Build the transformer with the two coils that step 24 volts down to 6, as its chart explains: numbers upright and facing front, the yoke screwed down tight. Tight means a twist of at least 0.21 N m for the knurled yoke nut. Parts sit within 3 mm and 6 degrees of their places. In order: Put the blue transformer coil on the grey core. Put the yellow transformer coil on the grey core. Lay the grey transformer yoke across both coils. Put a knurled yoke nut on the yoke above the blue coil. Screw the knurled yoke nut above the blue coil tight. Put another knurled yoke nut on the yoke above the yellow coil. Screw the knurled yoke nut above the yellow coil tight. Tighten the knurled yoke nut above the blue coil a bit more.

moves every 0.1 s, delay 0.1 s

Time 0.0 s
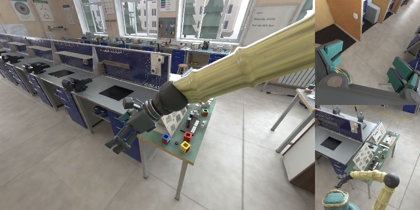C535 R469581315422562496502509600112e604482269 E526534

hold
E490503
E465510
E432521
E402530
E385535
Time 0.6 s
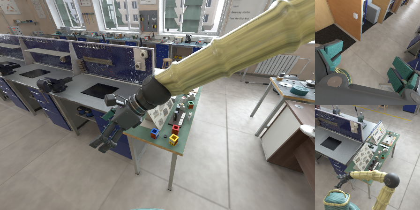C538 R453580307423562482484509598112e594480286 E516537

E385535
E403529
E436519
hold
hold
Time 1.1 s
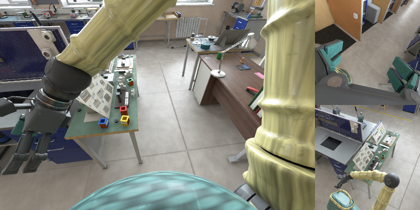C547 R417575272442562447438509578112e550476323 E487546

hold
hold
hold
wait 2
B504500506
B512500519
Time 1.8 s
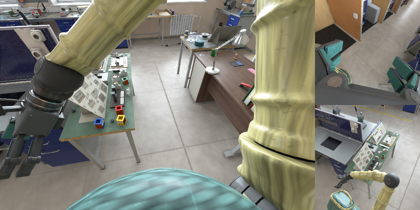C547 R416575270444562445436509576112e548476324 E485547

B522501534
R497502503 B531501548
R497501502 B538502558
R499500499 B543503567
B545503569
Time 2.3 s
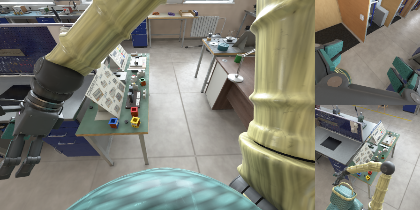C547 R416575270444562445436509576112e551476321 E485547

B546503568
R499500500 B544503565
B538502557
B531501545
B522501532
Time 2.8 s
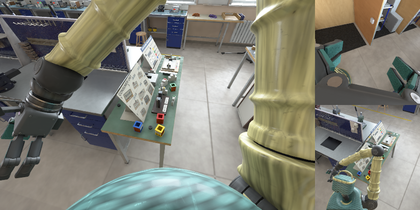C547 R416575270444562445436510576112e550476321 E485547

R502499498 B512500519
hold
R502499499
R501499499
hold
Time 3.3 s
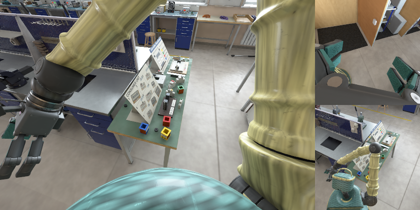C547 R416575270444562445436509576112e547476325 E485547

hold
hold
hold
hold
hold
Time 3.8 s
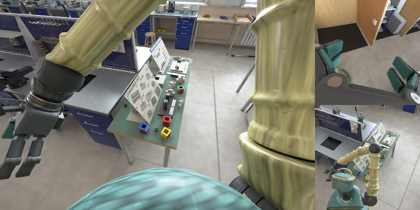C547 R416575270444562445436509576112e547476324 E485547

E503501
E522507
E550516
E576524
E585527
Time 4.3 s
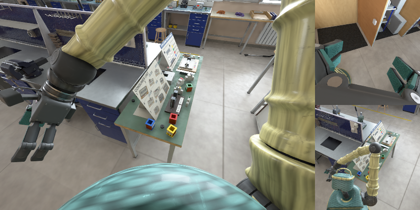C550 R422574281438562452445509583112e559475319 E492549

E570522
hold
hold
hold
hold
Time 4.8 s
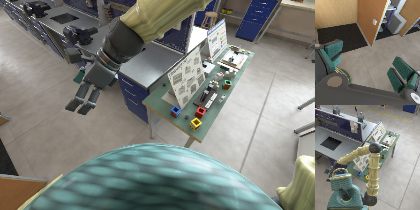C555 R442572303427562472471509595112e584472300 E508554

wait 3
B500500499
B500500494
B500500487
B500500480
B500500473
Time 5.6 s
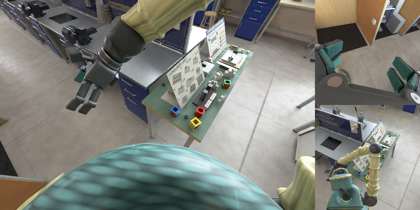C555 R442572303427562472472509595112e585472300 E509554

B500500466
R501500500 B500500459
B500500453
B500500448
B500500442
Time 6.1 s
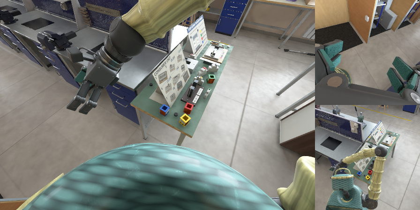C555 R442572303426562472472509595112e585472300 E509554

B500500436
B500500432
B500500428
B500500425
R500500500 B500500422
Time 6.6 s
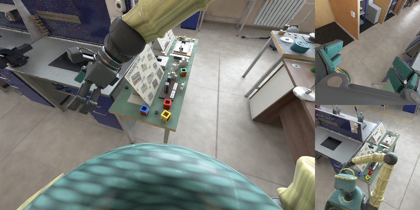C555 R442572303426562472472509595112e585472300 E509554

B500500419
B500500418
B500500416
B500500416
B500500417
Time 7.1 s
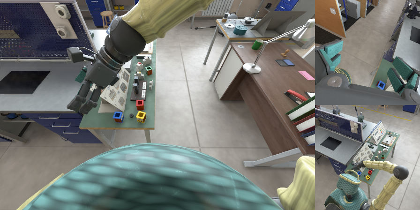C555 R442572303426562472471509595112e585472300 E509554

B500500418
B500500418
B500500420
B500500423
B500500427
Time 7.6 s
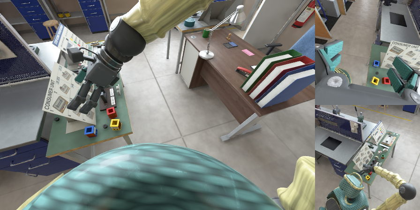C555 R442572303426562472471509595112e585472300 E509554

B500500430
B500500434
B500500440
B500500445
B500500450
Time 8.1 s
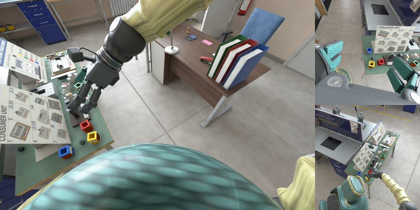C555 R442572303426562472471509595112e585472300 E509554

B499500456
B499500462
B500500469
R498500500 B500500476
B500500484
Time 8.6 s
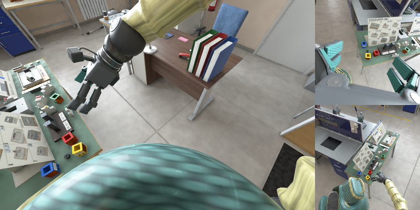C555 R442572303426562472472509595112e585472300 E509554

B500500491
R499500499 B501500497
B506500500
B514500501
B523500501
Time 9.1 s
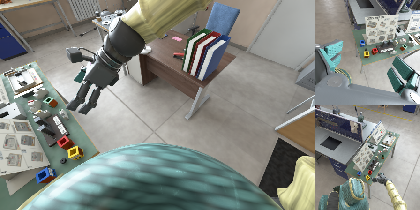C555 R442572303426562472472509595112e584472301 E509554

B531500501
B538500501
B545500500
B552500500
B557500501
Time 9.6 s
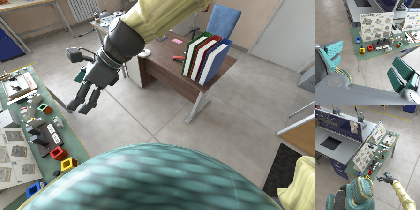C555 R442572303426562472472509595112e584472300 E509554

B562500501
B565500501
B567500501
B569500500
B570500500
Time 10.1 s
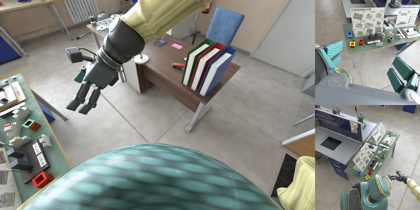C555 R442572303426562472472509595112e584472300 E509554

B569500501
B567500501
B564500500
B560500500
B556500501
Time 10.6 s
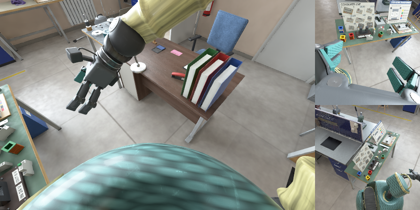C555 R442572303426562472472509595112e584472300 E509554

B551500501
B544500500
B536500500
B528500500
B521500500
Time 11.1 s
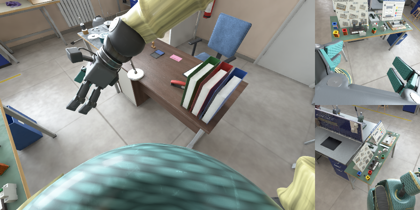C555 R442572303426562472471509595112e584472299 E509554

B513500500
B505500501
B501500503
B502500508
B503500513
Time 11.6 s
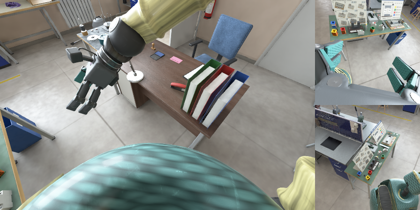C555 R442572303426562472471509595112e584472300 E509554

B505500519
B507500524
R499499499 B508500529
B509500534
B511500539
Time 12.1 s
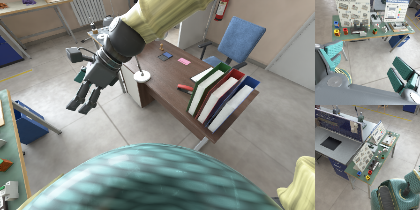C555 R442572303426562472472509595112e584472300 E509554

B513500544
B515501549
B516501553
B517501556
R499500500 B518501560
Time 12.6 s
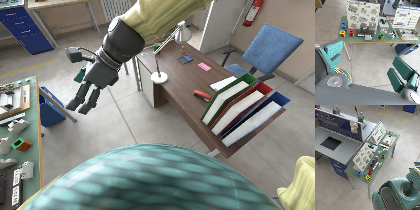C555 R442572303426562472472509595112e584472300 E509554

B519501564
B520501568
R499500500 B521501571
B522501574
B523502576
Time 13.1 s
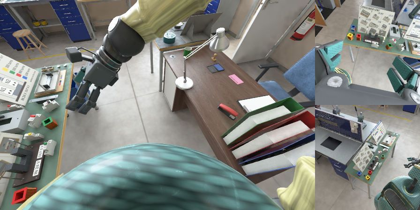C555 R442572303426562472472509595112e584472300 E509554

R499500499 B524502579
B524502580
B524502581
B525502584
B525502585
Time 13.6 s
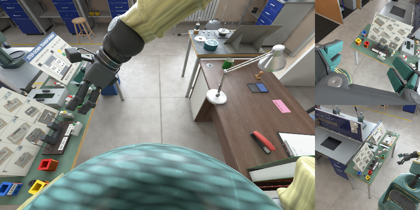C555 R442572303427562472471509595112e584472300 E509554

B525502585
B526502585
B526502586
B525502585
B525502585
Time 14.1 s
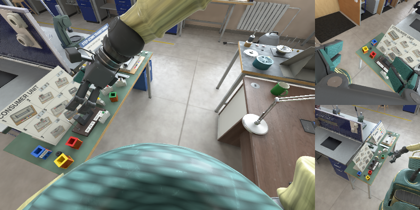C555 R442572303427562472472509595112e584472300 E509554

B525502583
B525502583
B525502581
B524502580
B523502578
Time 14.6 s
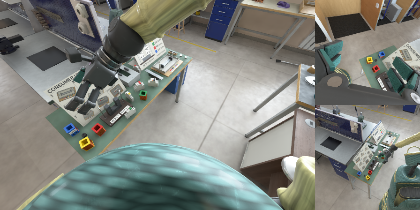C555 R442572303427562472472509595112e584472300 E509554

B523502576
B522502572
B521502569
R500500500 B520502566
B518502562
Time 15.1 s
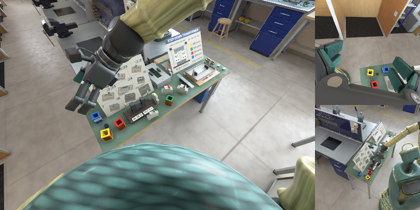C555 R442572302427562472472509595112e584472299 E509554

B517502558
B517502555
B516502551
B514501546
B512501541
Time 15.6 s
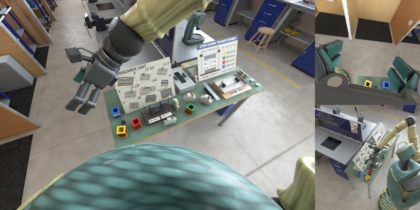C555 R442572303427562472472509595112e584472299 E509554

B511501538
B510501534
R500500501 B508501528
B506501523
B505501519
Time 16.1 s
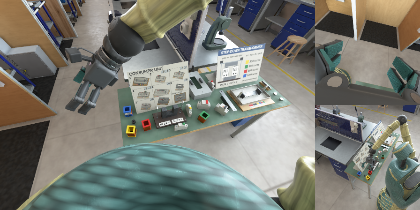C555 R442572303427562472472509595112e584472299 E509554

B504501514
R501500501 B502501508
hold
hold
hold
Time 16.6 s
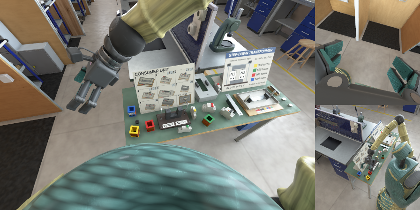C555 R442572303426562472472509595112e585472299 E509554

hold
hold
hold
R495504508499504501460 B500500500
R488509518499509503460
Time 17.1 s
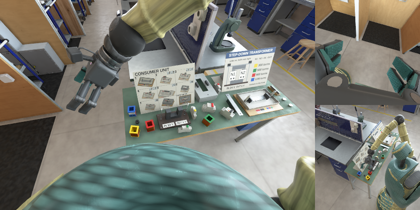C555 R442572303426562472472509595112e585472300 E509554

R484515528498514504460
R483518534497517504474
R484520535497518504500
R486522534497519504500
R489525534496520503500
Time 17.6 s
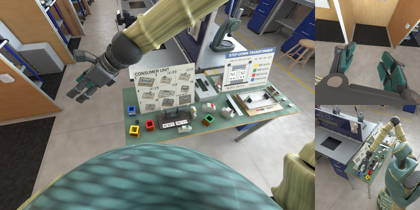C555 R434580318418556489496513599066e583484313 E509554

R491527535496520502500
R494528533497519501500
R497529530497519500500e495533524
R499531528496519499500e493530521
R501533527496519498500
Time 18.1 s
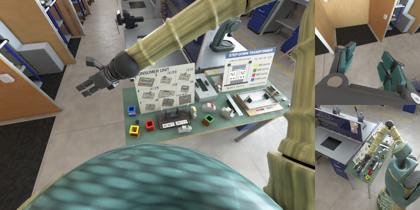C555 R430595336417554515530520593066e581503329 E509554

R504535525496519497500
R506536523495520497500
R508538519495519496500
R510539516496518495500e483519512
R513541514496518494500e481516510
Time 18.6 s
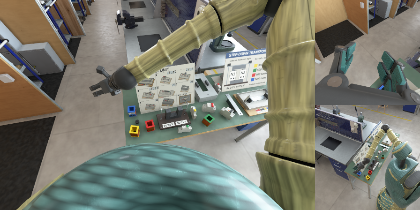C555 R432614349429561536561526575066e576518339 E509554

R515542511495518493500e479514509
R516541507495518493500e477513508
R518541503495518492500
R520542500495517490500
R521541497495516490500
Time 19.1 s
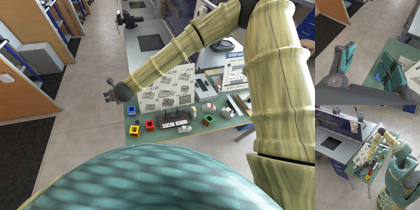C555 R440636354452572550584522549066e565527343 E509554

R521539492494516489500
R523539489494516488500
R521534488495513489500e471507501
R518529488496511490500e475506501
R514520489497508492500
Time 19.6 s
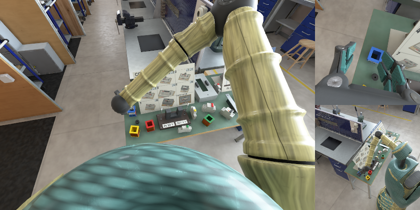C555 R452657350481584551597508522066e552533345 E509554

R510512492498505494500
R505506496
R501502498499501499500
hold
hold
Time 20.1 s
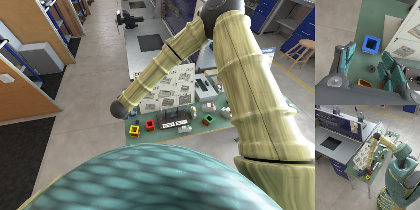C555 R456664347493586550599500514066e547535346 E509554

R502509504500500500504
R504518509500501500500
R503524514
R501526515
R499524513
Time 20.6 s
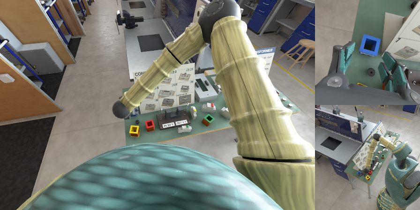C555 R457670350494587550599500513070e547540347 E509554

R499519511500500500500
R499513508
R500509505
R500505503
hold
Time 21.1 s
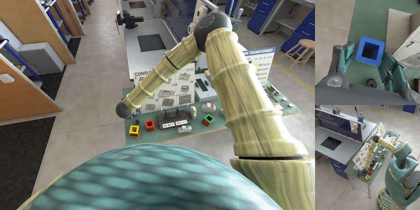C555 R457680356494587549599500513070e546548349 E509554

hold
hold
R500500500500500500460
R500500500500500500460
R500500500500500500460
R500500499500500500460
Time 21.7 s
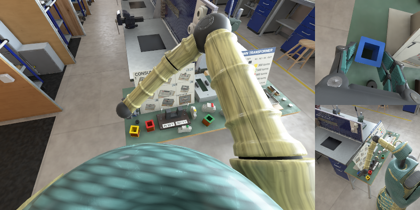C555 R457680356494587549599500513054e546548349 E509554

R500500500500500500490
R500500500500500500490
R500500500500500500490
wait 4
R500488500
R500475499e503477495
R501463495
R502455491500499500500
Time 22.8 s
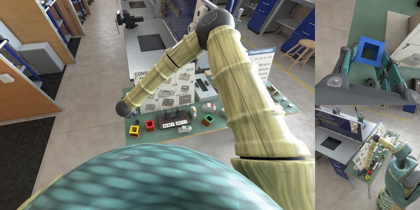C555 R457675356494587549599500513052e547544348 E509554

R508453487
R516455483500498500500
R526461480500498500500
R534468479500498500500
R539474480500498500500
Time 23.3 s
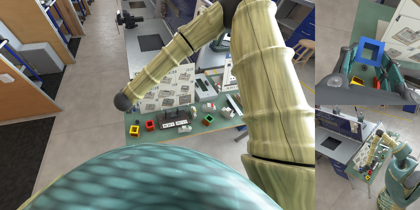C555 R464652348492587549599500515052e558524343 E509554

R543479481500498500500e540475485
R546481486500498500500
R547481491500497500500
R548481499
R548481505500498499500
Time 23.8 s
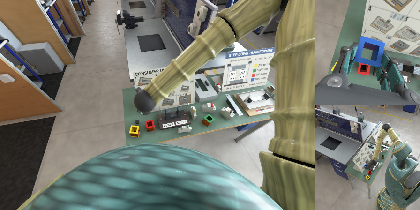C555 R487640340489587549598501520052e582512334 E509554

R546483511500498499500
R545486514500498500500
R545499513
R541513508
R527525502
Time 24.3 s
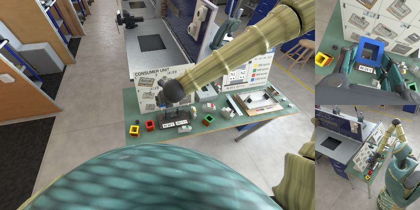C555 R512634346487587548597501524052e612506320 E509554

R512530496
R502525495
R500516497
R500507498
hold
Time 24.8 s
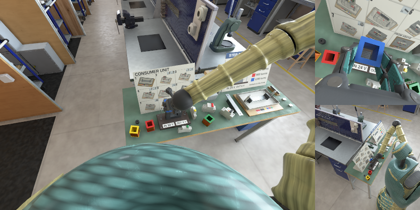C555 R520647346488587548597501523052e618518324 E509554

R500499499
hold
R500500500
R499505500
R499510500
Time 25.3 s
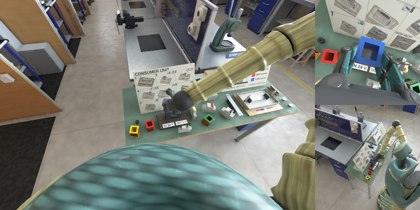C555 R520648345488587548597501523052e618519324 E509554

R499511500501501500500
R499509500
R499507500
R500505500
R500502499
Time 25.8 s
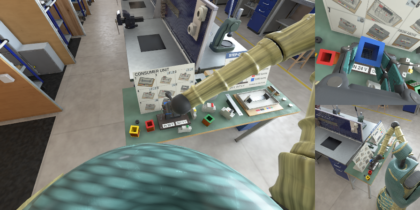C555 R520653346488587549597501523052e617525328 E509554

R500500499
hold
hold
R500507500e497505503
R500516500e496513508
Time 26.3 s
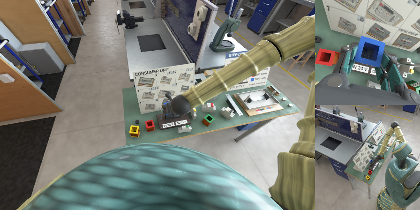C555 R520654346488586549597501523052e617525328 E509554

R500522500
R500523500
R500520500
R500515500
R500511500
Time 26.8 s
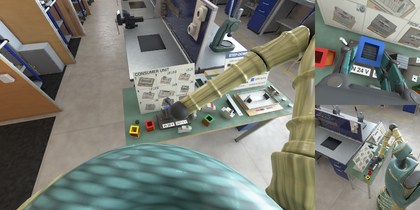C555 R520666346488587549597501523052e616536333 E509554

R500507500
R500504500
hold
hold
R500499500
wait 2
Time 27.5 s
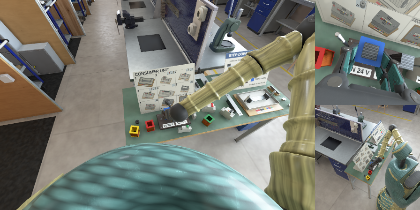C555 R520669346488587549597501523052e616539334 E509554

hold
R500500500500500500510
R500500500500500500504
hold
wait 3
R501489493
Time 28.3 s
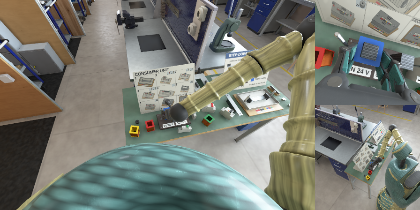C555 R520669346488587549597501523056e616539334 E509554

R503477487
R504468481
R501464480
R485465483498502500500
R467469487497505500514
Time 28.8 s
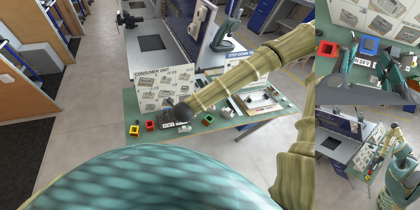C555 R521655338488587549598501522056e618529329 E509554

R453480491496507499500
R447492494496508499500e435492523
R447502492496508499500
R449507487496508500500
R454508477496509500500
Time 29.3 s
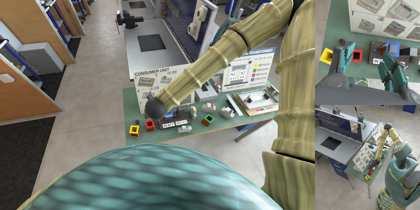C555 R495648332496590544600501508070e591521337 E509554

R459509467497508500500
R462511462497507500500
R465515464498507500500
R466519477499504500500
R469521491
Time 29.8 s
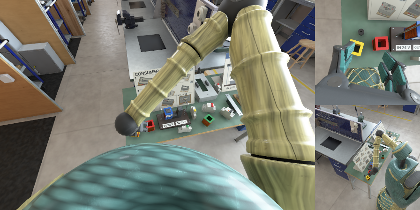C555 R474655314502592539600500494070e559532345 E509554

R478519499
R488514502
R496507501
R499502501
hold
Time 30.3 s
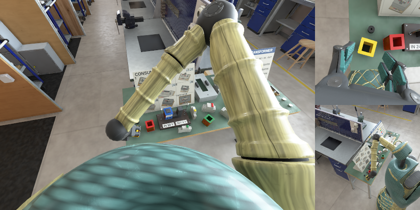C555 R465662314502592539600500494070e546540347 E509554

hold
R500508503499500500500
R500518507
R500525511
R500527512
R500523510
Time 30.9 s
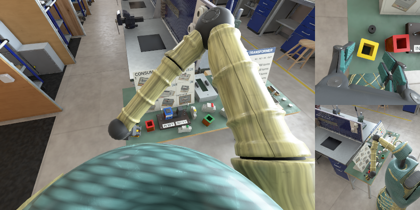C555 R465669317503593538600500494070e546545348 E509554

R500519508
R501514506
R501510504
R500505502
hold
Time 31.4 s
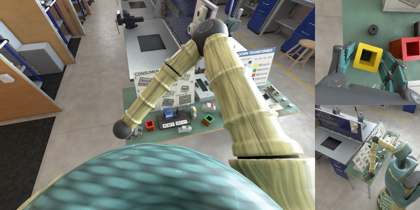C555 R466679321503593538600500494070e545552350 E509554

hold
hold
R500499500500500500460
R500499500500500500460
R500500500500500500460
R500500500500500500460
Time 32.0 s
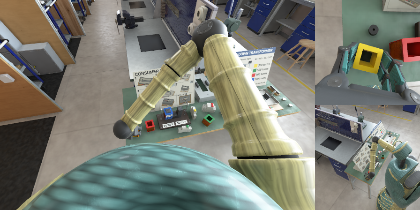C555 R466679321502592538600500494052e545552350 E509554

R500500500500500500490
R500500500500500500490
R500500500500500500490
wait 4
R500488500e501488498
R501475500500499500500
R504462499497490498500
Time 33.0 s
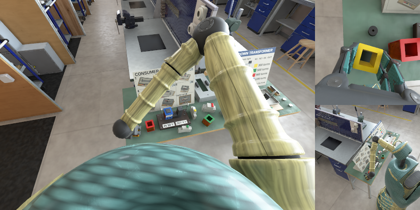C555 R466676321502592538600500494052e545551349 E509554

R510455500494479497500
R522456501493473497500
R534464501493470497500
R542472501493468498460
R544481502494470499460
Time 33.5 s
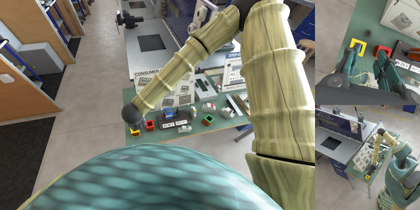C555 R477655322493596528593496537042e565528344 E509554

R528490501497482499460
hold
hold
R490505498501504501540
R485509494503508502540
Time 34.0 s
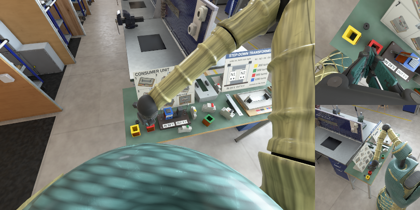C555 R486651322488597522583497556000e583520338 E509554

R477515491505512502540
R469518490506515503540
R469517490505515504533
R475515491505513504500
R483511494504509503500
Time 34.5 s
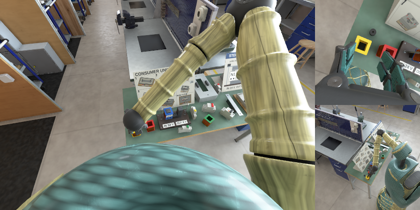C555 R473659317489594533594499534069e565532345 E509554

R488507495502505502500
R493503497501503501500
hold
hold
hold
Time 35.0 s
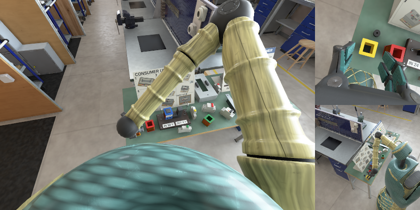C555 R468662315490593537596500527070e556539347 E509554

R500509503
R500519507501499500500
R499525510
R499527511
R498524509
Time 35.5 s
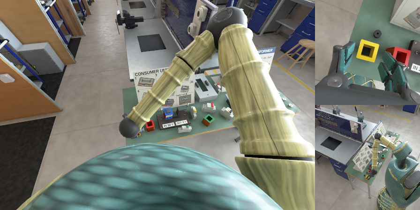C555 R468671319490592537596500528070e555544349 E509554

R498519507
R499514506
R499510504
R499505502
hold
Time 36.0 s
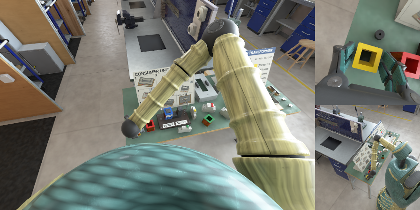C555 R467679322490592537596500528070e554552350 E509554

hold
hold
R500500500500500501460
R500500500500500500460
R500500500500500500460
R500500500500500500460
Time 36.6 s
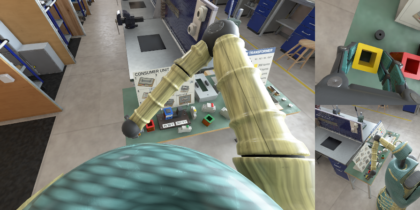C555 R467679322489592537596500528051e554553350 E509554

R500500500500500500490
R500500500500500500490
R500500500500500500490
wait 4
R500487500
R500472500500498500500
R502458500500490500500e514456490
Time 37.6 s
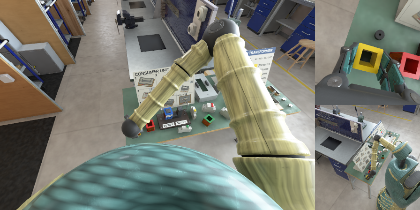C555 R467678322489592537596500528052e555551350 E509554

R505450501500480500500
R512447504500474500500
R520449507500473500500
R528453512500472500500
R534461514499472500500
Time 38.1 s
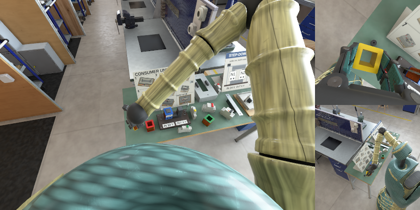C555 R472652324477592531580500560052e572522341 E509554

R537470515499474500500
R537476516500476500500
R534483515500479500500
R528489512500484500500e502461469
R523492511500487499500e494467475
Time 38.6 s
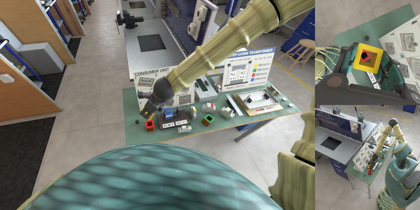C555 R490637332465592517545501590052e594497321 E509554

R522492511500488499500e513488484
R523493511500487500500e543514492
R527495512500485500500e564534496
R530496512500484500500
R530495512500483500500
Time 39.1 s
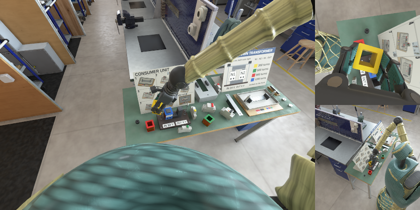C555 R504633339462592507520501598052e609496314 E509554

R532496514500481500500
R539498517500478500500
R545503519500480501500
R548509521500485501500
R543516519501491500500
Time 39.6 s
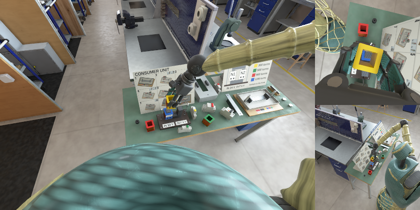C555 R524633347461592493485501599052e642522308 E509554

R531525514
R519528509e505513501
R509523505
R502514502
R500506500
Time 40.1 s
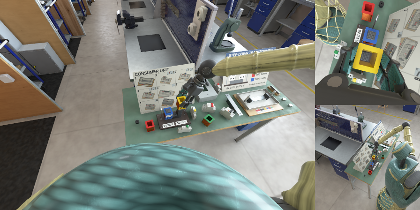C555 R539645354462592490477501597052e651534305 E509554

hold
hold
hold
R499499500
R498499500
hold
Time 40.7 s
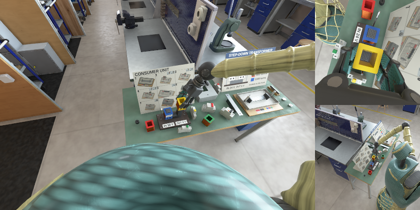C555 R539647354462592490477501597052e651535306 E509554

hold
hold
R501504500
R501510500
R501511500
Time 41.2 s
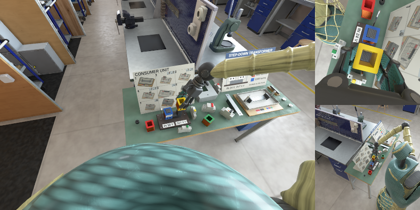C555 R539648354462592490477501597052e651535306 E509554

R500508500
R500506499
R500505499
R500503500
hold
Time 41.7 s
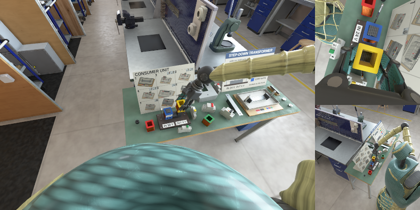C555 R539653354462592490477501597052e650538308 E509554

hold
hold
R500507499
R500517500
R500522500
R500522500
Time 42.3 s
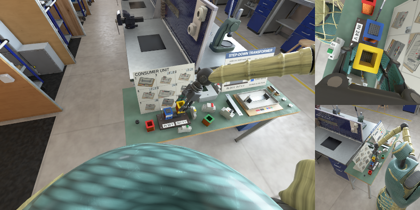C555 R539657354462592490477501597052e650540309 E509554

R499519500500500500500
R500515500
R500511500
R500508500
hold
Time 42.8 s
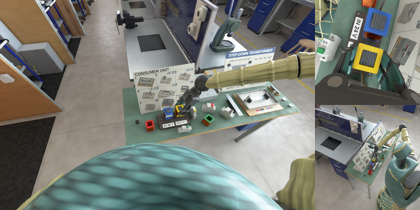C555 R539667354462592490477501597052e648545313 E509554

hold
hold
R500500500
R500501500
hold
hold
R500499500
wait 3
R500500500500500500512
hold
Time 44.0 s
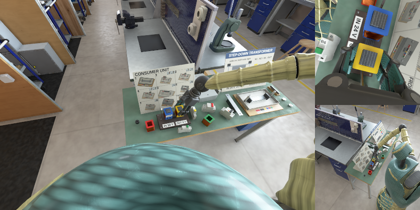C555 R539668354462592490477501597052e648546313 E509554

hold
hold
hold
hold
R499488500
R499475500
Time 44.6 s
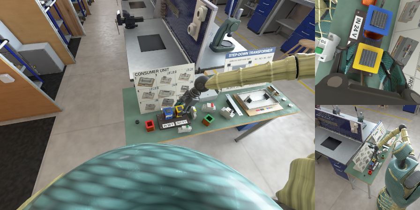C555 R540668354462592490477501597064e648546313 E509554

R501464499500502499500
R506459499499506498500
R523466503499515496500
R542479505499524495486
R553489506499528495500
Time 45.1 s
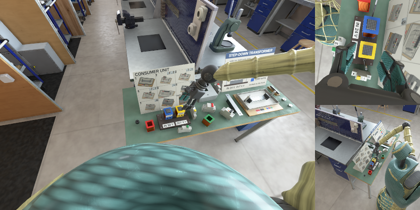C555 R547650355465594496493502600064e653535304 E509554

R555495506500528495500
R555500507500528495500e515483467
R554502507500529496500
R555503507501529497500
R556504506502529498500
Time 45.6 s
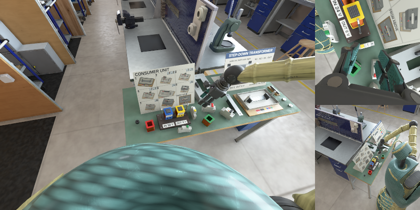C555 R576648359474596513545501589050e663526285 E509554

R557505506503529499500
R556506507504529500500
R555506507504529501500
R555506507505529502500
R556508507506528503500
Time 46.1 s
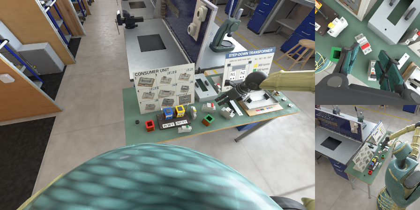C555 R607651363484594530585498553050e673528266 E509554

R556509508506526504500
R555511508504519503500
R553513508502511501500e512523479
R545516508501505500500e508518488
R537518507e504512497
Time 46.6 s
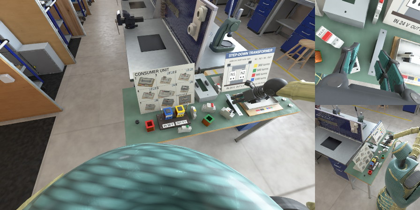C555 R636657367491591541598501520050e681539251 E509554

R522517506e501506504
R509515504e499503508
R501508502e499501506
Re500500501
hold
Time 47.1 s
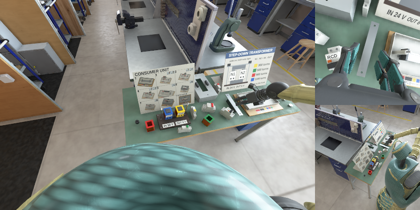C555 R644664370491591541598500520050e682543253 E509554

R500500500
R500502501
R499510504
R499520507
R499528510
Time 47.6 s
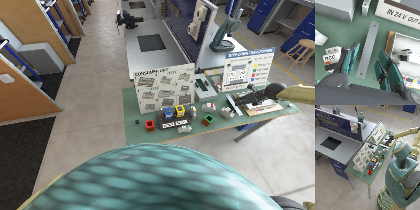C555 R644667371492591541598500520050e681543255 E509554

R499530512
R498527511501501500500
R498522510
R498516507
R499511505
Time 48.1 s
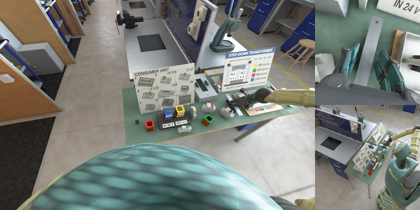C555 R643682377492591541598500519050e677547269 E509554

R499505502
hold
R499499500
hold
R499499500500500500460
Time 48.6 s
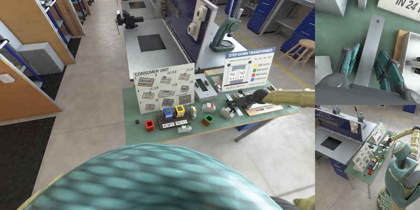C555 R643684378492591542598500519050e677548272 E509554

R500499500500500500460
R500499500500500500460
R499500500500500500464
hold
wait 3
R499486500500498500500
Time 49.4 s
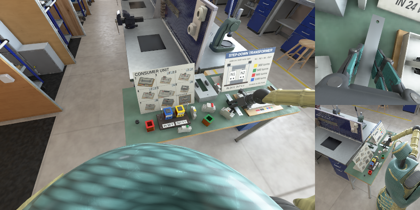C555 R643684378492591542598500519030e677548272 E509554

R497472499500495500500
R487457499500488500500
R475448496500481500500
R464450497501478500500
R456459496501477500500
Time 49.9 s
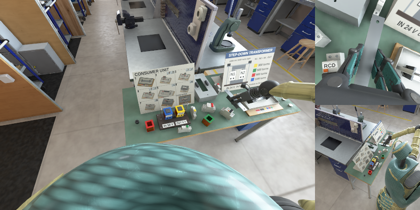C555 R636667376483591538592500540030e678543264 E509554

R452466495501476500500
R450469495500476500500
R448472494500476500500
R446475494501477500500
R445477494501477501500
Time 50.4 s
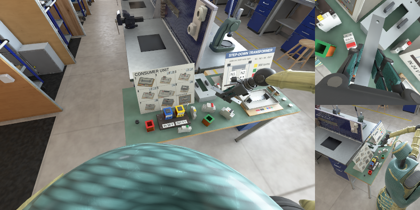C555 R610652373469591527566500575030e678540264 E509554

R445478494500476501500
R446480494500476500500
R445480494501477500500
R444481493500477501500
R444482493500476501500
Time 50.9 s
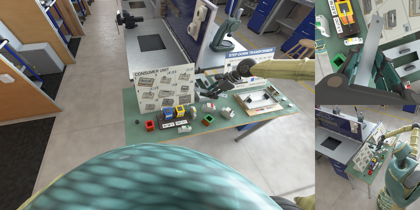C555 R581643369460591512528500596030e671537276 E509554

R445484494500476500500
R444485494501477500500
R444488493501477501500
R444490493500479501500
R444494494500487500500
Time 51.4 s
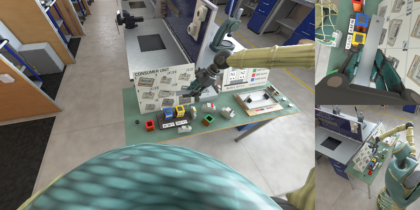C555 R551637365458591493484500599030e659535295 E509554

R445500495e466490535
R454510495e470494530
R466517496e476502525
R482518497e486508516
R494514499e494507508
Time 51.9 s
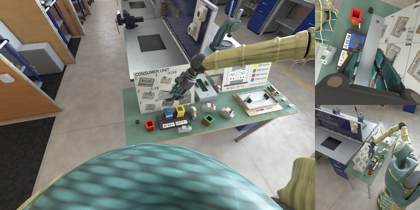C555 R527643362459591490477500597030e643533313 E509554

R499506500e498504503
Re500500500
hold
hold
hold
hold
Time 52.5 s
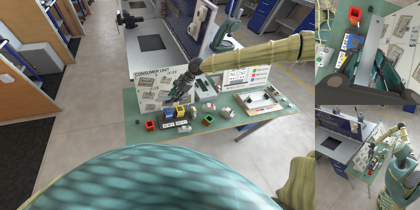C555 R526646362459591490477500597030e641534316 E509554

R501497499
hold
hold
hold
R502499492500500501500
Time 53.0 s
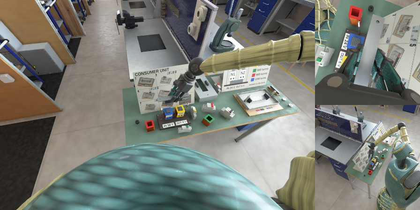C555 R527646362459591490477500597030e641535315 E509554

R504502484
R505504479
R504504479
R503505483
R502505489500501501500e502500497
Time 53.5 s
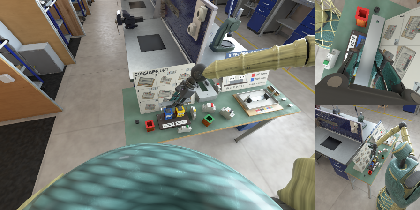C555 R529649354458590491477500597030e644535313 E509554

R501504494
R501503498500500500500
R500502500
R500502500
R500500500
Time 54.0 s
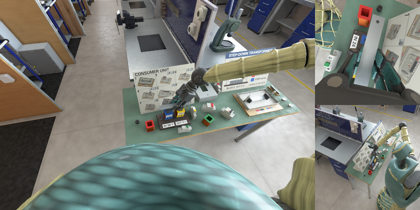C555 R529653352458590491478500597030e644535312 E509554

hold
hold
hold
R500501499
R500504499
R500505500
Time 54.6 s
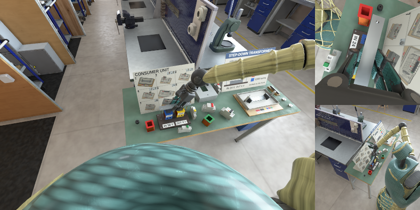C555 R529655352458590491478500597030e644536313 E509554

R499504500
R499502500
hold
hold
R500497500
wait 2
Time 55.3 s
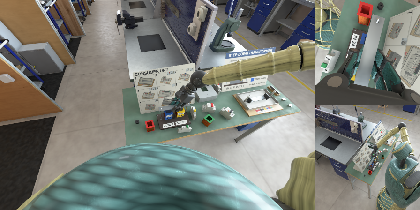C555 R529657352458590491478500597030e644537314 E509554

hold
R499500500500500500514
hold
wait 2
R500500499
hold
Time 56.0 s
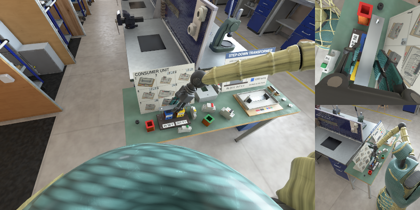C555 R529657352458590491478500597044e643537314 E509554

hold
hold
R500489500
R500476500
R498464499500500498500
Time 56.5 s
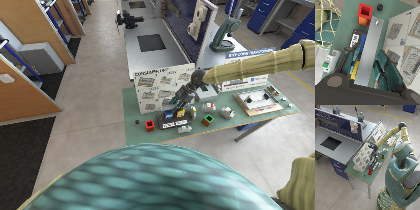C555 R529653352458590491478500597044e644537313 E509554

R494461498501500496500
R477469496502500493500
R459482494502500489503
R448495493502500487500e436473536
R447503493502500487500e445499539
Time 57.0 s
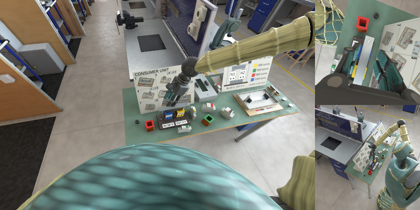C555 R517638350470595494478499597047e632520315 E509554

R451507492502500488500e449514539
R452509493503500489500e440506535
R452513493503500489500
R451517492503500488500
R454522492502500491500
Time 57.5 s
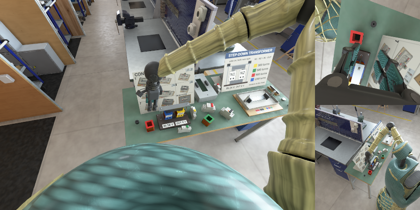C555 R490644345492600498478500597047e598520334 E509554

R458528493501500494500
R465535495
R469541495
R478542495
R487539497
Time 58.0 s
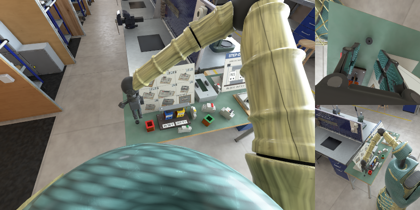C555 R470662342501600499478501597047e565527344 E509554

R494530499
R498520499
R499510499
R500503500
hold
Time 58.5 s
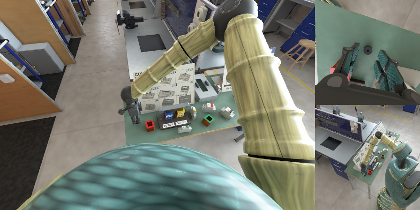C555 R467674341500600500478500598047e557537347 E509554

hold
R500510500
R500520500501499500500
R499523501
R499519501
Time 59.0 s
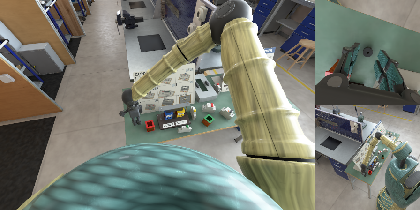C555 R467680341500600500477500597047e556540348 E509554

R500515500
R500511499
R500506500
hold
hold
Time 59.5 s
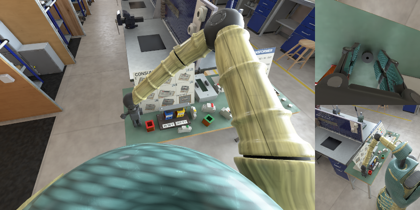C555 R467686341500600500477500597047e553545349 E509554

hold
R500500500500500500460
R500500500500500500460
R500500499500500500460
R500499499500500500475
hold
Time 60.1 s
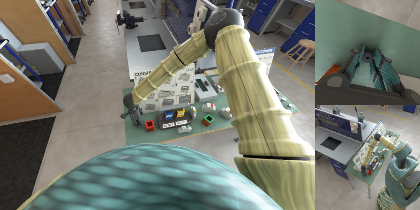C555 R467686341500600501477499597025e554545349 E509554

R500500500
hold
hold
hold
R499487501
R499473502500498500500
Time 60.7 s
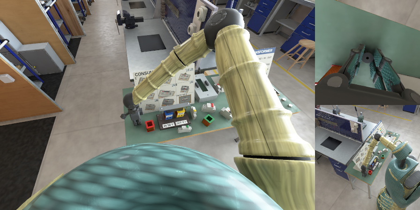C555 R467686341500600500477500597025e554545349 E509554

R501463505500485500500
R504459507499471500500
R513460510499465499500
R523464511500464499500
R530468509500464500500
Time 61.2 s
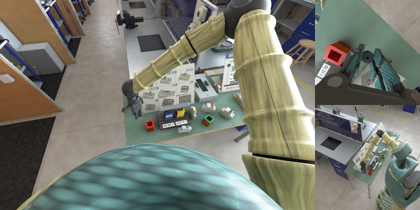C555 R471665345500600500439500579025e564534346 E509554

R534471508499464500500
R535472507499464499500
R536473505500464499500
R536473502500464499500
R536472500500464499500
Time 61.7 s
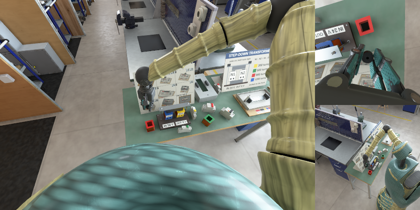C555 R489649349500600500402500522025e588528340 E509554

R536473498500464499500
R535475498499465499500
R528487499499474499500
R518500501500484499500
R506510503500492499500
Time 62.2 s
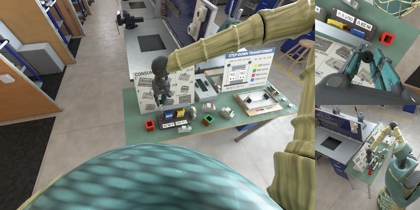C555 R507638349500600500406500465025e611524331 E509554

R498513503
R496509501
hold
hold
R501505496500500501500
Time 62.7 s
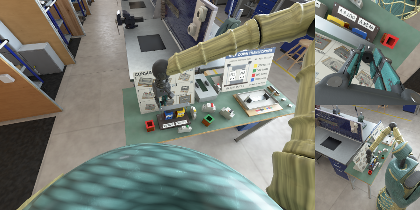C555 R507642350501600500408501460025e611527332 E509554

R502511492
R502512493500500501500
R501510495
R500508498
R500507499
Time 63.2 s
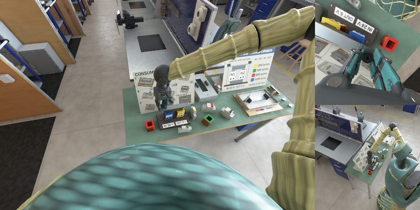C555 R508647347499600500408499460025e612529333 E509554

R500506500
R500506500
hold
hold
R500500500
hold
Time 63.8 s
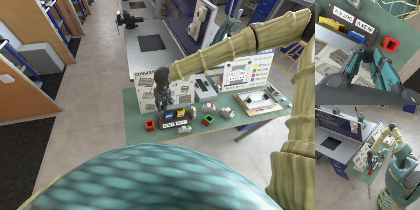C555 R508649347499600500408499460025e611531334 E509554

hold
hold
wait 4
R500501500500507500504
R500502500500516500500
R500503500500531500500
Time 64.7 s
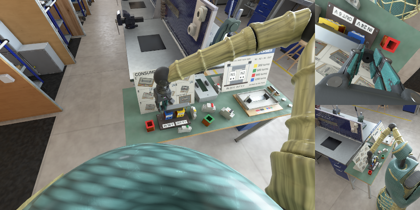C555 R508649347500600500407500464025e611530334 E509554

R500503500500545500500
R500503500500551501500
R500503500500552501500
R500503500500552500500
R500503500500552500500
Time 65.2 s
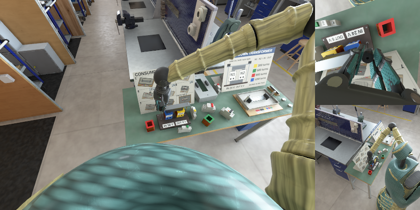C555 R508649347500600500409499541025e608527333 E509554

R500503500500552500500
R500503500500552500500
R500503500500552500500
R500503500500552500500e494494500
R500503500500552500500
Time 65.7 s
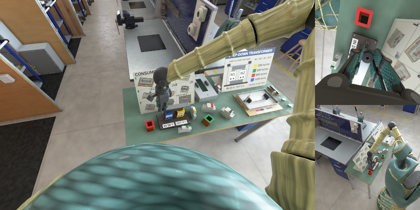C555 R508649347500600500483500599025e604521333 E509554

R500503500500553500500
R500503500500553500500
R500503500500552500500
R500503500500552500500
R500503500501552500500
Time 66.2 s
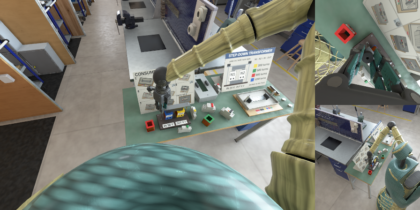C555 R508649347501600500572500569025e600516332 E509554

R501503500500552500500
R501503500500553500500
R501503500500554500500
R501503500500555500500
R501503500500555500500
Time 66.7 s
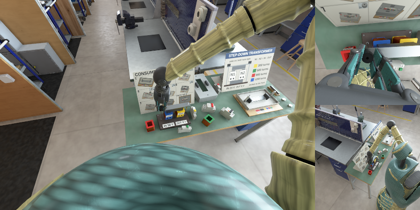C555 R508649347500600499597500478025e593509330 E509554

R501504500500555500500
R501504500500555499500
R501504499500555499500
R501504499500550499500e466479492
R501504499500535499500e464480492
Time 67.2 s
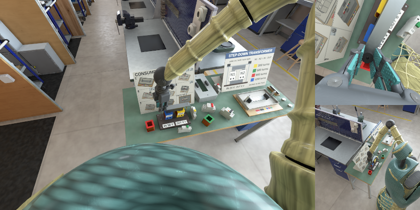C555 R508649347499600500531500405025e581498326 E509554

R501504499500520499510e466483492
R501503500500505499500e477490495
R501503500500490499500e487496498
R501503500500473500500e502503503
R501502499500460499500
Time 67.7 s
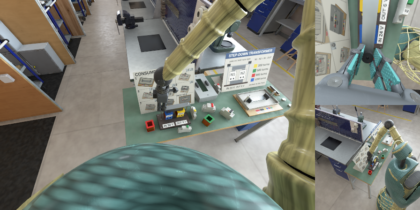C555 R508649347499600500504500400025e569491322 E509554

R500500500500453499500
R500499500500450500500
R500499500500449500500
R500500500500448500500
R499500500500448500500
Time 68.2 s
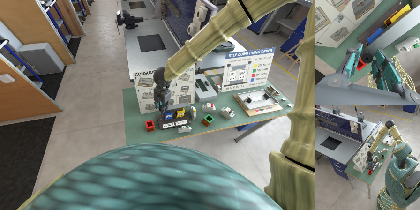C555 R508650347500600500579499438035e583500327 E509554

R499500500500448500500
R500500500500449500500
R500500500500448500500
R500500500500448500500
R499500499500449500500
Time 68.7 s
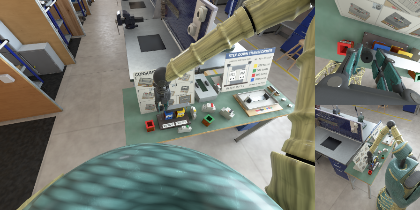C555 R508650347501600500595499531035e594510330 E509554

R499500500500449500500
R499500500500448500500
R500500500500449500500
R500500500500449500500
R500500500500448500500
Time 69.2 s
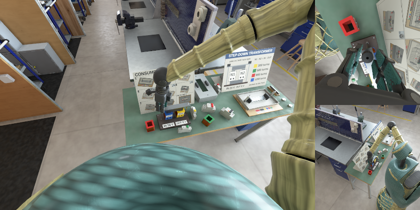C555 R508650347500600500527500596035e602518332 E509554

R499500500500448500500
R499500500500449500500
R500500500501449500500
R500500500501448500500
R500500499500448499500
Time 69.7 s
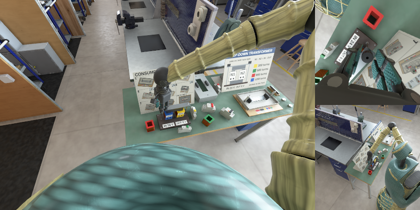C555 R508650347499600501435499576035e607524333 E509554

R500500500500449499500
R499500500500449500500
R499500500500448500500
R500500500500448500500
R500500500500449500500
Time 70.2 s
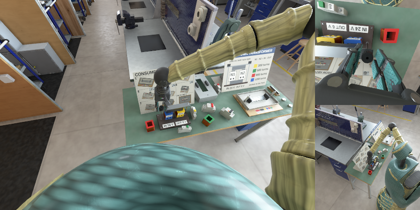C555 R508650347499600500401499488035e610529333 E509554

R500500500500449500500
R500500500500448499500
R499500500500449499500
R499500500500462500500e508515501
R500500500500477500500
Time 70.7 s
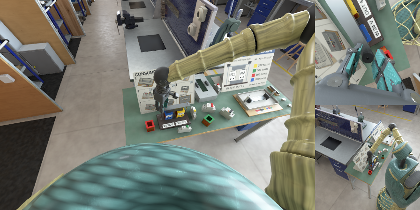C555 R508650347500600499454499411035e611532334 E509554

R501500499500489500500
hold
hold
R500500500500500500500
hold
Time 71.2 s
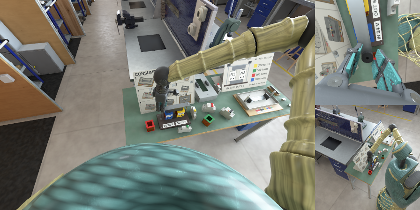C555 R508649347500600499474499403035e614535334 E509554

R500500500500501500485
R499500500500506500500
R499500500500514500500e502501500
R500500500500528500500
R500500500500542500500
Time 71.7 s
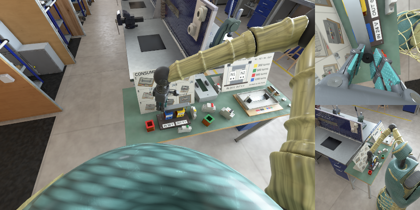C555 R508649347500600499465499406025e614535334 E509554

R500500500500549500495
R500500500500550500500
R500500501500550500500e498496500
R500500501500550500500
R500500501500550500500
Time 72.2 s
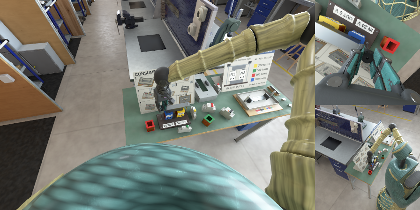C555 R508650347499600500406499467025e612533334 E509554

R500500501500550500500
R500500501500550500500
R500501501500550500500
R500501501501550500500
R501501501501550500500e497495499
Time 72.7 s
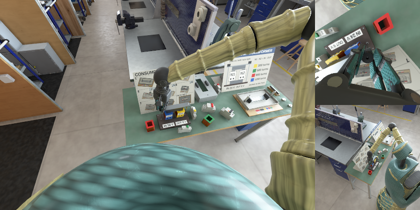C555 R508650347500600500418500558025e609529334 E509554

R501501501500550500500
R501501501500550500500
R501501500500550500500
R501501500500550500500
R501501500500551500500
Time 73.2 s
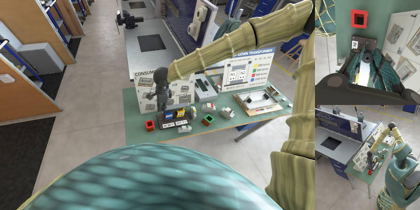C555 R508650347500600500499500600025e607525333 E509554

R501501500500552500500
R501501500500553500500
R501501500500552500500
R501501500500552499500
R501501500500553499500
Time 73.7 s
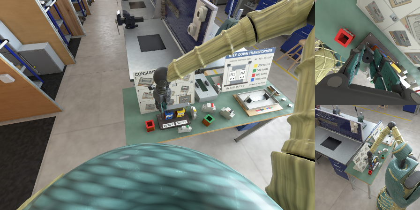C555 R508650347500600500583500556025e603519332 E509554

R501501500500552500500
R501501500500552500500
R501501500500552500500
R501501500500553500500
R501501500500553500500e486487497
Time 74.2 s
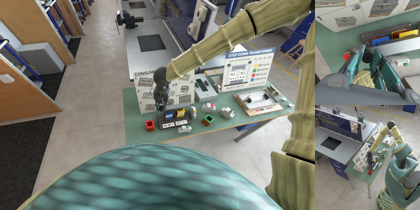C555 R508650347500600500592500462025e596512331 E509554

R501501500500552500500
R501501500500553500500
R501501500499553499500
R501501500499541499500e471478493
R501501500500524499510e468477492
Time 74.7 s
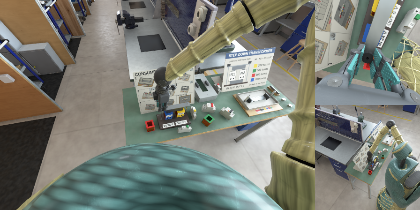C555 R508650347499600499518499402025e588503328 E509554

R501501500500508499500e476484494
R501501500500495499500e485491496
R500500500500478500500e495498499
R500500499500463500500
R500500500500454500500
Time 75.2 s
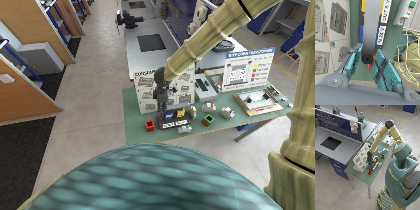C555 R508650347500600499512499401035e578496325 E509554

R500500500500451500500
R500500500500449500500
R499500500501448500500
R499500500501449500500
R500500500500449500500
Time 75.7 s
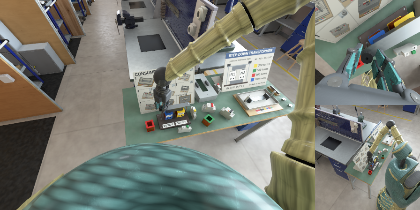C555 R508650347500600500587500450035e590506329 E509554

R500500500500448500500
R499500500500448500500
R499500500500449500500
R500500500500449500500
R500500500500449500500
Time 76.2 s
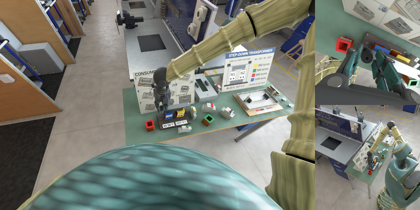C555 R508650347500600500590500544035e599515331 E509554

R500500499500448500500
R499500500500448500500
R500500500501449499500
R499500500500448500500
R500500500500448500500
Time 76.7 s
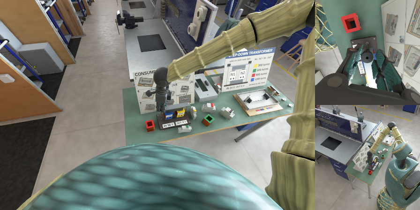C555 R508650347500600501513499599035e604521332 E509554

R500500500500449500500
R499500500500448500500
R499500500500448500500
R500500500500448499500
R500500500500449500500
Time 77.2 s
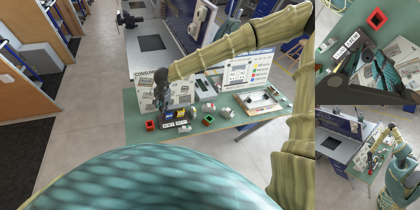C555 R508650347499600500425499566035e608527333 E509554

R500500500500449500500
R500500500500448500500
R500500500500448500500
R499500500501448500500
R499500499501449500500
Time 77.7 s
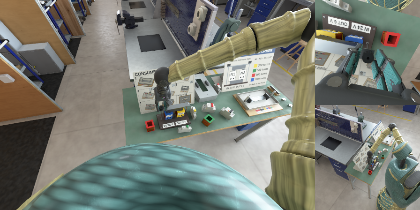C555 R508650347499600500403499475035e611531333 E509554

R500500499500449499500
R500500500500449499500
R499500500500458500500e508514501
R500500500500472500500e509516501
R501500500500486500500
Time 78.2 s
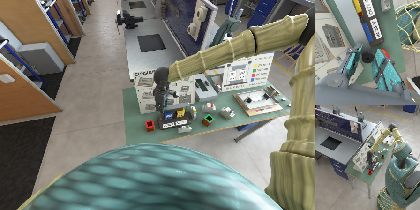C555 R508650347500600500462499407035e613535334 E509554

R500500500500495500500
hold
R499499500
R500499500500500500485
R500499500500504500500
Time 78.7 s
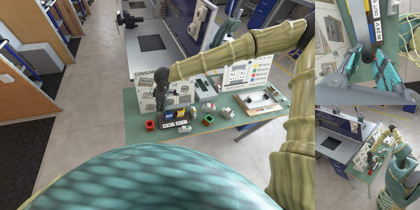C555 R508650347500600499474499403035e615537334 E509554

R499499500500511500500
R500499501500524500500
R500499500500539500500
R500499500500549500500e499495499
R500499500500552500500
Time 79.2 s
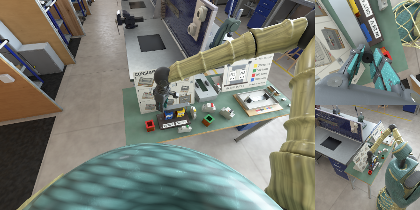C555 R508650347499600499443499418025e614536334 E509554

R500499500500551500500
R500499501500551500500
R500499501500551500500e497496500
R500499501500551500500
R500499501500551500500
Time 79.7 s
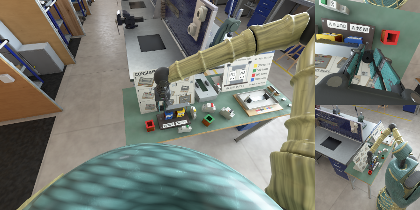C555 R508650347500600500400500501025e612533334 E509554

R500499501500552500500
R500499501500552500500
R500499501500551500500
R501499501501551500500e497494499
R501500500501551500500
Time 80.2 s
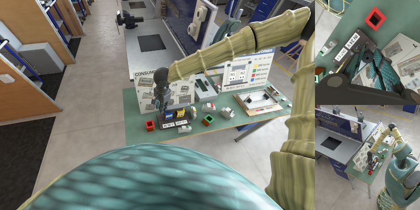C555 R508650347500600500444500583025e609529334 E509554

R501500501500551500500
R501500500500552500500
R501500500500551500500
R501500500500551500500
R501500500500551500500
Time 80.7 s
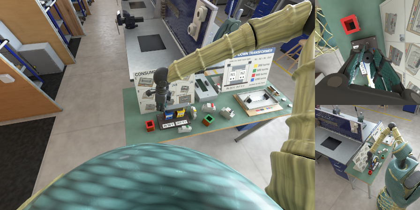C555 R508650347500600500537500593025e607526333 E509554

R501500500500551500500
R501500500500551500500
R501500500500551500500
R501500500500551500500
R501500500500551500500
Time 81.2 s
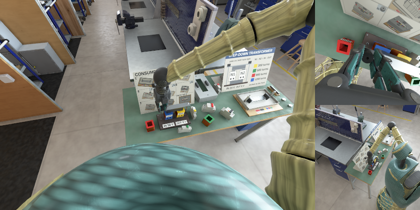C555 R508650347500600500598500522025e603520332 E509554

R501500500499551500500
R501500500499551500500e491490498
R501500500500553500500
R501500500500553500500
R501500500500553499500
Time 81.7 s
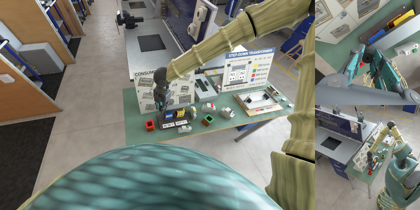C555 R508650347500600499573500431025e597513331 E509554

R501500500500547499500
R501500500500532499500
R501500500500516499510
R501500500500502500500
R501500500500485500500
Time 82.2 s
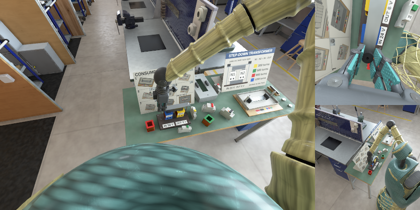C555 R508650347500600500511500401025e591507329 E509554

R500500499500465499500
R499500500500453499500
R499500500500449500500
R500500500500449500500
R500500500500448500500
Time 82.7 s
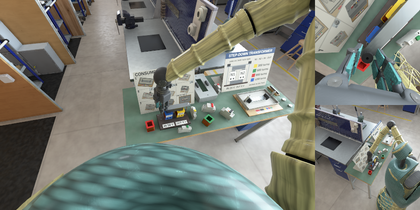C555 R508650347500600499568499427035e597512331 E509554

R499500500500448500500
R500500500500449500500
R500500500500449500500
R500500500500449500500
R500500500501449500500
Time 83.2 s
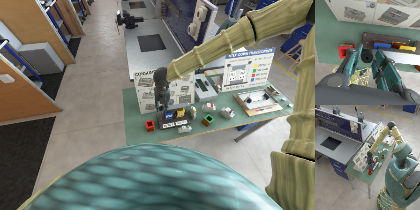C555 R508650347500600499599500516035e602520332 E509554

R499500499501449500500e509511501
R500500499500449499500
R500500500500449499500
R499500501500448500500
R499500500500448500500
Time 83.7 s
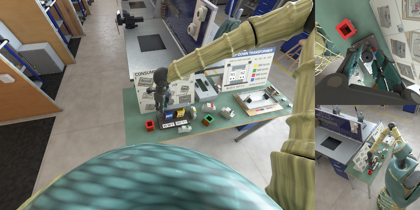C555 R508650347501600501542499591035e606525333 E509554

R500500500500449500500
R500500500500449500500
R500500500500449500500e507510501
R500500500500449499500
R500500500500448499500
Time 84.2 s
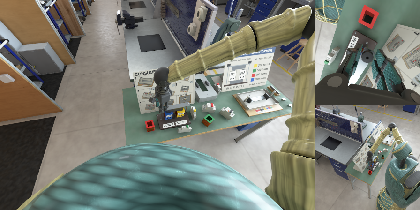C555 R508650347500600501449499586035e610530334 E509554

R499500500500448500500
R499500499500449500500
R500500499500449500500e505509500
R500500500500448500500
R500500501500448500500
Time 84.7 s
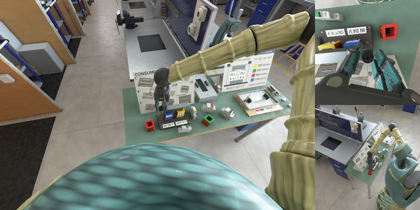C555 R508650347499600500400499506035e612533334 E509554

R500499500500449500500
R499499499500449499500
R499500500501449499500
R499500500500451500500
R500500500500463500500e505506500
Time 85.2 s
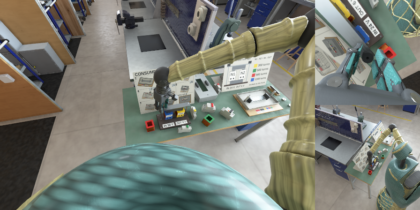C555 R508650347500600500439500420035e613536334 E509554

R500500500500478500500
R500500500500490500500
hold
hold
R500500499500507500485
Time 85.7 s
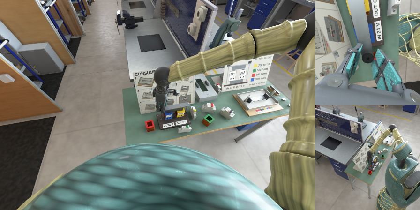C555 R508650347500600499474499403035e615538334 E509554

R500500499500516500500
R500500500500530500500
R500500501500544500500
R500500501500551500500
R500500501500552500500e498497500
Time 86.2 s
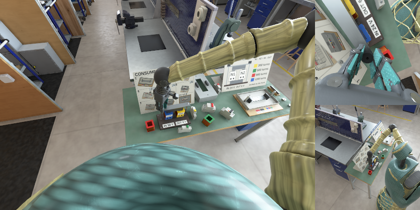C555 R508650347499600500436499423025e614536334 E509554

R500500501500551500500
R500500501500551500500
R500500501500551500500
R500500501500552500500
R500500501500552500500
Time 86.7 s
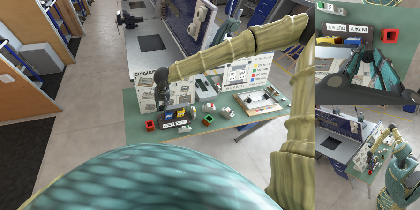C555 R508650347500600500400500509025e612533334 E509554

R500500501500551500500e498496500
R501500501500551500500
R501500501500552500500
R501500501501552500500
R501500500501552500500
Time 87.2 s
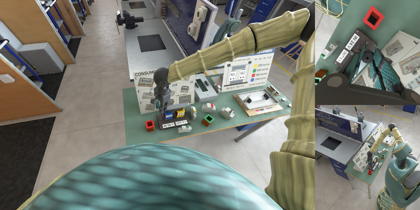C555 R508650347500600500451500587025e610530334 E509554

R501500500500552500500
R501500500500551500500
R501500500500551500500
R501500500500551500500e495494499
R501501500500551500500
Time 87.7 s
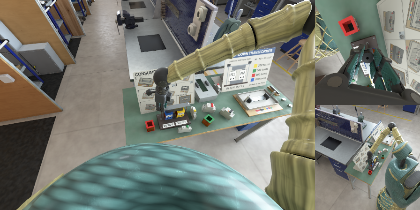C555 R508650347500600500544500590025e607525333 E509554

R501501500500552500500
R501501500500552500500
R501501500500552500500
R501501500500552500500
R501501500500552500500
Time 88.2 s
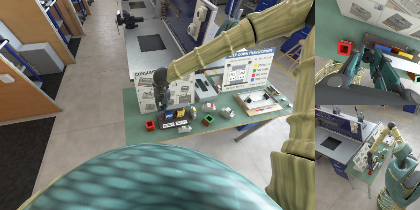C555 R508650347500600500599500515025e603520333 E509554

R501501500499551500500
R501501500499551500500
R501501500500552500500
R501501500500553500500
R501501500500553499500e487486497
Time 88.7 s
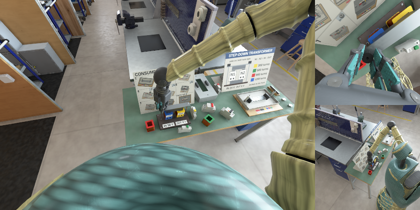C555 R508650347500600499568500427025e598514331 E509554

R501501500500542499500
R501501500500527500510
R501501500500511500500
R500500500500498499500
R500500500500479499500
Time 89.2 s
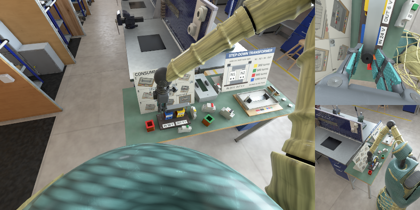C555 R508650347499600500511500401035e593509330 E509554

R499500500500460500500
R500500500500451500500
R500500500500449500500
R499500499500449500500
R499500500500449500500
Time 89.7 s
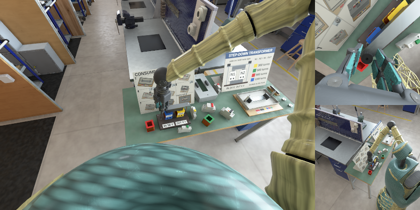C555 R508650347500600499573499431035e598515331 E509554

R500500500500448500500
R500500500500448500500
R500500500500449500500
R499500500500449500500
R499500500501449500500
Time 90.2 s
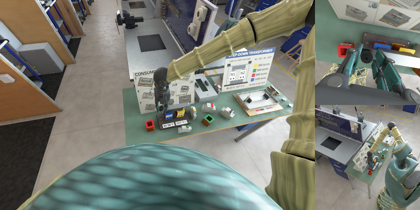C555 R508650347500600499598500522035e603521333 E509554

R500500500501449500500
R500500500500452500500
R500500500500465500500
R500500500500479500500
R500499499500490499500
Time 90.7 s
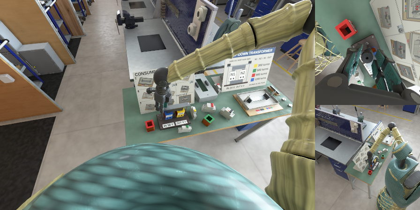C555 R508650347500600501547500588035e607525333 E509554

hold
R499500500
hold
hold
R500500500500502500465
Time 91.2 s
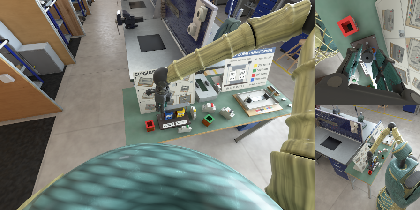C555 R508650347501600501539499592035e606525333 E509554

R500499499500507500500
R499499499500515500500e501501500
R500499500500530500500
R500499500500543501500
R500499500500548500500
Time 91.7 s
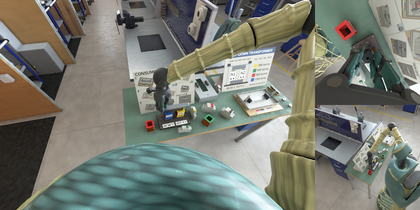C555 R508650347501600500561499580025e606525333 E509554

R500499500500549500500
R500499500500549500500
R500499500500549500500
R500499500500549500500
R500499500500549500500
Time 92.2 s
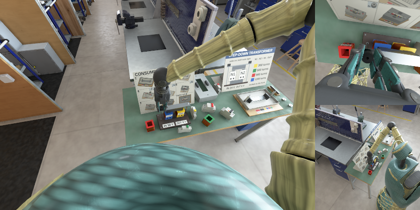C555 R508650347501600500600499500024e602520332 E509554

R500500500500549500500
R500500500500549500500e492490498
R501500500500549500500
R501500500500547500500
R501500500500535500500
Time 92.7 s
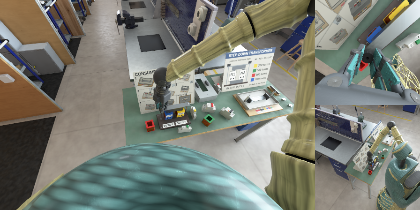C555 R508650347500600499560499420024e597514331 E509554

R501500500500521500500
R501500500500510500500
hold
hold
R500500500500500500500
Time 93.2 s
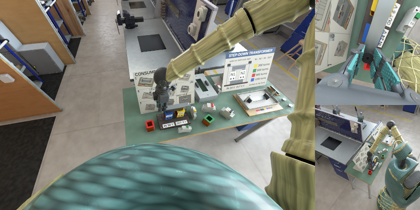C555 R508650347500600499526499403024e595511330 E509554

hold
hold
hold
R500500500500500500513
hold
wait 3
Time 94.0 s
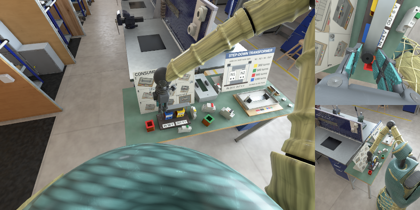C555 R508650347500600499526499403038e594511330 E509554

hold
R500487500
R501473500500499500500
R501461503501493499500
R501455509500486499500
R501452516500480500500
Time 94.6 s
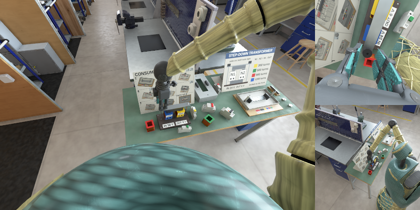C555 R508640347500600500530500405038e598505326 E509554

R502452521500477500500
R501454527500475500500
R498459534500475500508
R496470543500475500500e505515508
R494482550500475500500
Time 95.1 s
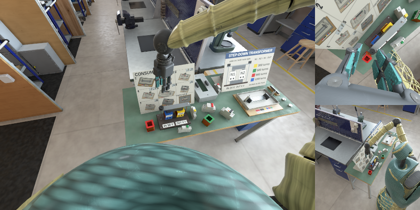C555 R508615360500600500567500426038e608503320 E509554

R493494554500475500500
R490501555501475499500
R486504554501474500500
R484505553501474500500
R481505552501475500500
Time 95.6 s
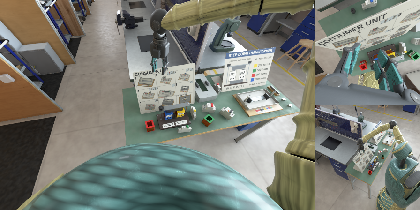C555 R503611388500600499594500465046e602516331 E509554

R479506551502475500500
R476509549502475500500
R476515545501476500500
R479529539501481500500
R485541532502487500500
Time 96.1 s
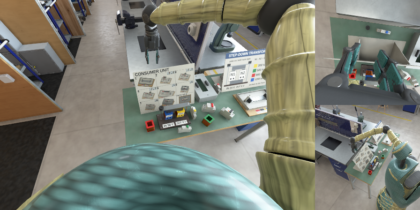C555 R492615415500600499599501511046e584531343 E509554

R492549523
R497552515
R500555510501500500500
R501555507
R502550505
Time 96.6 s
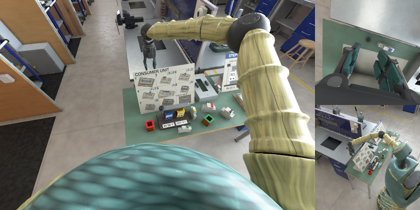C555 R488640426500600500597500523046e574550349 E509554

R503543503
R503532501
R501520500
R500509500
hold
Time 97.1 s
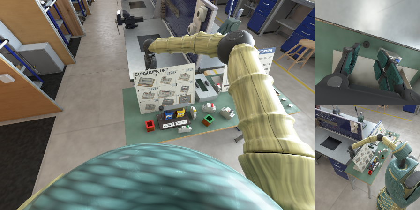C555 R489660428500600500597500522046e572561351 E509554

R500500499
hold
hold
Re494488499
R500501499e485476499
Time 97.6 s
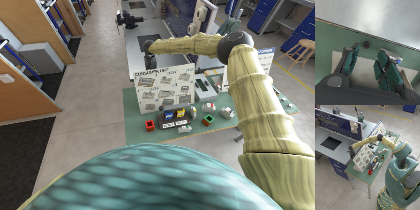C555 R489661428500600500597500522046e572562351 E509554

Re480471498
Re479472497
Re478473496
Re477475496
Re476477495
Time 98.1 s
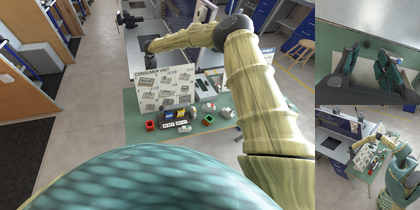C555 R489661427500600500597500522046e562547349 E509554

R500500500e475480495
Re473481494
Re478485495
hold
hold
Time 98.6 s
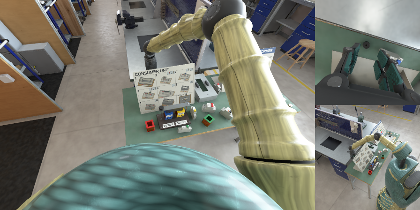C555 R489661428499600501597500523046e549537347 E509554

hold
hold
hold
R499509500e503510503
R499519500e506520506
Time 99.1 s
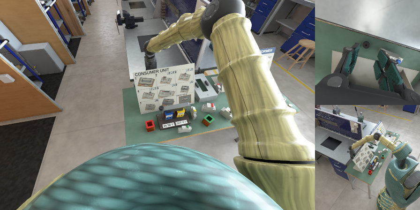C555 R489661428500600501597500523046e549537346 E509554

R498527500e503525507
R497529501500500500500e496524506
R496531500
R496530499500500500500e498526505
R499525500e503525505
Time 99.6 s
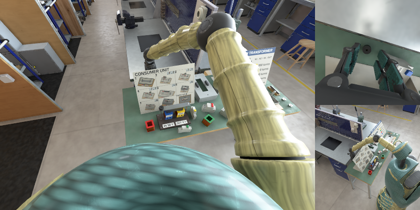C555 R488675428500600500597500523046e549549349 E509554

R501520500e505519503
R500514500
R498510499
R499505500
hold
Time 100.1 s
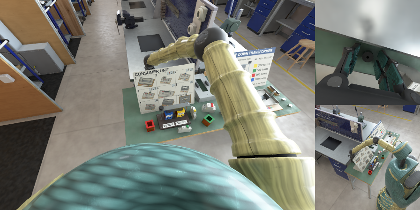C555 R487686428500600500597500523046e549559351 E509554

hold
hold
R500500500500500500460
R500500500500500500460
R500500499500500500460
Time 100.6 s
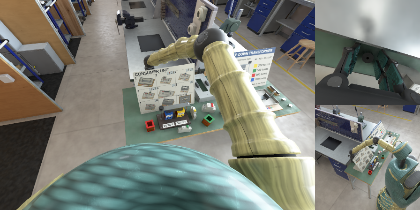C555 R487686428500600500597500523045e549559351 E509554

R500499499500500500468
hold
hold
hold
hold
R499487500
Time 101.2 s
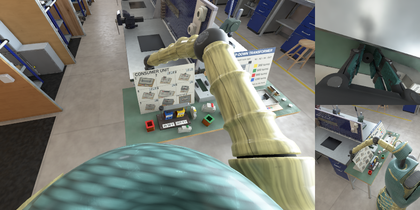C555 R487686428500600500597500523025e549559351 E509554

R500472500
R500457500
R500450499
R500446500499496500500e507464492
R500445500499490500500
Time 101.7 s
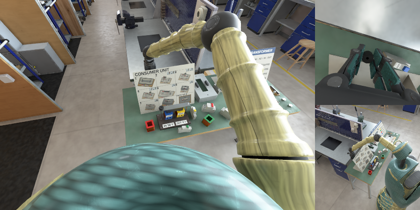C555 R487667428500600500597500523025e552547349 E509554

R500446500499480499500
R500446500500470499500
R500447500500465500500
R500447499499464500500e516480492
R502447498499464500500e514480492
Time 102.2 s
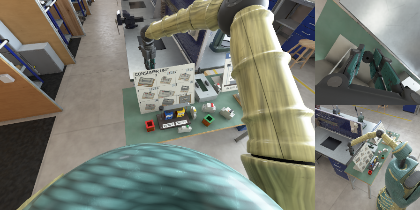C555 R487637428500600501575500566025e559532345 E509554

R504448495499464500500
R510451488500464500500
R517455481500464499500
R524465472499465499500
R529475466499464500500
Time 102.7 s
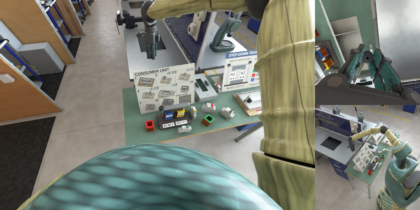C555 R493611421501600501516499599025e572520340 E509554

R533488462499464500500e550487482
R535496460499464500500e550491481
R535501459499464499500
R535502459499465499500
R535503459498464499500
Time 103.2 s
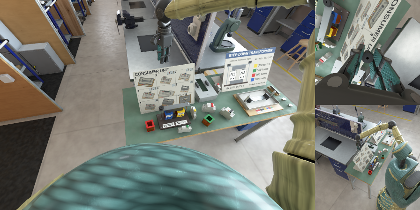C555 R511606401500600502450499586025e599513330 E509554

R535505459498464499500
R535507459499464500500
R534510459499465500500
R534514460499465499500
R533518462499464499500
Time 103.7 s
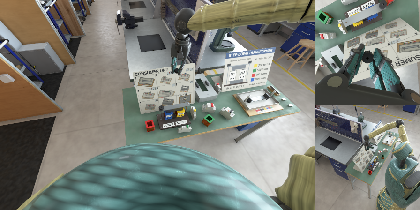C555 R530609379500600502407499536025e626517318 E509554

R531525464499464499500
R528531466499464499500
R523538472499464499500
R517543479499466500500
R510543487499472500500
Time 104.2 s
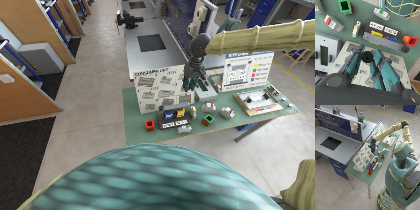C555 R546625362500600501405500469025e645528308 E509554

R505539494500479500500
R502529498500489500500
R500519499
R499508500
R499502500
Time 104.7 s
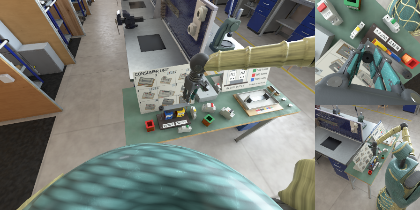C555 R548641359499600500416499446025e648538310 E509554

hold
hold
R502506496
R505512492500500499500
R505513493
R502510496
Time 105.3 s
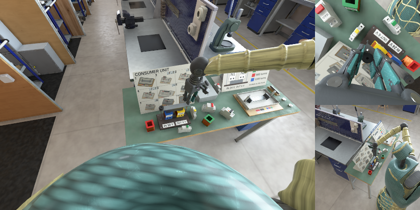C555 R549645357500600500416500446025e649539310 E509554

R500508498
R500506499
R500506500
R500506500
hold
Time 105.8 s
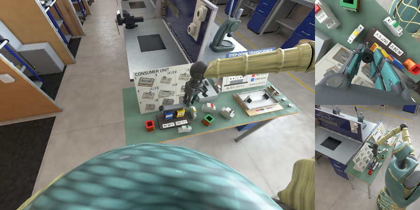C555 R550649356500600500416500446025e649541310 E509554

hold
R500500500
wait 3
R500501500500507500504
R500502500500516500500
R500502500500530500500
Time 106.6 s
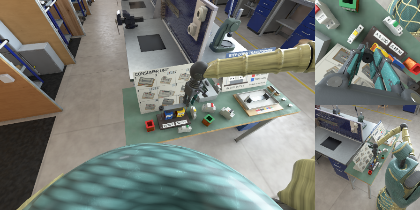C555 R550649356500600500414500449025e649542311 E509554

R500502500500543500500
R500503500500549500500e499500501
R500503500500550500500
R500503500500550500500
R500503500500550500500e501500500
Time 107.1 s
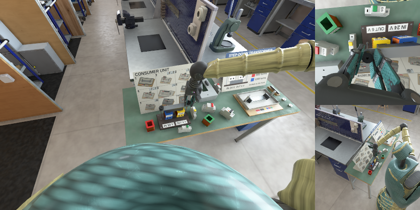C555 R550649357500600500403500523025e648540311 E509554

R500503500500551501500
R500503500500551501500
R500503500500550500500
R500503500500550500500
R500503500500551500500e501500500
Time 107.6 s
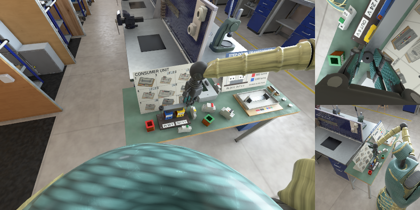C555 R550649357500600500461500592025e647539311 E509554

R500503499500551501500
R500503499500550501500
R500503499500550500500
R500503499500551500500
R500503499500551500500e501500500
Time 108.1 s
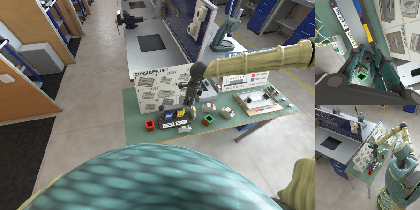C555 R550649357500600500552500585025e647537311 E509554

R500503499500550500500
R500503499500550501500
R500503499500551501500
R500503499499551501500
R500503499499551501500
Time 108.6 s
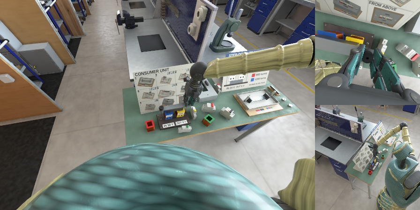C555 R550649357500600501600500508025e646535311 E509554

R500503499499550500500e499499501
R500503499500550500500
R500503499500550500500
R500503499499551501500
R500503499500551501500e498498501
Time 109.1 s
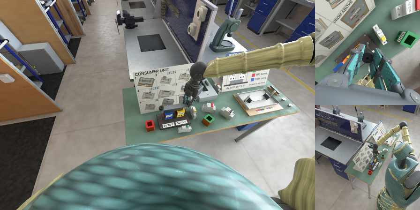C555 R550649357500600501565500424025e644533312 E509554

R500503499500550500500
R500503499500541500500
R500503499500527500510
hold
R500501500500498500500
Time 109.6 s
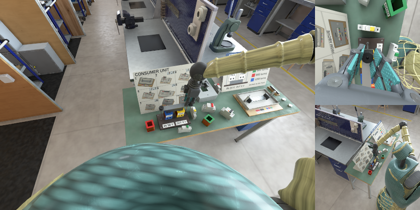C555 R550650357500600501492501400028e643531312 E509554

R499498500500480500500
R499498500500462500500e505506498
R500499500500452500500
R501500500500449500500
R500500500500449500500
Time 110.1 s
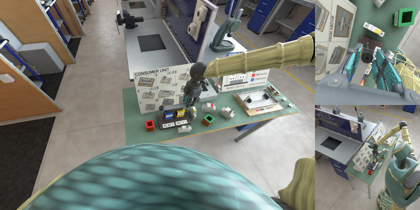C555 R550650356500600500538500408035e644532311 E509554

R498499500500449499500e503506500
R498499500500450499500
R500500500500450500500
R500500500500449500500
R500500499500449500500
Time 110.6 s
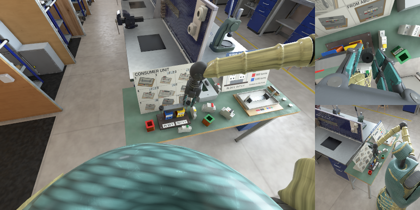C555 R550649356500600500598500478035e646535311 E509554

R499500500500449500500e503506500
R499500500500450500500
R500500500500450500500
R500500500500449500500
R500500500500450500500e503505499
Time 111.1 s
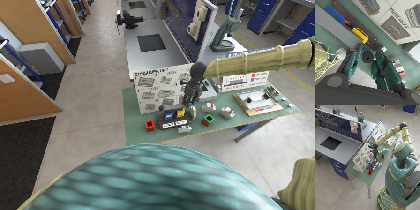C555 R550650356500600500574501568035e647537311 E509554

R500500500501450499500
R500500500501449499500
R499499500500449500500e502505500
R499499500500449500500
R500500500500450500500
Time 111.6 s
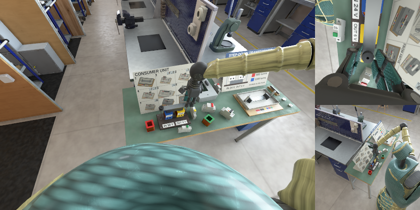C555 R550650356500600500486500599035e648539311 E509554

R500501499500450499500
R499500500500450499500e502505500
R499500500500449500500
R500500500500449500500
R500499500500450499500
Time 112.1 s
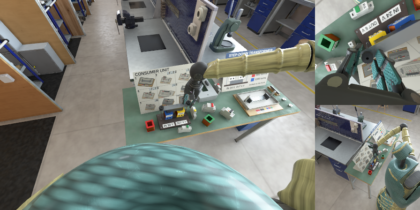C555 R550650356500600500411500546035e649541311 E509554

R499499500500450499500
R499500500500450500500e503505499
R500500500500449500500
R501500500500449500500
R499500500500455500500
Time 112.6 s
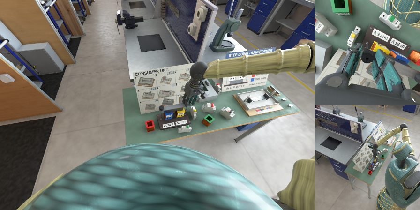C555 R550650356500600500411500454035e649542311 E509554

R499500500500469500500
R499500500500482499500
R500500499500492500500
hold
hold
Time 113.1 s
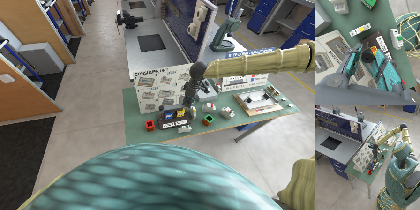C555 R550650356500600500446500416035e649542311 E509554

hold
R500500501500507500485
R500499501500516500500e500502500
R500499500500530500500
R500499500500544500500
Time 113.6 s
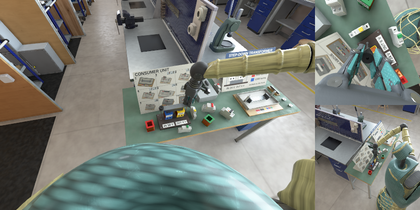C555 R550650356500600500437500423025e649542310 E509554

R500499500500550500500e498499501
R500499500500551500494
R500499500500550500500
R500499500500550500500
R500499500500550500500e499499500
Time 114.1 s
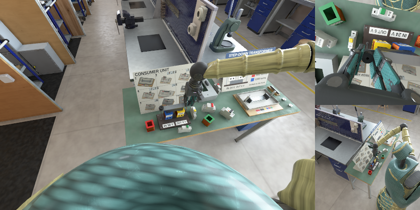C555 R550650356500600500400500502025e649541311 E509554

R500499500500550500500
R500499500500550500500
R500499500500550500500
R500499500500550501500e500498499
R500499500500551501500
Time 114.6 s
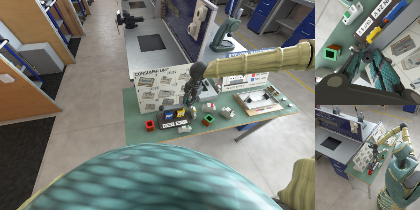C555 R550649356500600500443500582025e648539311 E509554

R500499500500551500500
R500500500500550500500e500498500
R500500500500551500500
R501500500500550500500
R501500500500550500500
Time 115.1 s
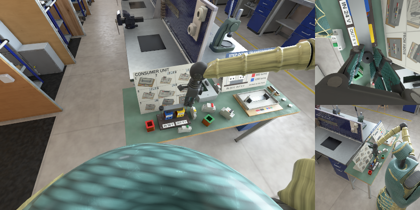C555 R550650357500600500535500594025e647538311 E509554

R500500500500550500500e500498499
R500500500500550500500
R500500499500550500500
R500500499500551500500
R500500499500551500500e500498500
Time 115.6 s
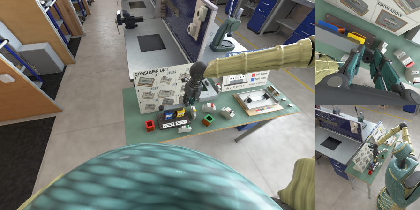C555 R550650357500600500597500526025e646536311 E509554

R500500499500550500500
R500500499500550501500
R500500499500550501500
R500500499500550500500
R500500499500551500500e498496500
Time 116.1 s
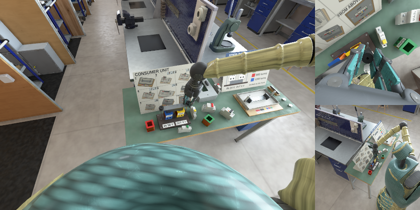C555 R550650357500600500577500436025e645534311 E509554

R500500499500551501500
R500500499500550501500
R500500499500541500500
R500500500500527500510
R500500500500512500500
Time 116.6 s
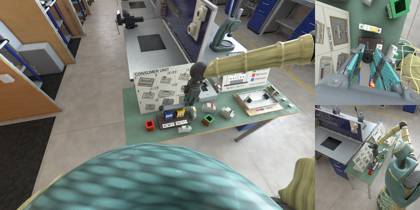C555 R550650357500600500497500400025e643531312 E509554

R500500500500499500500
R499499500500482500500e502504500
R499499500500463499500
R500500500500452499500
R500500500500450500500e504507499
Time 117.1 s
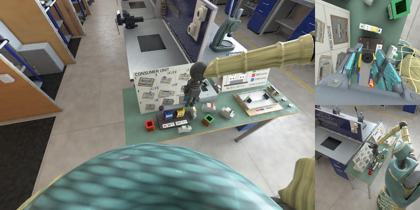C555 R550650357500600500515500401035e644531312 E509554

R499500500500449500500
R500500499500449500500
R499500500500449500500
R499500500500449500500e504506499
R500500500500450500500
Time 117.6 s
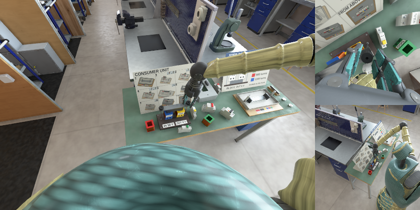C555 R550650357500600500590500456035e645534311 E509554

R500500500500449500500
R499499500501449500500
R499500500501450499500e503506500
R500500500500449499500
R500500500500449500500
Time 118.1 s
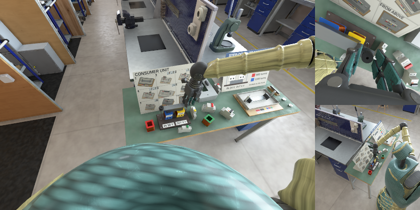C555 R550650357500600500588500548035e647537311 E509554

R500500500500450500500
R500500499500449499500
R499499500500449499500e502505500
R499499500500450500500
R500500500500450500500
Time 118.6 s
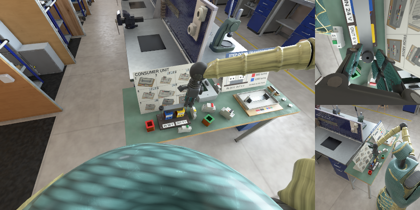C555 R550650357500600500509500600035e647538311 E509554

R500500499500449500500
R499500500500449500500
R499500500500449499500e502505500
R500500500500449499500
R500500500500449500500
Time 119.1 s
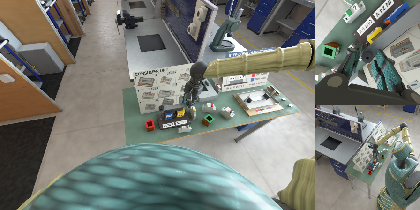C555 R550650357500600500424500565035e648540311 E509554

R499499500500449500500
R499500500500450499500
R500500500500450499500e502504500
R500500500500449500500
R500500500500449500500
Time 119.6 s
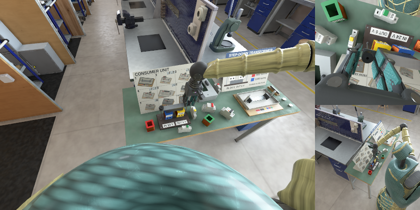C555 R550650356501600500403500475035e649541311 E509554

R500500500500454500500
R499500500500466500500
R499500500500480500500
R500500500500492500500
R500500500500498500500
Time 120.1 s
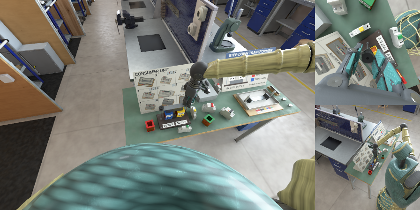C555 R550650357500600500444500417035e649542311 E509554

hold
hold
R499499499500507500485
R499499499500516500500e502501499
R500499500500530500500
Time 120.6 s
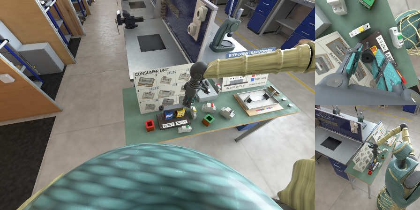C555 R550650356500600500439500421030e649542311 E509554

R500499500500543500500
R500499500500550500500e499498500
R500500500500551500495
R500500500500550500500
R500500500500551500500e500498500
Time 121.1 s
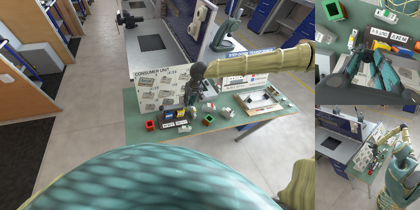C555 R550649356500600500400500491025e649541311 E509554

R500500500500551500500
R500500500500550500500
R500500500500551500500
R500500500500550501500e501499499
R500500500500551501500
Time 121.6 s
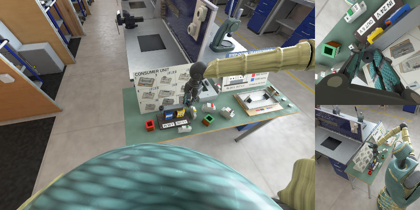C555 R550650357500600500436500577025e648539311 E509554

R500500500500551500500
R500500500500550500500e501499499
R500500500500550500500
R500500500500550500500
R500500500500551500500
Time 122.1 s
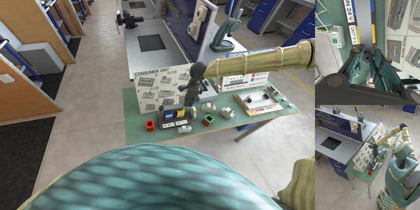C555 R550650357500600500526500597025e647539311 E509554

R500500500500550500500
R500500500500550500500e501498499
R500500500500551500500
R500500500500551501500
R500500500500550501500
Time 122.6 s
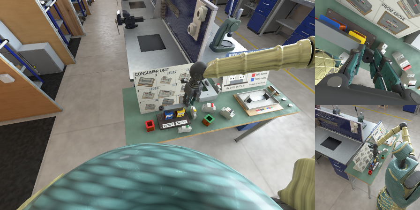C555 R550650357500600500594500534025e646536311 E509554

R500500500500550500500e499497500
R500500500500551500500
R500500500500550500500
R500500500500550500500
R500500500500551500500e499497500
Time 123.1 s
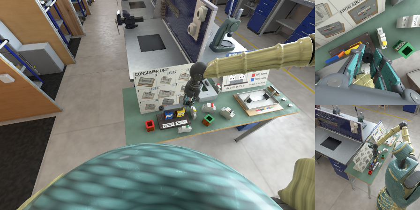C555 R550650357500600500583500444025e645534311 E509554

R500500500500551501500
R500500500500551501500
R500500500500550500500
R500500500500541500500
R500500500500527500510e499499500
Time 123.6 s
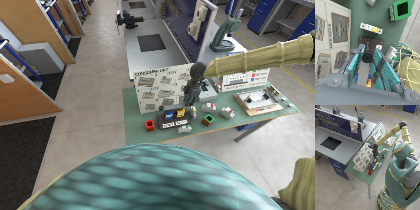C555 R550650357500600500503500400025e644531312 E509554

R500500500500512500500
R500500500500499500500
R500500500500482500500
R499500500500463500500
R499499500500452499500
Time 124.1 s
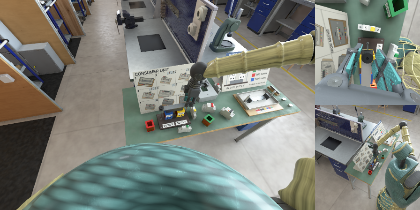C555 R550650357500600500506500400035e644531311 E509554

R500500500500449499500e504506500
R500500499500449500500
R500500499500449500500
R499500500500449500500
R499500500500450500500
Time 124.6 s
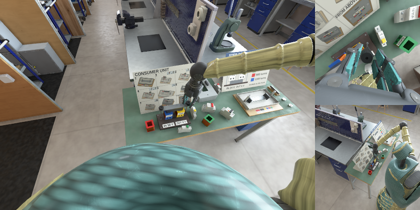C555 R550650356500600500585500448035e645534311 E509554

R499500500500449500500e504506499
R500499500500449500500
R500500500500449500500
R499500500501449500500
R499500500501449500500e503506499
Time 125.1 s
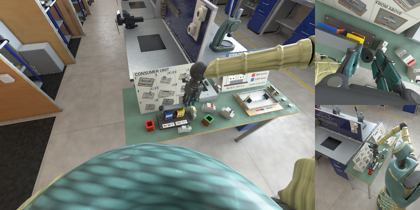C555 R550650356500600500592500540035e646536311 E509554

R500499500500449500500
R501500500500449499500
R500500500500450499500
R499500500500449500500e502506500
R499499500500449500500
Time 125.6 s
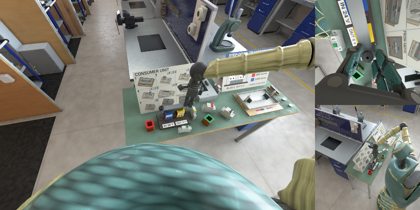C555 R550650356500600500520500598035e647538311 E509554

R500500500500449500500
R499500500500449500500
R499500500500449499500e502505500
R499500499500449499500
R500500499500449500500
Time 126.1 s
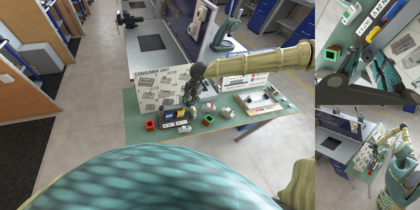C555 R550650357500600500430500572035e648540311 E509554

R500499500500449500500
R500500500500450500500
R499500500500450499500e502504500
R499500500500449499500
R500500500500449500500
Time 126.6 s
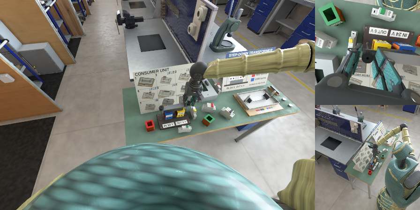C555 R550650356500600500401500484035e649541311 E509554

R500500500500449500500
R499499500500453500500
R499499500500467500500
R500500500501481500500e502504499
R500500500501492500500
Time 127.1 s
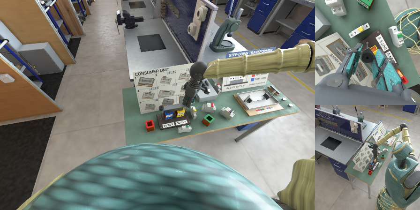C555 R550650356500600500442500419035e649542311 E509554

R500500500500498500500
hold
hold
R500500500500507500485
R500500500500516500500
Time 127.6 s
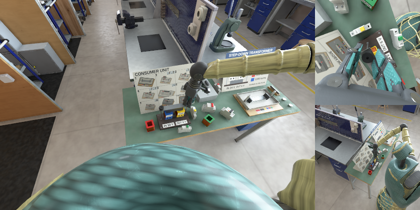C555 R550650357500600500444500417035e650543310 E509554

R500500500500530500500
R500500500500543500500
R500500500500550500500e498498501
R500500500500551500495
R500500500500550500500
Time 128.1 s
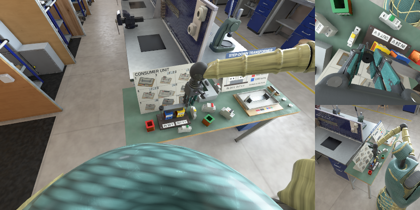C555 R550650356500600500404500473025e649541311 E509554

R500500500500550500500e500500500
R500500500500550501500
R500500500500550501500
R500500500500550500500
R500500500500550500500e500499500
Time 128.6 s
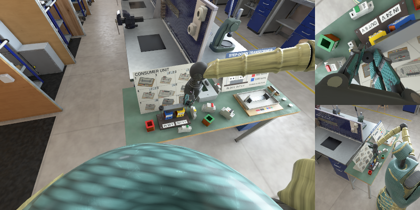C555 R550650356500600500422500563025e648540311 E509554

R500500500500550500500
R500500500500550500500
R500500500500550500500
R500500500500550501500
R500500500500550501500e501500499
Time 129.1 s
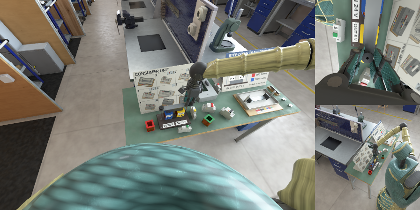C555 R550650357500600500506500600025e647539311 E509554

R500500500500550500500
R500500500500550500500
R500501500500550500500
R500501500500550500500e500500500
R500501499500550500500
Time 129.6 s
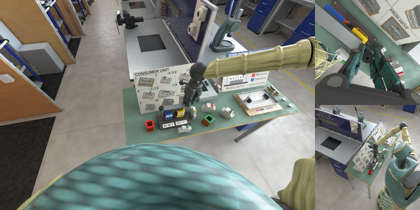C555 R550650357500600500584500554025e646537311 E509554

R500501499500550501500
R500501499500550501500
R500501499500550500500
R500501500500550500500
R500501500500550500500e500498500
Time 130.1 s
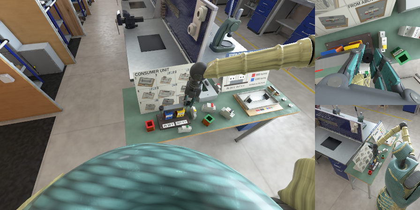C555 R550650357500600500593500463025e646535311 E509554

R500501500500550501500
R500501500500550501500
R500501500500550500500
R500501500500550500500
R500501500500541500500
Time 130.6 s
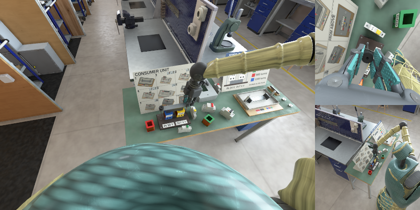C555 R550650357500600500523500403025e644533312 E509554

R500501500500527500510e500500500
hold
R500500500500499500500
R499499500500482500500
R499500499500463500500
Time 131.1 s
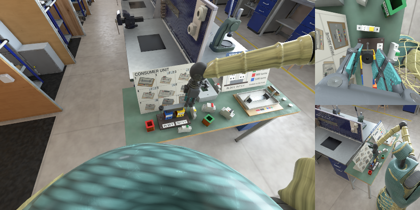C555 R550650357500600500495500400035e644532312 E509554

R500500500500452500500
R500500500500450500500
R499500500500450500500e504507500
R499500500500450499500
R500500500500450499500
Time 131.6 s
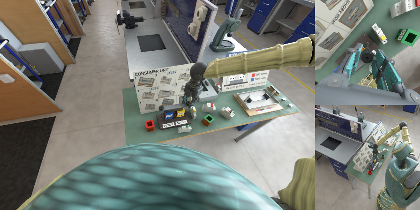C555 R550650356500600500575500434035e645534311 E509554

R500500500500450500500
R500499500500449500500e504506498
R500499500500449500500
R499500500500450500500
R499500500500450500500
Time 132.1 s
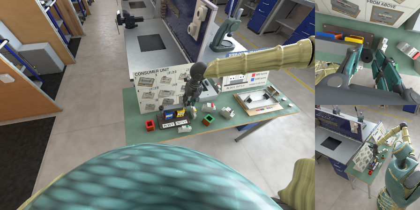C555 R550650357500600500597500523035e646536311 E509554

R499500500500450500500
R500500500500450500500e504505499
R500500500500451500500
R500500500500450500500
R499500500501450500500
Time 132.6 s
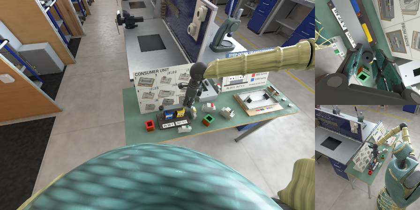C555 R550650357500600499539501592035e647538311 E509554

R499499499501450500500e504505498
R500499499500450499500
R500500500500450499500
R499501500500458500500
R499500500500472500500
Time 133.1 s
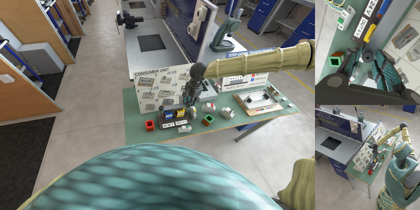C555 R550650356500600500448500586035e648539311 E509554

R500500500500486500500
hold
hold
hold
R499499500500507500465
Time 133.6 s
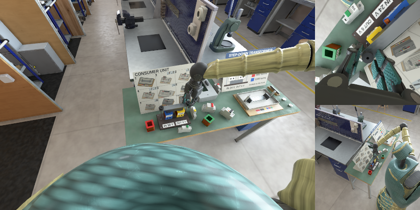C555 R550650356500600500433500575035e648540311 E509554

R499498500500516500500e500500500
R500499500500530500500
R500499499500543500500
R500499500500549500500e500500500
R500499500500550500500
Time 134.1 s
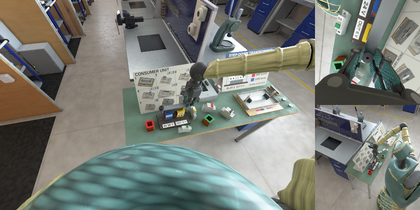C555 R550650356500600500479500598025e648539311 E509554

R500499500500551500500
R500499500500550501500
R500499500500550501500
R500499500500550500500
R500500500500550500500e499498500
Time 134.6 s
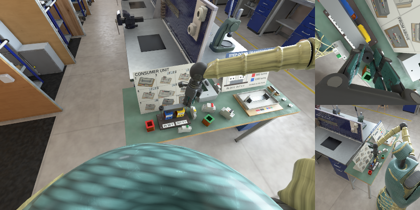C555 R550650357500600500568500574025e647538311 E509554

R500500500500550501500
R500500500500550501500
R500500500500550501500
R500500500500549501500e499499500
R500500500500548501500
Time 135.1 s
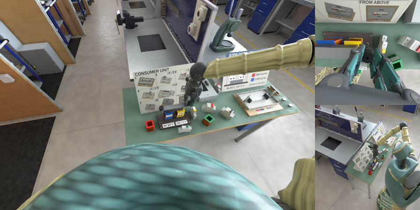C555 R550650356500600500599500488025e646535311 E509554

R500500500500544501500
R500500500500538501500
R500500500500532501500
R500500500500527501500e502501499
R500500500500522501500
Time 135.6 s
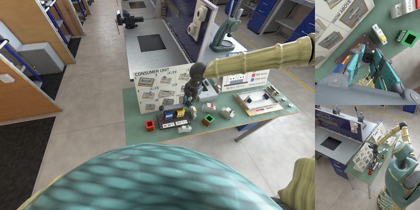C555 R550650356500600500567500425025e644533312 E509554

R500500500500517501500
R500500500500511500500
R500500500500506500500
hold
hold
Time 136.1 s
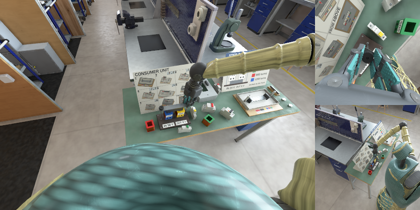C555 R550650356500600500549500413024e644533312 E509554

R500500500501511500500
R500500500500519500500
R500500500500515500500
hold
hold
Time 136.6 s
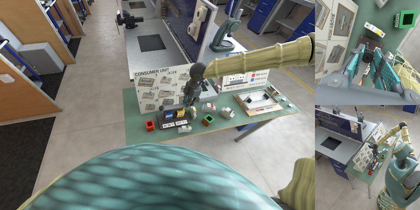C555 R550650357500600500533500406024e644533312 E509554

R500500500500502500513
hold
hold
hold
hold
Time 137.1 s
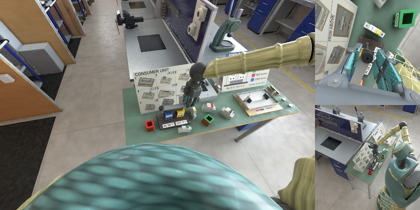C555 R550651357500600500531500405038e644533312 E509554

hold
R500492500500495500500
R499485499500490500500
R493481498501486500500
R486482497501483500500
R478487496500482500500e491496507
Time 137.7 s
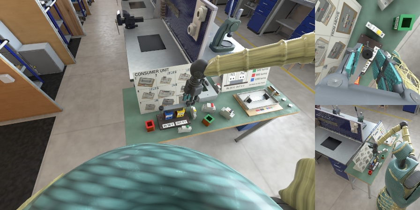C555 R549645356500600500544501410038e644530311 E509554

R473493494499481500500
R472498494499481500500
R471499494500482500500
R471499493500482500500
R471500493500481500500
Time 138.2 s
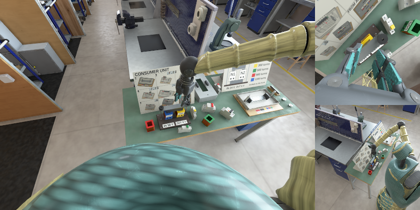C555 R535641353500600500572500431038e636528317 E509554

R471500494500481500500
R471500494500482500500
R472500494500482501500e482504514
R472501494500483501500e482506514
R474502494500487500500
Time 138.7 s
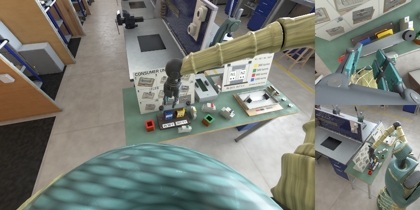C555 R519641349500600500592500460038e624528326 E509554

R475504494500491500500
R481507496
R489510498
R496507499
hold
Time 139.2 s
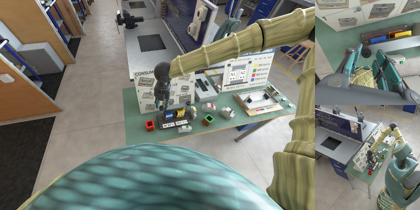C555 R508644347500600500596500473038e614530332 E509554

hold
hold
R500505501
R499511501
R499513500
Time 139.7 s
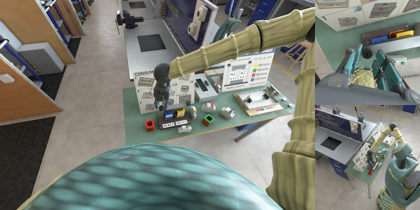C555 R508645347500600500596500473038e613531333 E509554

R499510499
R499505499
R500502500
hold
R500500500500499500462
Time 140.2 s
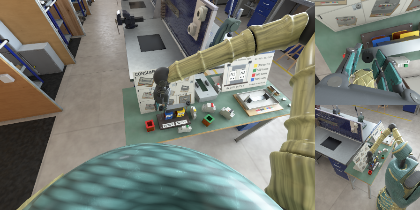C555 R508650347500600500596500473038e612533334 E509554

hold
hold
hold
hold
hold
R499500500500511500500
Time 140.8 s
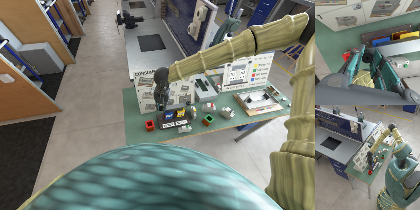C555 R508650347500600500597500474025e612533334 E509554

R499500500500522500500
R499500500500531500500e499498500
R500500500500537500500
R500500500500537500500
R499500500500532500500
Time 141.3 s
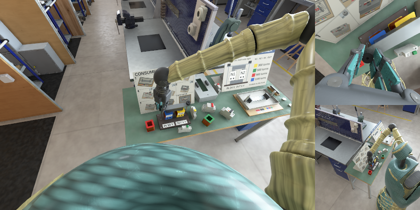C555 R508650347500600500577500436024e611532334 E509554

R499500500500522500500
R499500500500512500500
R500500500500508500500
R500500500500507500500e502502500
R500500500500507500500
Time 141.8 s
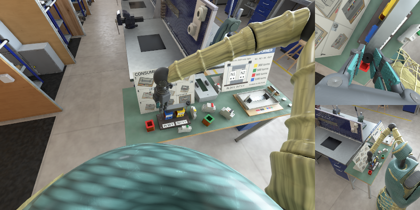C555 R508650347500600500552500414024e610530334 E509554

R500500500500506500500
R499500500500505500500
hold
hold
hold
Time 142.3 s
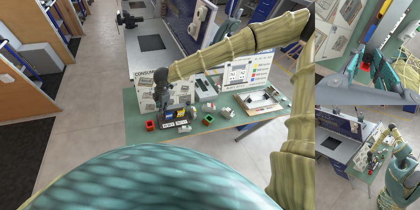C555 R508650347500600500546500411024e610531334 E509554

hold
R500500500500502500520
hold
hold
hold
R499493500
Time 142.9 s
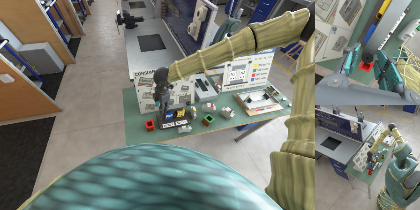C555 R508650347500600500545500411044e610531334 E509554

R499482500
R500468498504500501500
R502457495509500504500
R504452489513500505500e523468472
R507454482516500506500
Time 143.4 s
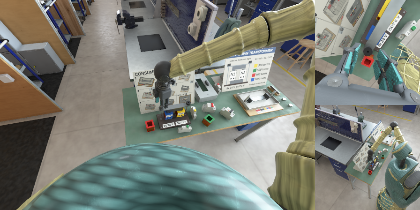C555 R508637346497600507544507411044e614522328 E509554

R509462476515500506500
R510472473513499505500
R509482476510500504500
R507489482507500503500
R504495490
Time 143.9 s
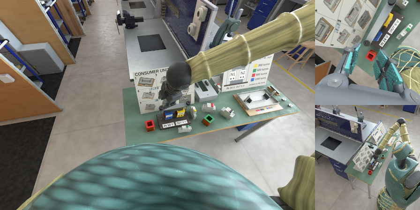C555 R513619334487594532542535416044e627509313 E509554

R501498496501500500500
hold
hold
hold
hold
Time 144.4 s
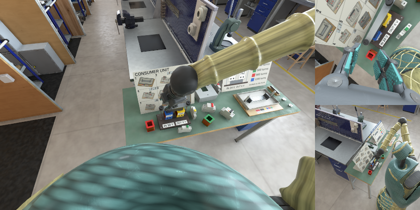C555 R514617331486592535542538417044e629508310 E509554

hold
R500501501
hold
hold
hold
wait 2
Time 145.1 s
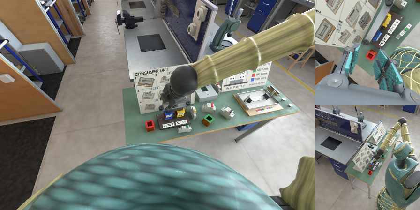C555 R514618332486593535542538417044e629508311 E509554

hold
hold
hold
hold
hold
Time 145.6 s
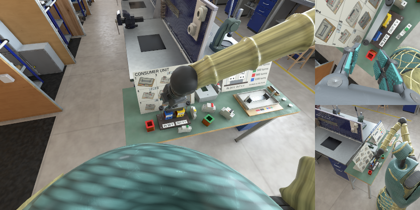C555 R514618332486593535542538417044e629508311 E509554

done
